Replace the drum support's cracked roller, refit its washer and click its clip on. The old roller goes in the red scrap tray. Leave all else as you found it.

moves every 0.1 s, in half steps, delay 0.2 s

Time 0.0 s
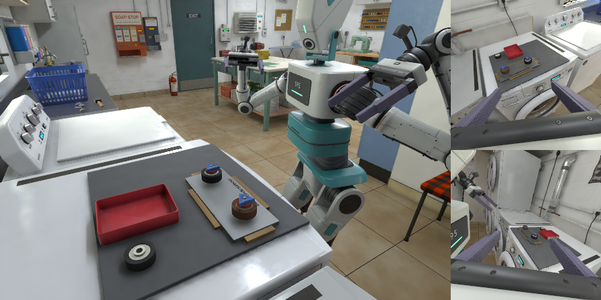C525 R517544516497516401400493502128e527605606 L573555414419558490488501599128e653583399

hold
B502500504
B506500515
B511500529
B517501543
R498500498 L500500498 B522501554
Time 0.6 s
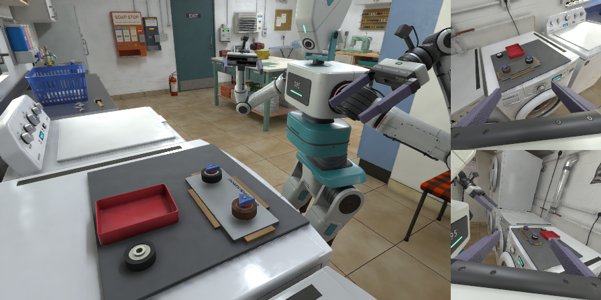C525 R515544513500516401400493499128e524605604 L574555413419558487485501599128e654583400

B525501562
L500500500 B527502568
B528502571
B528502571
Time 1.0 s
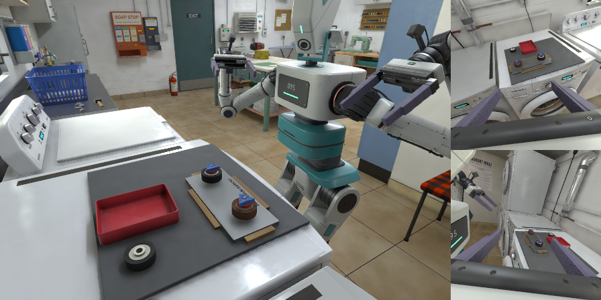C525 R507544495517516403402493482128e502604588 L583555406423558474468501595128e663584407

B527502567
B524501560
B520501551
B515501539
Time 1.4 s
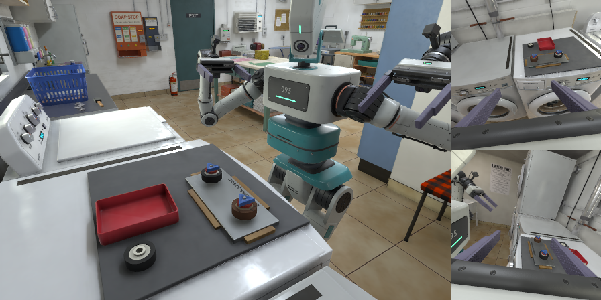C525 R502544471537516409408493461128e477604560 L595555401430558458449501586128e673584419

B510500526
L500500500 B504500512
R499500504 L498500502
hold
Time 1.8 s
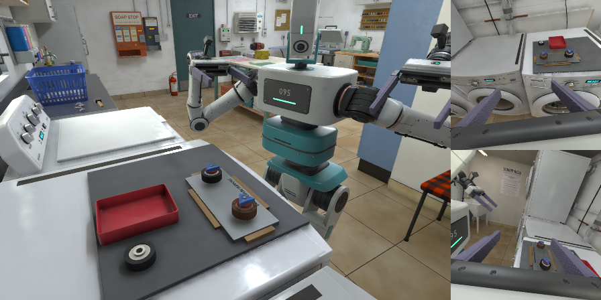C525 R502544459547516413413493451128e466604542 L602555399435558451440501580128e678584427

hold
hold
hold
hold
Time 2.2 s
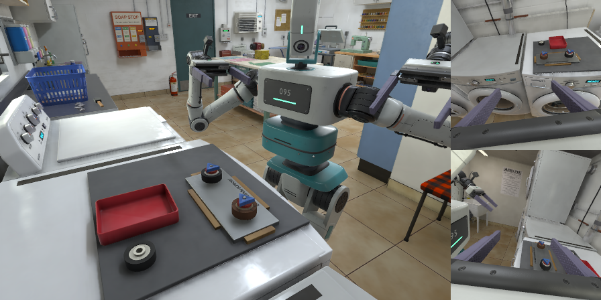C525 R502544460547516413413493452128e466605542 L602555399435558451440501580128e678583427

R501502492502502500500 L495502495
R501506482504504501460 L488504488500500498460
R503514466506506501460 L480506476502498498460
R506518450510508502460 L469508465502498498460
R507524432514510502460 L459512453503498496500
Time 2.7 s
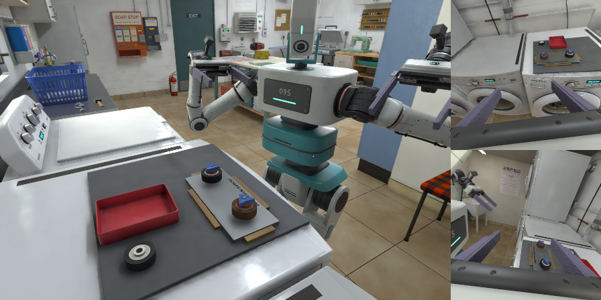C525 R502545458546518413412494453128e465604541 L600555398435558451440501580128e678583426

R507530418518514503460 L448514443503496496460
R509534408520516503470e490468436 L440516434505496497460
R510534402520518503500 L437516429505496495473
R510536398520518503500 L435518425505494495500
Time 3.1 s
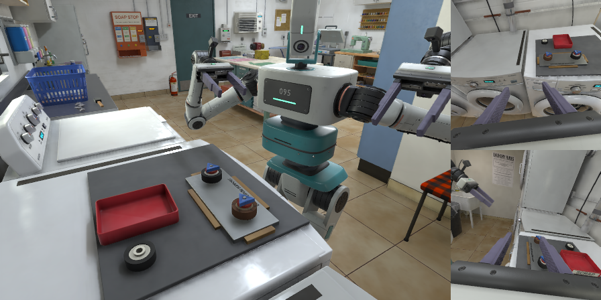C525 R503550443539528412409497459060e462598534 L591558388438561451439501579075e678577422

R508538398520518503500 L433518424503494496500e464456433
R510538400522518504500 L433516426503496496500
R510536400522518504500 L433516426505496497500
R510536400520518503500 L433518424505494497500
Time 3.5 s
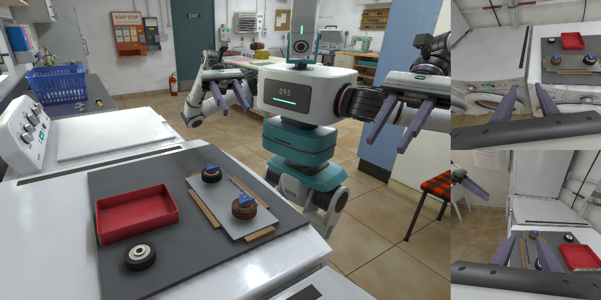C525 R505558421526542413404500471052e463590517 L577562372442566452436500577048e673566408

R510538400520518501500 L433516424503494494500
R510536400522518502500 L433516424503496494500
R510536402522518504500e553460422 L433516424505496497500
R511534409520516503500 L435516425505494497500
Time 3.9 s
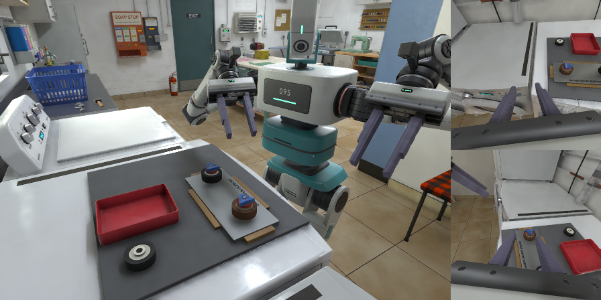C525 R508567399514557419401502484052e469581499 L562566356447570453434500575048e661559393

R511530417518514503500 L435516427503494494500
R509524431514512502500 L438516431503496494500
R507518444510510502500 L445512438503496496500
R504512462506508501500 L456508448e447494479
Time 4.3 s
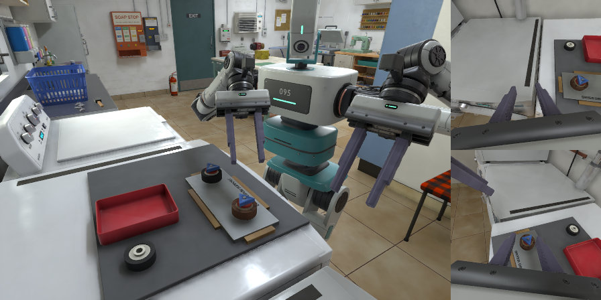C525 R510574379504569428400501496052e481571483 L547570339451575454431500573048e644558381

R504508478504504501500 L466508460500498498500e463492488
Re505490497 L476504472
L484500483500498500500
R500498500 L493500493
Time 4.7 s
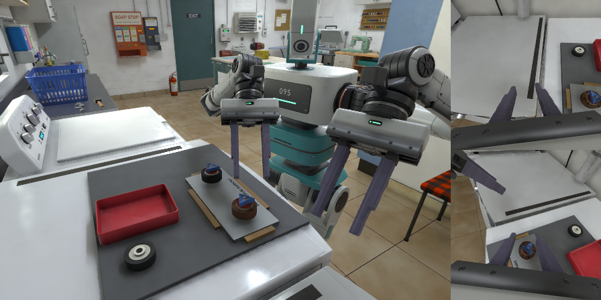C525 R511577370499574432400500502052e489565477 L537573328455577455430500571048e631557376

hold
hold
R500500500
hold
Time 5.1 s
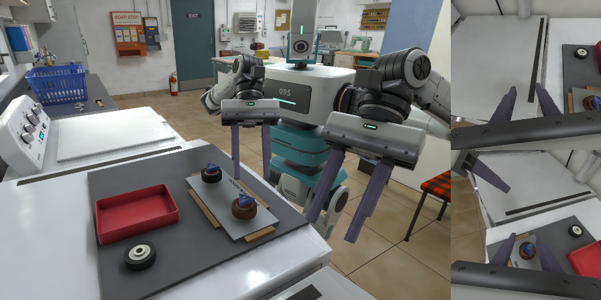C525 R511578370499574432400500502052e489564477 L535573326455577455429500571048e629557375

R498506500500502500500
R496514501
R494524501
R492532501
R491538503
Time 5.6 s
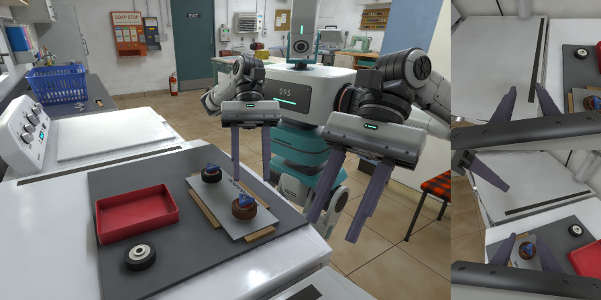C525 R510579370498574432400500503052e488565477 L535573326455577455429500571048e629557375

R493540503
R496536501
R500526500
R500516500
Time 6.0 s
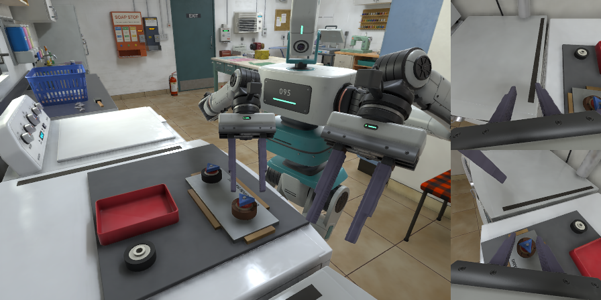C525 R509587370498574432400500503052e486570479 L535573326455577455429500571048e629557375

R500512500
hold
hold
hold
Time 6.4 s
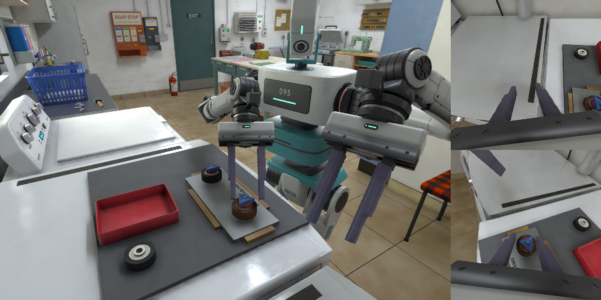C525 R509591370498574432400500503052e486573480 L535573326455577455429500571048e629557375

R500500500500502500460
R500500500500502500460
R500500500500500500460
hold
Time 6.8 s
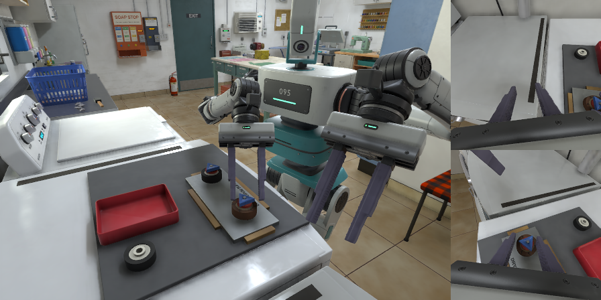C525 R509591370498574432400500503052e486573480 L535573326455577455429500571048e629557375

R498500500500500500460
R500500500
R500498500
R500494500
R500490500
R500486500
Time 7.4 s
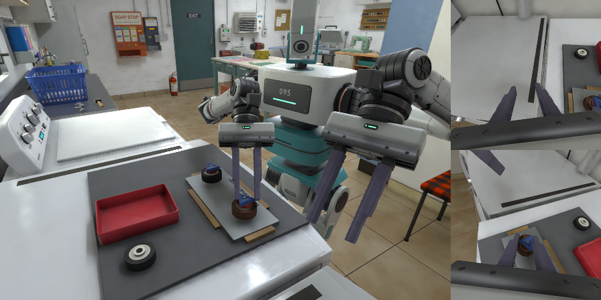C525 R509591370498574432400500503033e486573480 L535573326455577455429500571048e629557375

R500482500
R500478500
R500476500
hold
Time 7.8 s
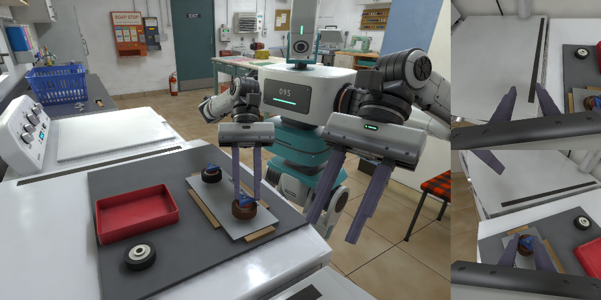C525 R509591370498575434400500503033e486572479 L535573326455577455429500571048e629557375

hold
hold
hold
hold
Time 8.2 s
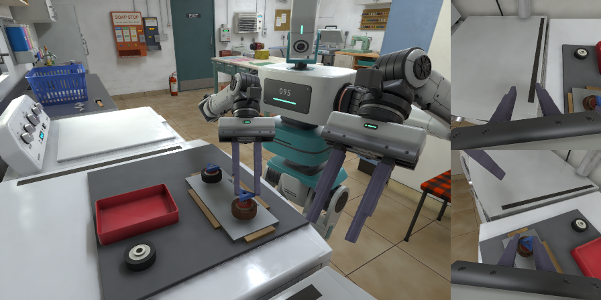C525 R508588370498573432400500503033e486571479 L535573326455577455429500571048e629557375

hold
hold
R502500502
R502500502
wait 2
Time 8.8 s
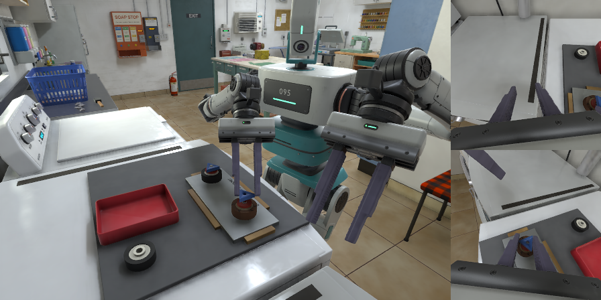C525 R509588370498574432400500503033e486571479 L535573326455577455429500571048e629557375

R500494500
R498486500 L500500502
R493476505 L492500511
R486472514 L484504522500502500500
R467470527 L471506544500506500500
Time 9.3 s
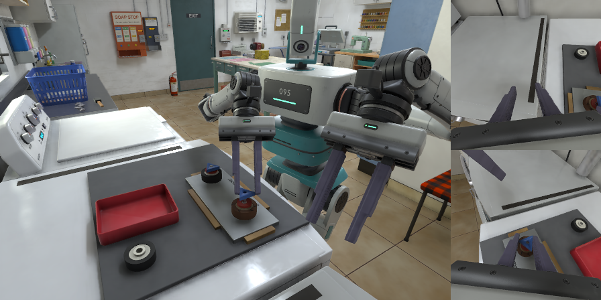C525 R509587370498574432400500503033e486570479 L535573326455577455429500571048e629557375

R453470539 L459508564502510498500
R439476553 L449512579502512498500
R432484560e452514547 L443514586500512498500
R427486563e454514549 L441514590500512498500
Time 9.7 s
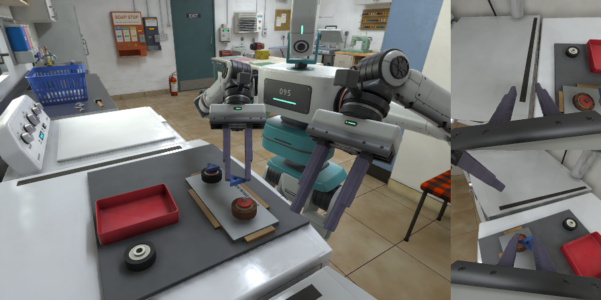C525 R502581376498573432400500503033e481568483 L529574335453577457432500574048e626557374

R427486563e455510553 L441514590502510498500
R425486563e459506552 L443516586502510500500
R427486561 L446518582502512500500
R436486555 L457526566502510498500
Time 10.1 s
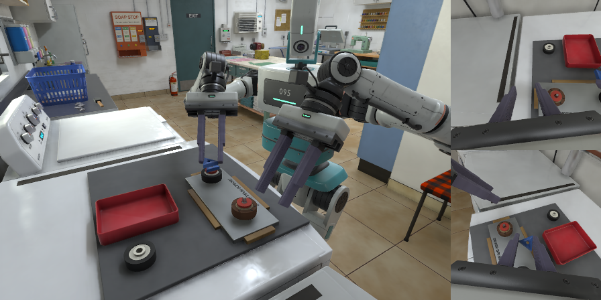C525 R486577390498573432400500503033e470571494 L516578355451578462439501579048e617556373

R446490546 L470534548500506498500
R462494532 L484542526500504500500
R479494519 L492544511
R491498507 L500540502
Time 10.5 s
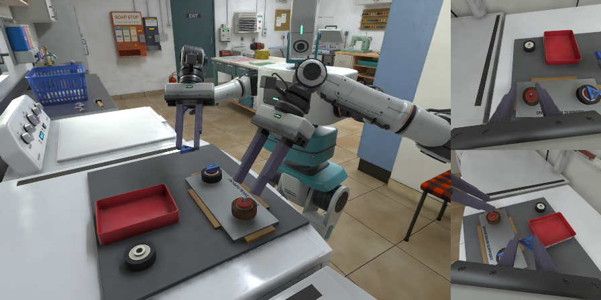C525 R472574402498573432400500503033e463572505 L507583369449579465444501583048e608557372

R496500501 L500530500
L500518498
L500510500
hold
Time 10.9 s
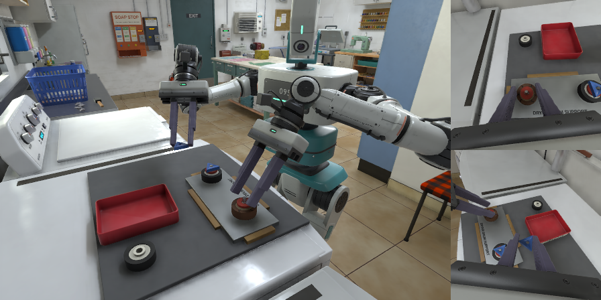C525 R469573405498574432400500503033e462572508 L506592371449579466445500583048e609561372

hold
hold
L500500500500500500480
hold
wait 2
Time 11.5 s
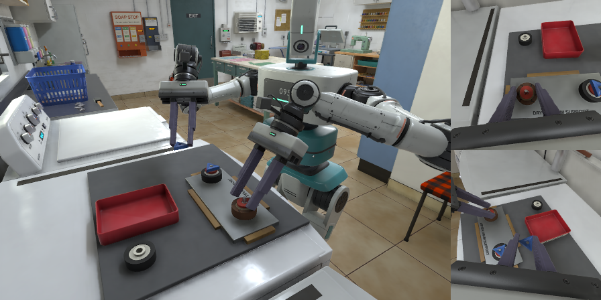C525 R469573405498574432400500503033e462572508 L506593371449579466445500584048e609561372

hold
hold
L500496500500500500495
L500490500
L500482500
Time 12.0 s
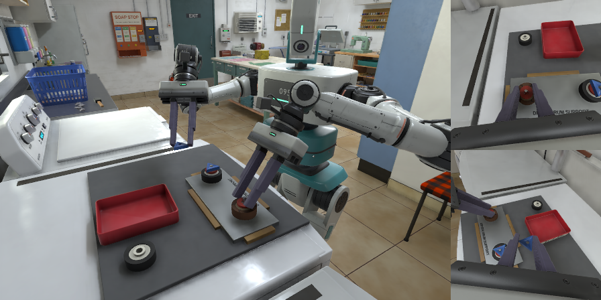C525 R469573405498574432400500503033e462572508 L506593371449579466445500583033e609561372

L500472500
L497466506
L491468517
L483478532
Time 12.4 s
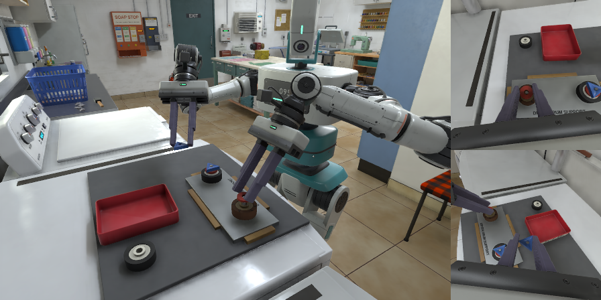C525 R469573405498574432400500503033e462572508 L506588371449579466445500583033e608560372

L475490544
L471504554
L468516560
L471528552e463500504
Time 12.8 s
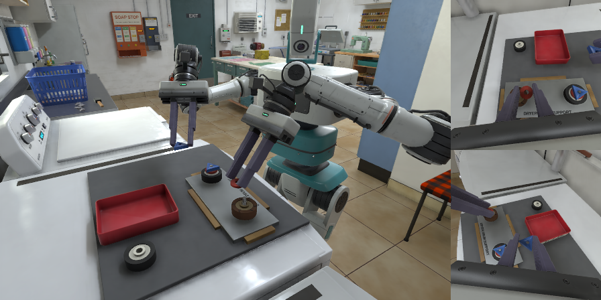C525 R469573405498574432400500503033e462572508 L501584379449579466445500583033e601557372

L480540537e477508502
L488546522
L494552509
L498548502
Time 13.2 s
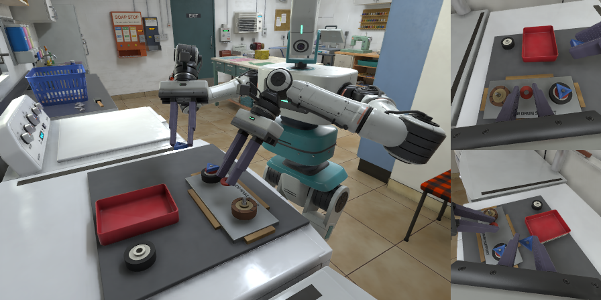C525 R469573405498574432400500503033e462572508 L496591389449579466445500584033e592558373

L500536500
L502522500
L500512500
L500506500500500500511
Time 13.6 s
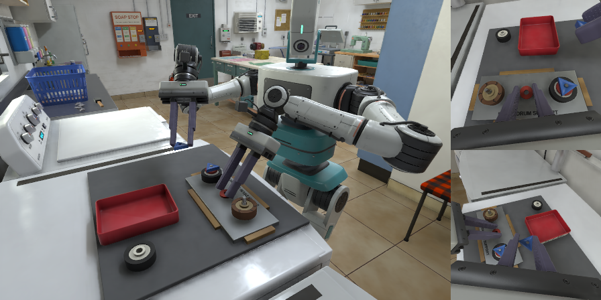C525 R469573405498574432400500503033e462572508 L495600390449579466445500584033e592563373

hold
hold
hold
hold
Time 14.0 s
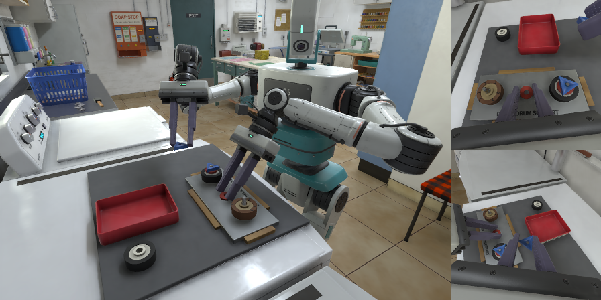C525 R469573405498574432400500503033e462572508 L495602390448579466445500583041e592564373

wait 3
L500492500
L500482498
L501464496
L503448492
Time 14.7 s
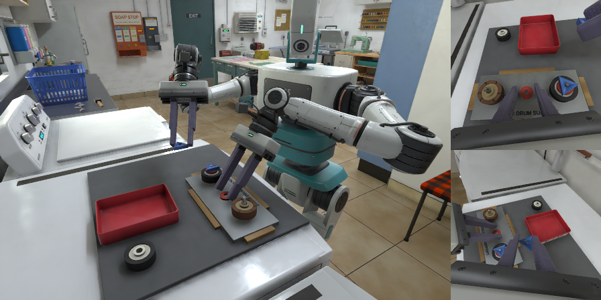C525 R469573405498574432400500503033e462572508 L496600390448579466445500584044e592563373

L511438484
L517440472500500502532
L523452455
L530470442497500504500
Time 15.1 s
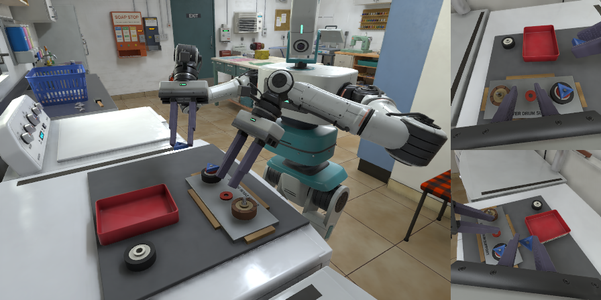C525 R469573405498574432400500503033e462572508 L497589387448578466445500584044e593559373

L530494442
L526514450497500504500
L520530463
L511542480
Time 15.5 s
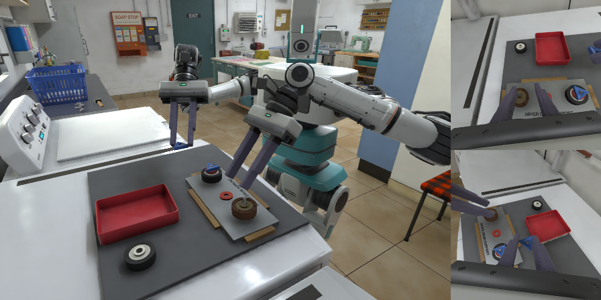C525 R469573405498574432400500503033e462572508 L503584375446577465445500584056e603558372

L506546491
L503544496e514512500
L500536500e512506500
L500526502
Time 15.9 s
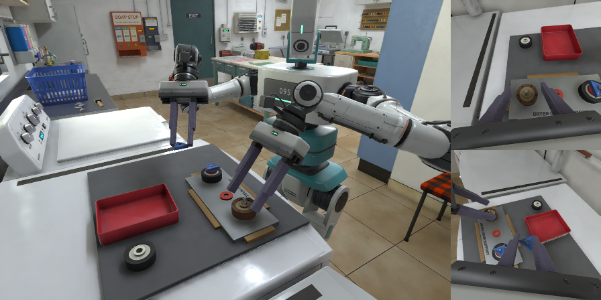C525 R469573405498574432400500503033e462572508 L506593371446576464445500584076e610562372

L500516500
L500510500
hold
hold
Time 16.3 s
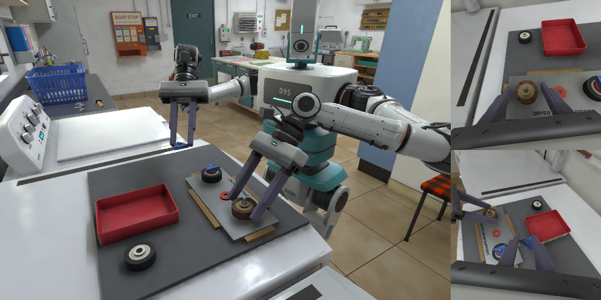C525 R469573405498574432400500503033e462572508 L505598371446576464445500584076e612564372

hold
L500500500500500500475
hold
hold
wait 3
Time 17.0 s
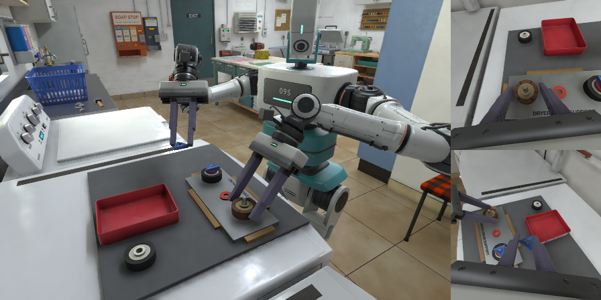C525 R469573405498574432400500503033e462572508 L505599371446576464445500584059e612564372

L500496500
L500488500
L500476500
L500462500
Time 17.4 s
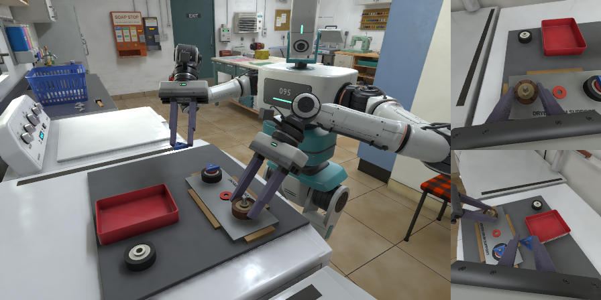C525 R469573405498574432400500503033e462572508 L505598371446576464445500584057e612564372

L498450500
L498442500
L488444500
L473454502498502502500
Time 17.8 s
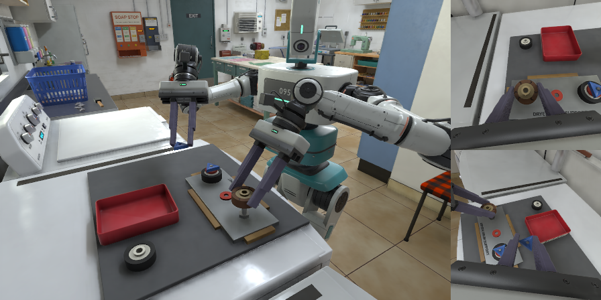C525 R469573405498574432400500503033e462572508 L505589371446576464445500584057e610561372

L451470504498506502500
L428486505500508500500
L412498504500508500500
L402504504500508502500
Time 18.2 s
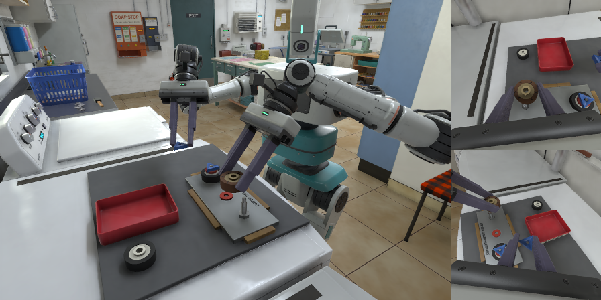C525 R469573405498574432400500503033e462572508 L497580371445576466448500585057e603557372

L400506506500510502500
L398506506500510502500
L398506506498510502500
L398506506498510502500
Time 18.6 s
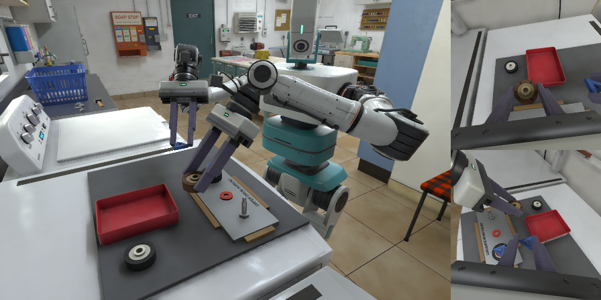C525 R469573405498574432400500503033e462572508 L476581373443576470454500589057e585557375

L400508506500510502500
L406514505500508502500
L422520504498506502500
L445526503498506502500
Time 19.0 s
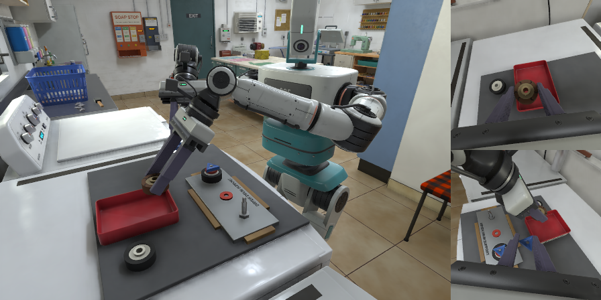C525 R469573405498574432400500503033e462572508 L454583374441577475460500592057e566556384

L465526502
L484522499
L496516499
hold
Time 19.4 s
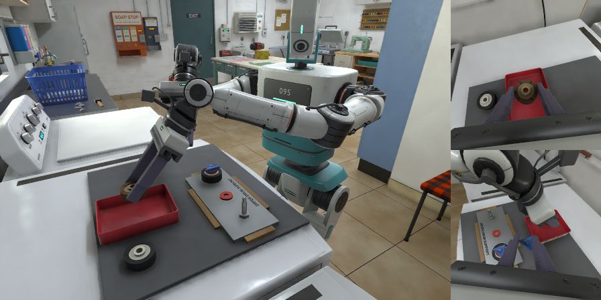C525 R469573405498574432400500503033e462572508 L443589375440576476463500593057e556557391

hold
hold
L500504500
L500512500
L500524500
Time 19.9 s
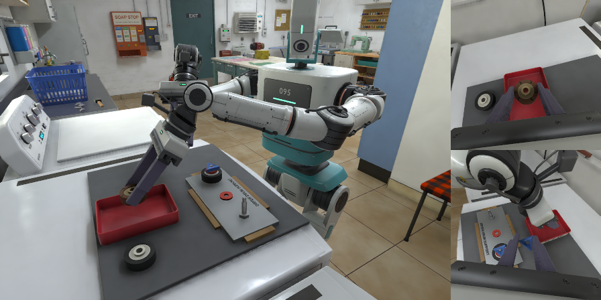C525 R469573405498574432400500503033e462572508 L442590375440576476463500593057e556558391

L500532500
L500538500
L500538500
L500532500
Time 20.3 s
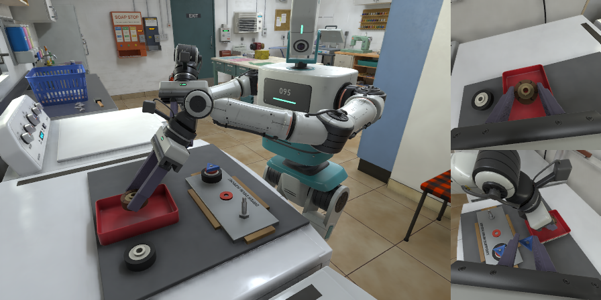C525 R469573405498574432400500503033e462572508 L442595375440576476463500593057e556560391

L500522500
L502512500
L502506500502500500510
L500504500
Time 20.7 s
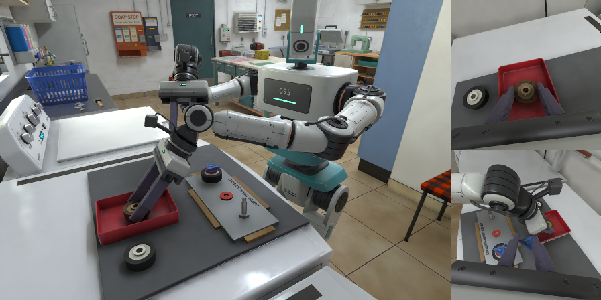C525 R469573405498574432400500503033e462572508 L442602375440576476463500593057e557564390

L500502500500500500500
hold
R500500500
hold
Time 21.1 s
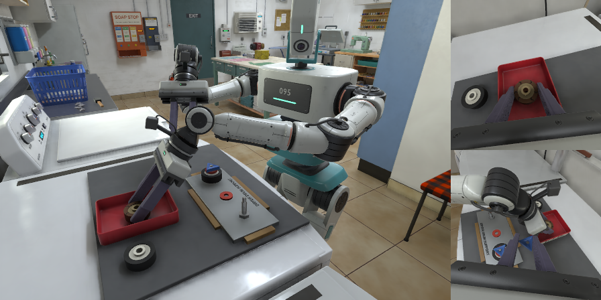C525 R469573405498574432400500503033e462572508 L443603375439576476463500593066e557564390

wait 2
L498490500
L500478500
L500462500
L500446498
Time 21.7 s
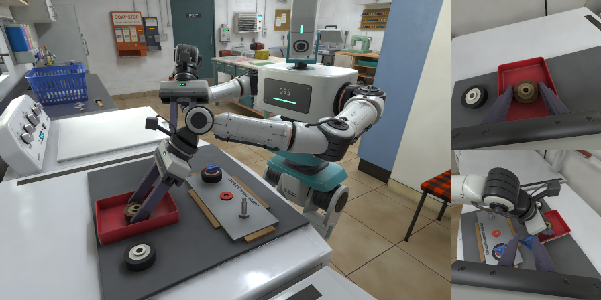C525 R469573405498574432400500503033e462572508 L442602375440576476463500593067e557564390

L504436488500498500500
L510440475500496500511
L516452454500494500500
L521468434500490500500
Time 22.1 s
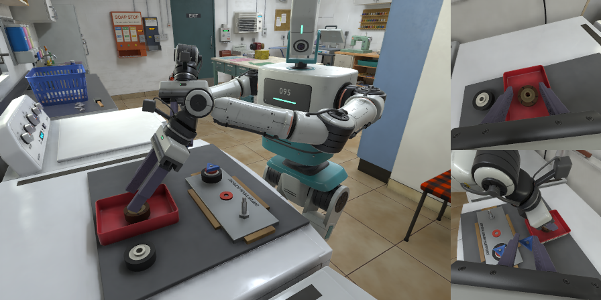C525 R469573405498574432400500503033e462572508 L443591374440576476463500593067e557558391

L527484419500486500500
L531496412500484502500
L530508416498486502500
L526520427498488500500
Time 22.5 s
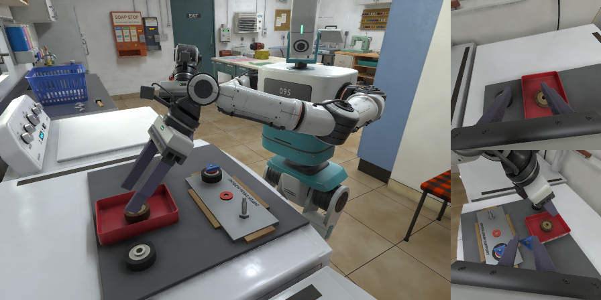C525 R469573405498574432400500503033e462572508 L447584360442576472456500590078e558554390

L519528448500492500500
L511532469500496500500
L505530485
L501524496498498500500
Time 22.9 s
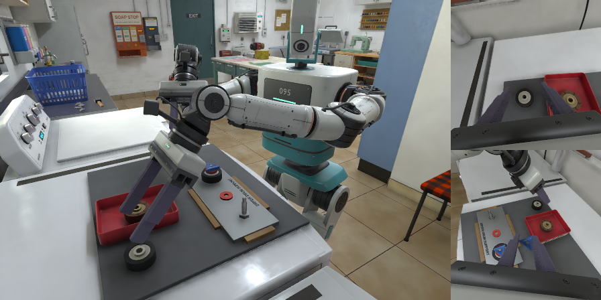C525 R469573405498574432400500503033e462572508 L453587344444576466448500586078e560555388

hold
L500502500
hold
hold
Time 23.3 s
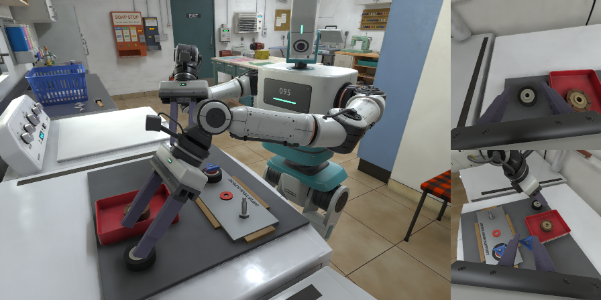C525 R469573405498574432400500503033e462572508 L453592343445576465447500585078e561558387

hold
hold
L500506500
L500512500
L500522500
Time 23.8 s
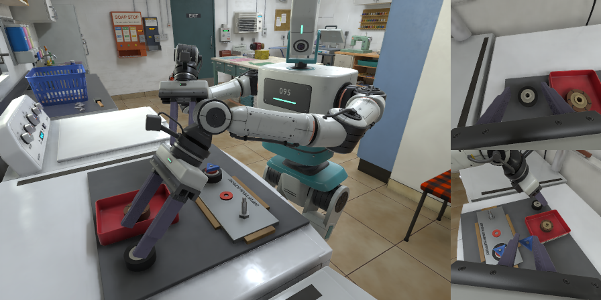C525 R469573405498574432400500503033e462572508 L453592342444575465447500585078e561558387

L500528500
L500534500
L500534500
L500528502
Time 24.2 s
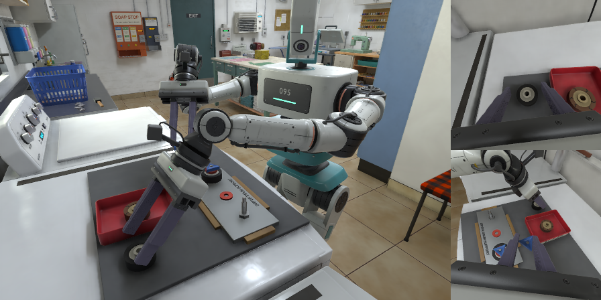C525 R469573405498574432400500503033e462572508 L453597342445576465447501585078e562560387

L500520502
L500510500
L500506500
hold
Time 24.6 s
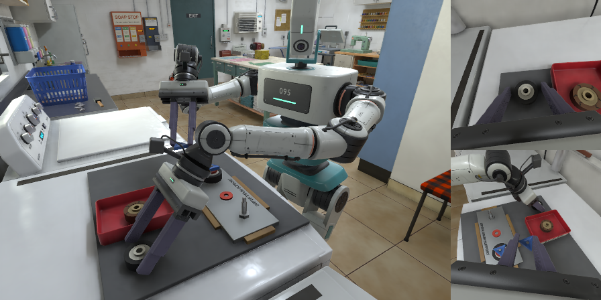C525 R469573405498574432400500503033e462572508 L453603343444575465447500585078e562563386

L500502500
hold
hold
L500500500500500500473
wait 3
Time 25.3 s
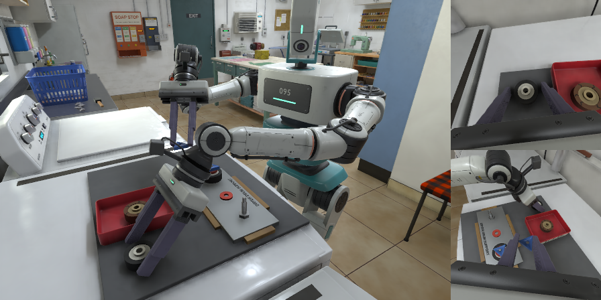C525 R469573405498574432400500503033e462572508 L453603343444575465447500585078e563564386

hold
hold
L500496500
L502488500
L504472503
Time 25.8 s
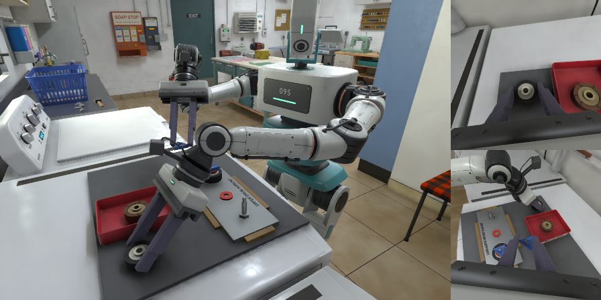C525 R469573405498574432400500503033e462572508 L453603343445576465447500585057e563564386

L508454503
L515438508
L526432514
L541436523
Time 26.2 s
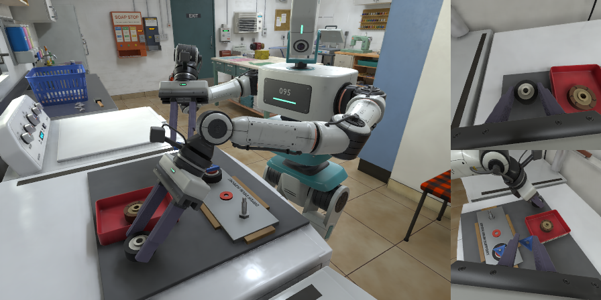C525 R469573405498574432400500503033e462572508 L455596343445575465447501585057e563561386

L556450529
L569470538
L580488543502498500500
L588498547
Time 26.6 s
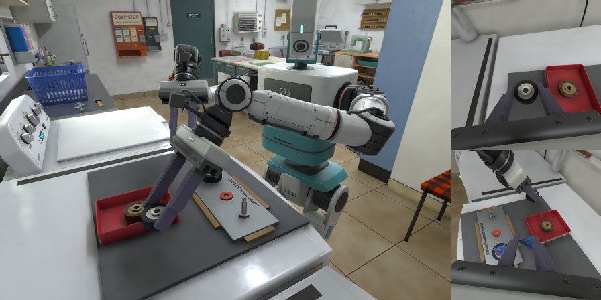C525 R469573405498574432400500503033e462572508 L465583349444575465447501585057e572556381

L589502549
L589502551
L589502551502498498500e575496488
L586504546
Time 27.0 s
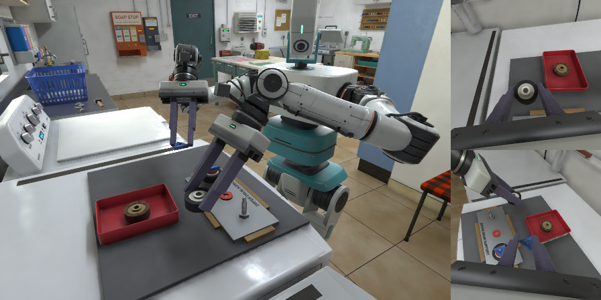C525 R469573405498574432400500503033e462572508 L484582359444575464446500584057e590558374

L574508540
L556514531
L537520520
L520518511
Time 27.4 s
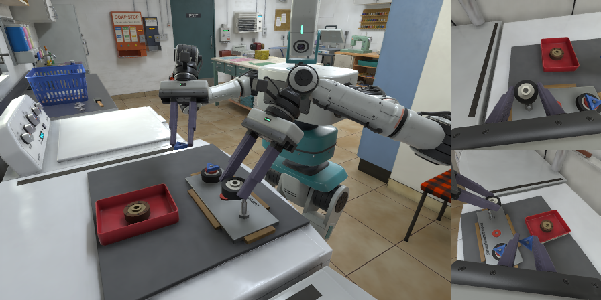C525 R469573405498574432400500503033e462572508 L502583369444575464445500584057e605558372

L507512505
L500508502
L500504500
hold
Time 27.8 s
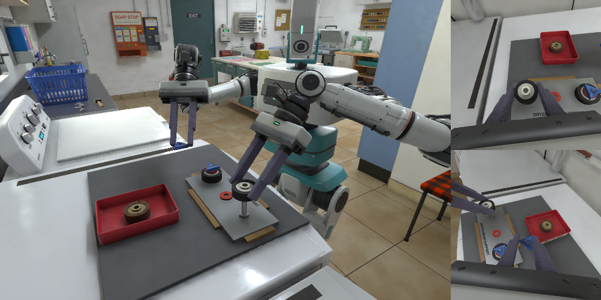C525 R469573405498574432400500503033e462572508 L505586371445575464445500584057e610559372

L500500500
hold
L500502500
L500504500
L500506500
L498508500
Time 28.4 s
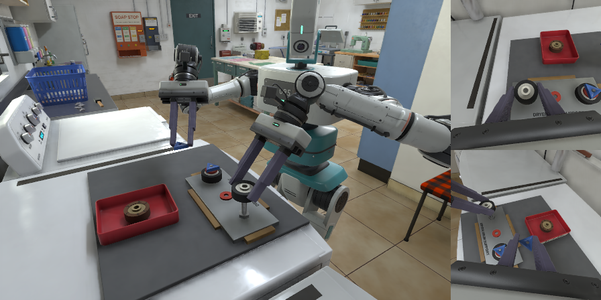C525 R469573405498574432400500503033e462572508 L505587371445575464445500584057e610560372

L500510500
L500510500
L500510500
L500510500
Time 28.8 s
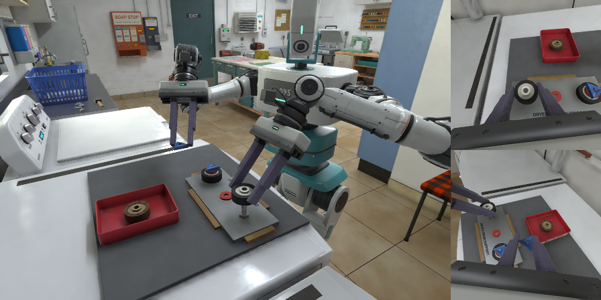C525 R469573405498574432400500503033e462572508 L505589371445575464445500584057e610560372

L500510500
L500510500
L500510500
L500510500
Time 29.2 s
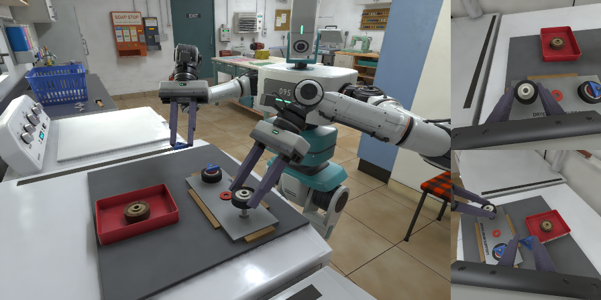C525 R469573405498574432400500503033e462572508 L505591371445575464446500584057e611561372

L500510500
L500510500
L500510500
L500510500
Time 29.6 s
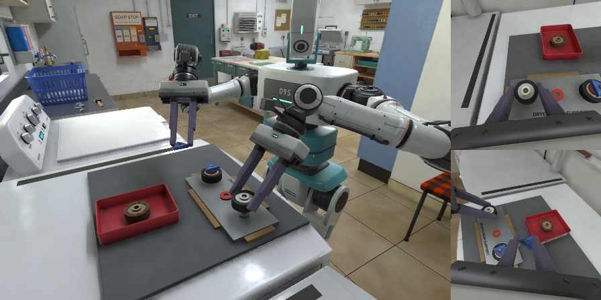C525 R469573405498574432400500503033e462572508 L505594371445575464446500584057e611562372

L500510500
L500510500
L500510500
L500510500
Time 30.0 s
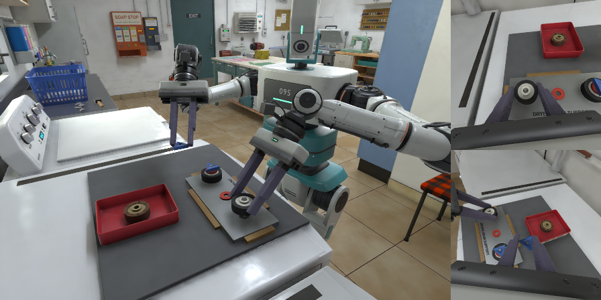C525 R469573405498574432400500503033e462572508 L505596371445575464445500584057e612563372

L500510500
L500510500
L500508500
hold
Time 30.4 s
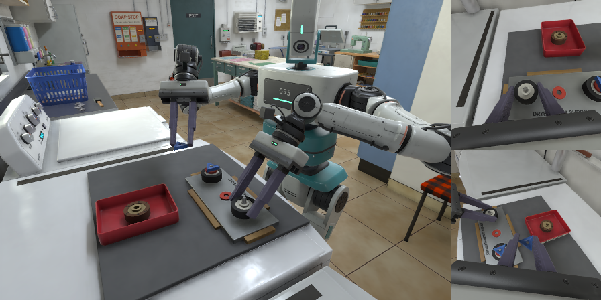C525 R469573405498574432400500503033e462572508 L505598371445575464445500584057e612564372

hold
L500504500500500498513
hold
hold
hold
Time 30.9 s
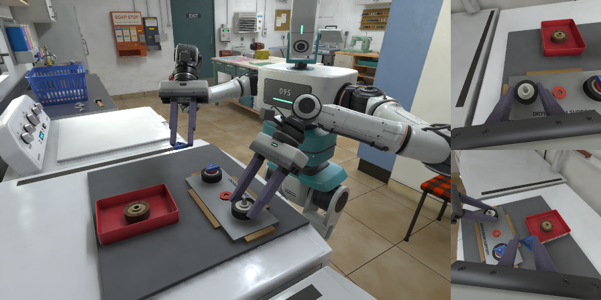C525 R469573405498574432400500503033e462572508 L505598371445575464445500584057e612564372

hold
L500498500
L500494500
L500486500
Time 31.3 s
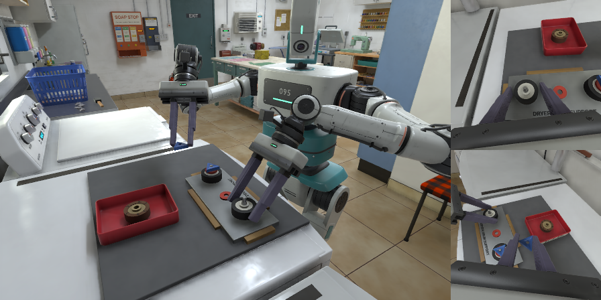C525 R469573405498574432400500503033e462572508 L505599371445576464445500584070e612565372

L500474500
L500458502
L494448509500498500478
L486448522
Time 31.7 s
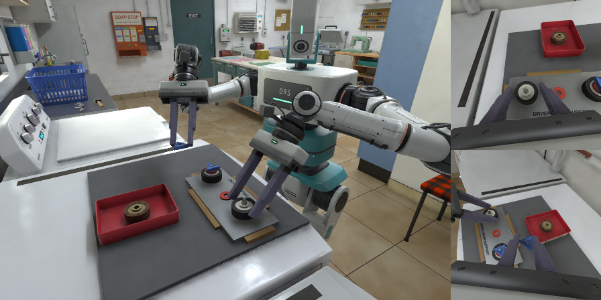C525 R469573405498574432400500503033e462572508 L505596371445576464445500584070e611563372

L477460541502500498500e455474501
L470474558503500496500e439474504
L468494562503500494500e436484506
L469516556e446492507
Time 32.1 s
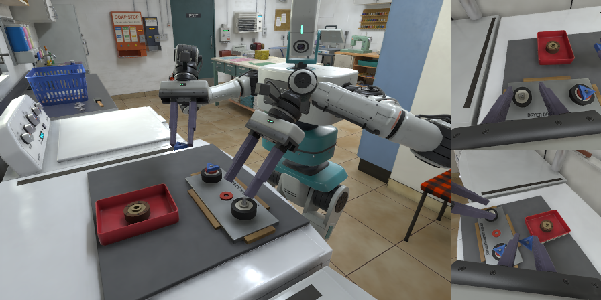C525 R469573405498574432400500503033e462572508 L503585376446576465445500584055e604559372

L477530543502500498500e463504506
L486538526
L494536513500502498500
L497526504
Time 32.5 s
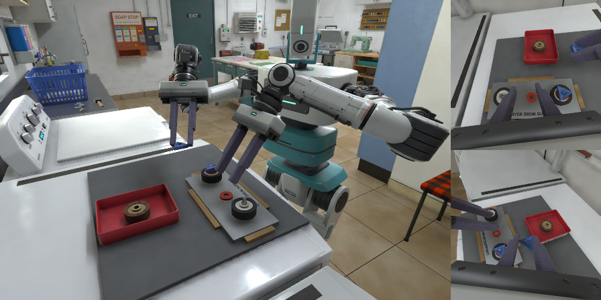C525 R469573405498574432400500503033e462572507 L496587388448578466445500583048e593557373

L500516500500500500500
hold
hold
L500500500
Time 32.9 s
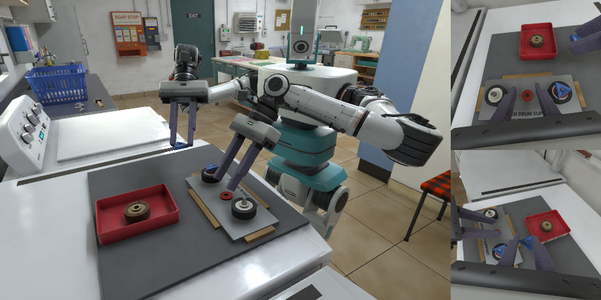C525 R469573405498574432400500503033e462572507 L495593389449579466445500584048e591559374

hold
L500504500
L500508500
L500516500
L500524500
L500528500
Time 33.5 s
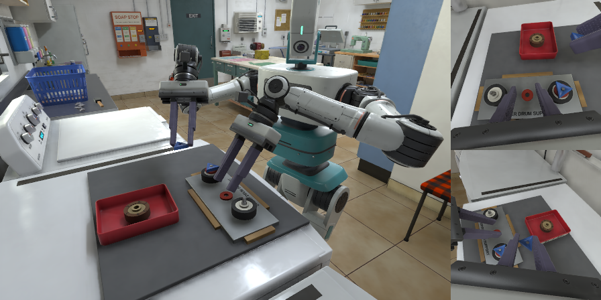C525 R469573405498574432400500503033e462572507 L495594389449579466445500584048e592560374

L500526500
L500520500
L500512500
hold
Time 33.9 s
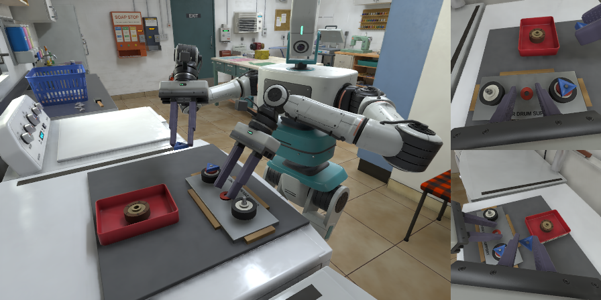C525 R469573405498574432400500503033e462572507 L495600389449579466445500584048e592563373

L500502500
hold
hold
hold
L500500500500500500480
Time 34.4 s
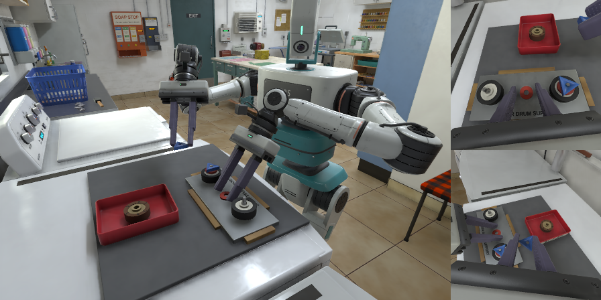C525 R469573405498574432400500503033e462572507 L495602390448579466445500584048e592564373

hold
hold
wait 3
L500496500
L500490500
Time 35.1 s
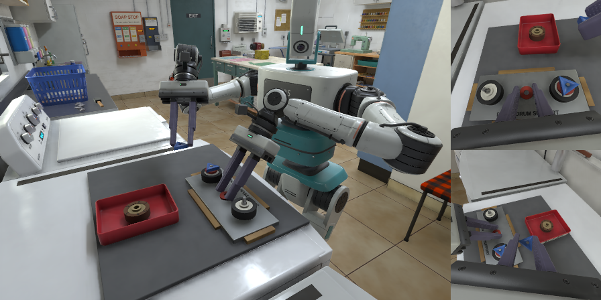C525 R469573405498574432400500503033e462572507 L495602390448579466445500584033e592564373

L500476498
L501458496
L506446491
L511440482
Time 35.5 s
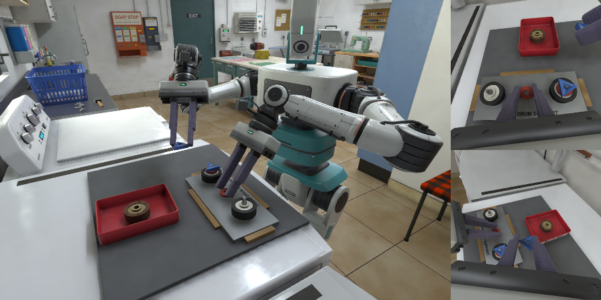C525 R469573405498574432400500503033e462572507 L495598389448579466445500584033e592562373

L520446465
L529460448
L532480440
L532498442
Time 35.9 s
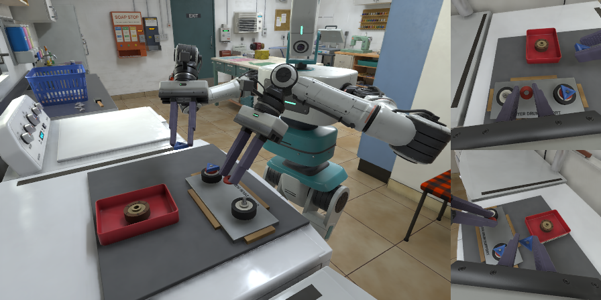C525 R469573405498574432400500503033e462572507 L499586383448579466445500584033e595557373

L526510454
L517514470
L507514485e520498499
L503512494e510500500
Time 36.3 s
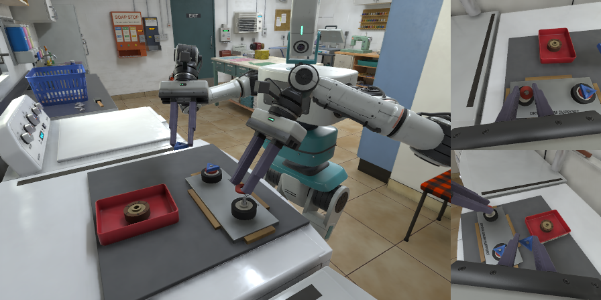C525 R469573405498574432400500503033e462572507 L505586372448579466445500584033e605559372

Le502500500
L500504500
hold
hold
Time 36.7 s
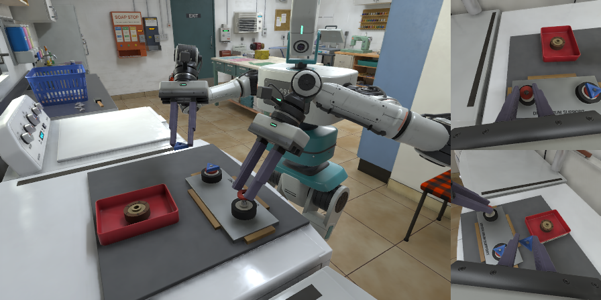C525 R469573405498574432400500503033e462572508 L506588371448579466445500584033e608559372

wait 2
L500504502
L500508502
L500510500
L500510500
L500510500
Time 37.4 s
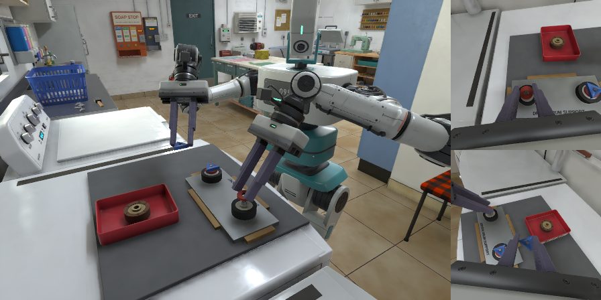C525 R469573405498574432400500503033e462572507 L505589371448579466445500584033e608559372

L500512500
L500512500
L500510500
L500510500
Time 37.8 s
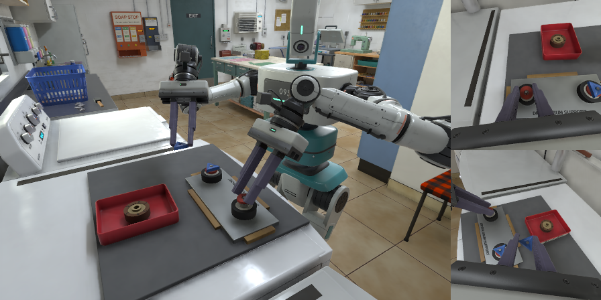C525 R469573405498574432400500503033e462572507 L505591371449579466445500584033e609560372

L500508500
L500506500
L500502500
hold
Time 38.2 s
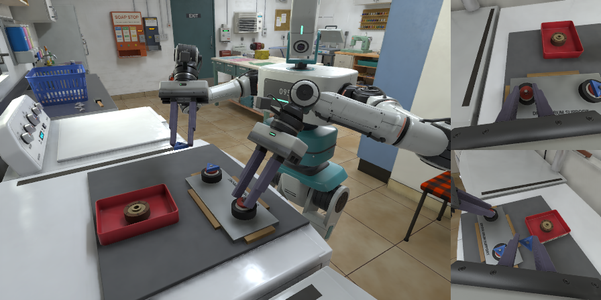C525 R469573405498574432400500503033e462572507 L505593371448579466445500584033e609561372

hold
L500500500500500500511
hold
hold
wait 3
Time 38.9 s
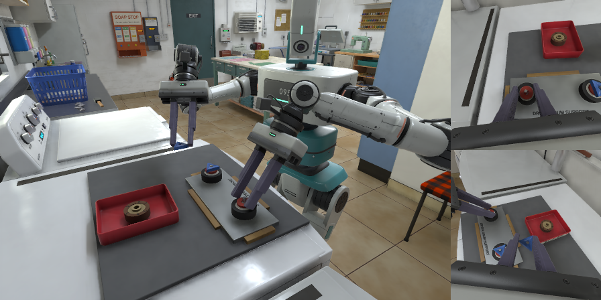C525 R469573405498574432400500503033e462572507 L505593371448579466445500584044e609561372

L500496500
L500490500
L500478500
L502462498
R505500497 L506454489
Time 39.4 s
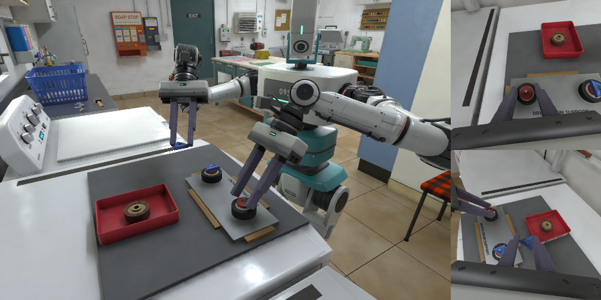C525 R469573405498574432400500503033e462572507 L505592371448579466445500584044e609561372

R514502488 L514456474500496500500
R528506474 L528462454500494500500
R545510461 L541472434500492502500
R559512449 L552478419500490502500
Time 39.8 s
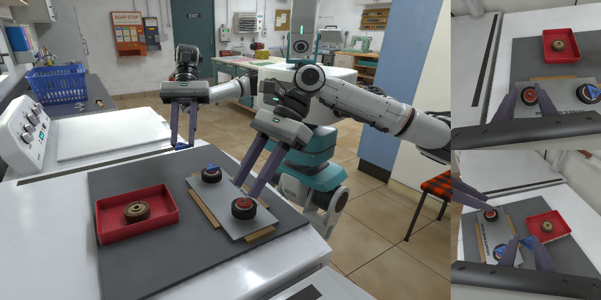C525 R470574404498574432400500503033e462572506 L507583368449579465444500583044e609558372

R570516441 L555482412498488502500
R575516435 L555482408498488502500
R578516434e548496441 L555484408498490500500
R577516436e551500446 L552484415498490500500
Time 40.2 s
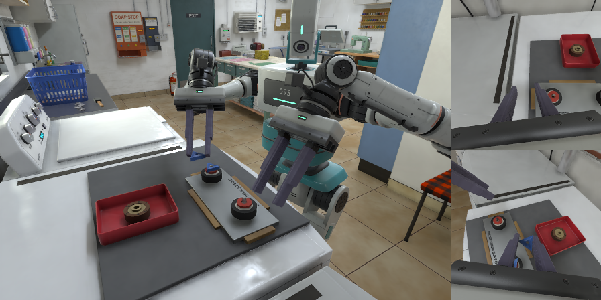C525 R482576393498574433400500503033e468571497 L517578351450578461438500579044e619557373

R575516435 L547484424498490502500
R566518442 L538488439500492502500
R554522454 L525494459500494500500
R538524468 L514496478498496500500
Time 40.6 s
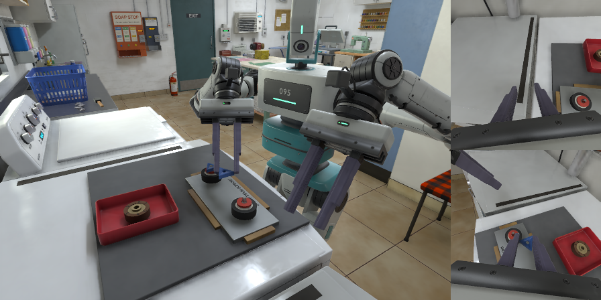C525 R499580378498574433400500503033e479569484 L529574332453577457433500574044e626557374

R521524483 L503496492
R509520493 L500498498
R502516498
R500510500
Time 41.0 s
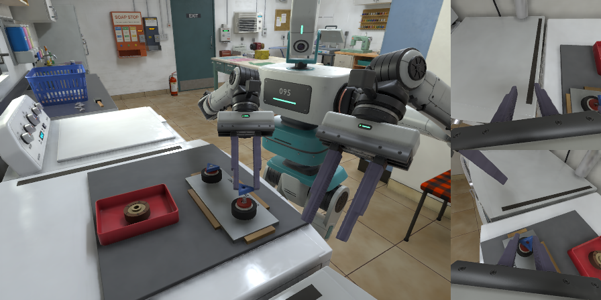C525 R508585370498574432400500504033e486569479 L533573326454577456431500572044e627557375

hold
hold
hold
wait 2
R500498500
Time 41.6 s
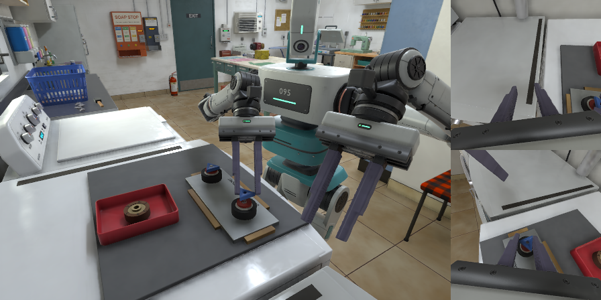C525 R509588370498574432400500503033e486571479 L533573326454577455430500572044e627557374

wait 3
R500502500
R498504498
R498508498
R500510500
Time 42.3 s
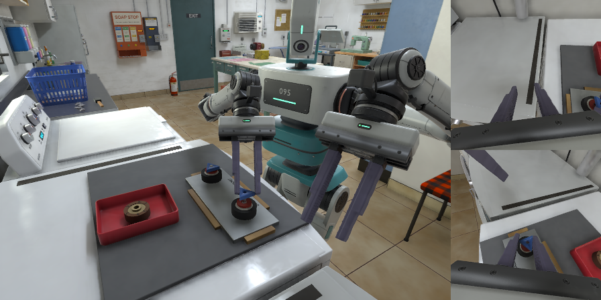C525 R509588370498574432400500503033e486571479 L532573326454577455430500572044e627557374

R500510500
R500510500
R500512500
R500512500
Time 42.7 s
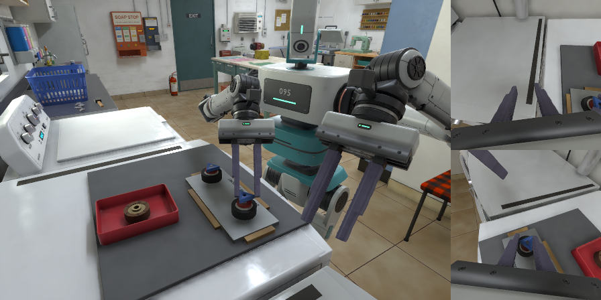C525 R509589370498574432400500503033e486572479 L532573326454577455430500572044e627557374

R500512500
R500512500
R500518500
R500522500
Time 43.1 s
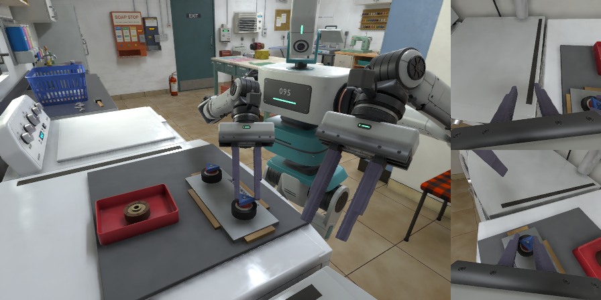C525 R509591370498573432400500503033e486573480 L533573327454577455430500572044e627557374

R500526500
R500530500
R500534500
R498502498500500500500
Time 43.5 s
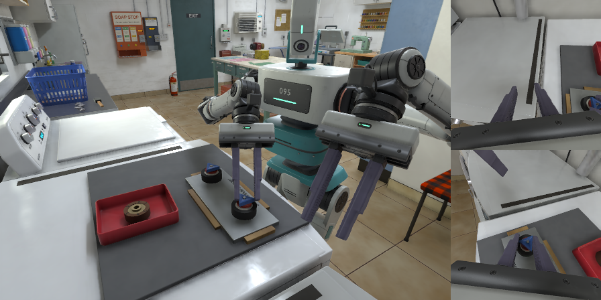C525 R509591370497572431400500503033e485574480 L533573327454577455430500572044e627557374

R500502498504500499500
hold
hold
hold
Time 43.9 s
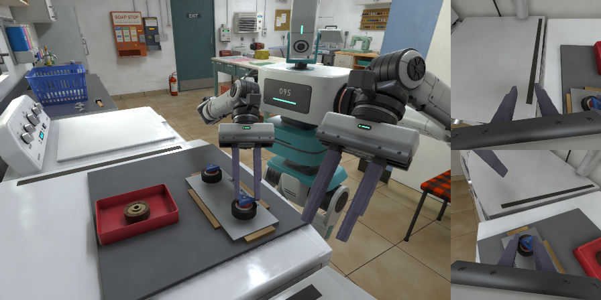C525 R509591370498573431400500503033e485573480 L533573326454577455430500572044e627557374

hold
R500498500502500500500
R500494500
hold
hold
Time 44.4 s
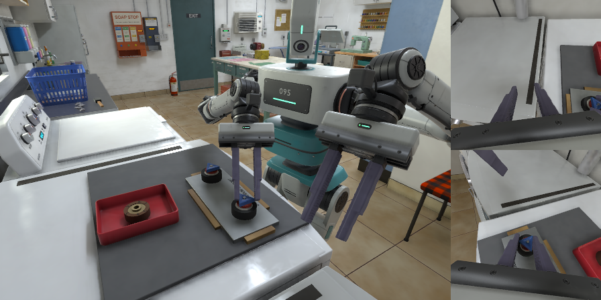C525 R509591370498574432400500503033e486573480 L532573326454577455430500572044e627557374

R500494500500500500515
R500496500500500500517
hold
hold
hold
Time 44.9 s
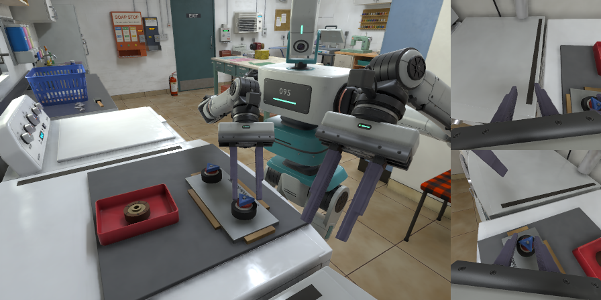C525 R509591370498573432400500503050e486572480 L532573326454577455430500572044e627557374

hold
R500496500
R500486502
R499470506
R498458514
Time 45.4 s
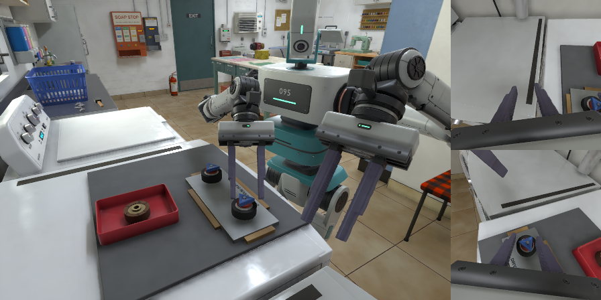C525 R508590370498574433400500503050e486572480 L532573326454577455430500572044e627557374

R493452533
R489452555
R486456577
R484460589500500500500
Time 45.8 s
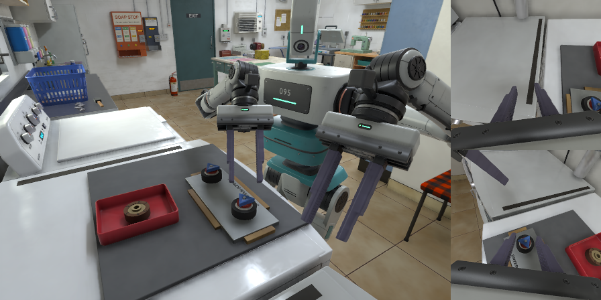C525 R508581375498574432400500503050e484568481 L533573326454577455430500572044e627557374

R482464586
R486470575e471504532
R489480555
R495490534
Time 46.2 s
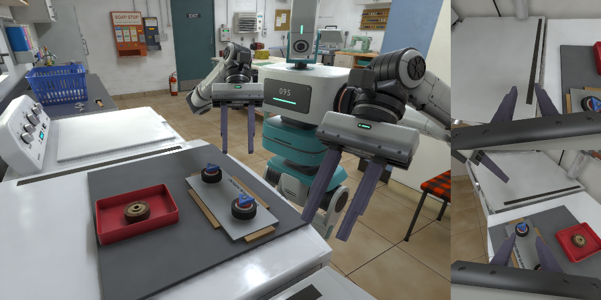C525 R504572394498573432400500503050e474567489 L532573326454577455431500572044e627557374

R497496516
R499498504
hold
hold
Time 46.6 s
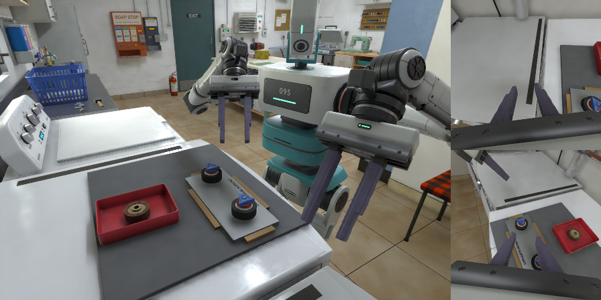C525 R503569400498573432400500503050e471568493 L533573326454577455430500572044e627557374

hold
hold
hold
hold
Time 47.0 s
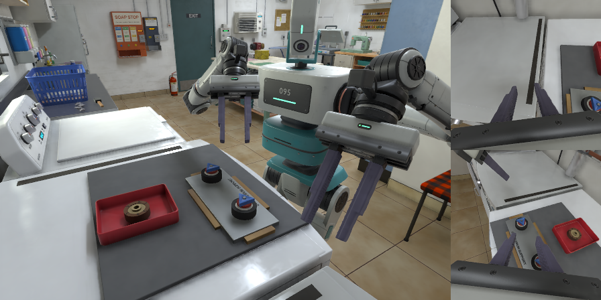C525 R503569400498574432400500503050e471568493 L533573326454577455430500572044e627557374

hold
hold
hold
hold
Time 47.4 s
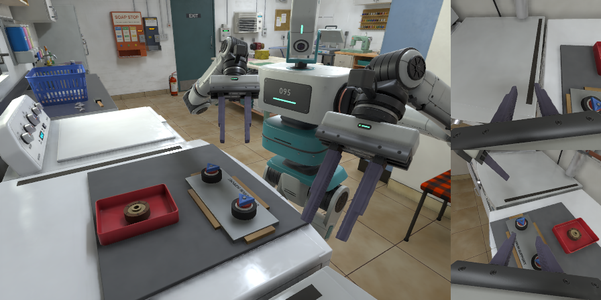C525 R503569400498574432400500503050e471568493 L533573326454577455430500572044e627557374

done
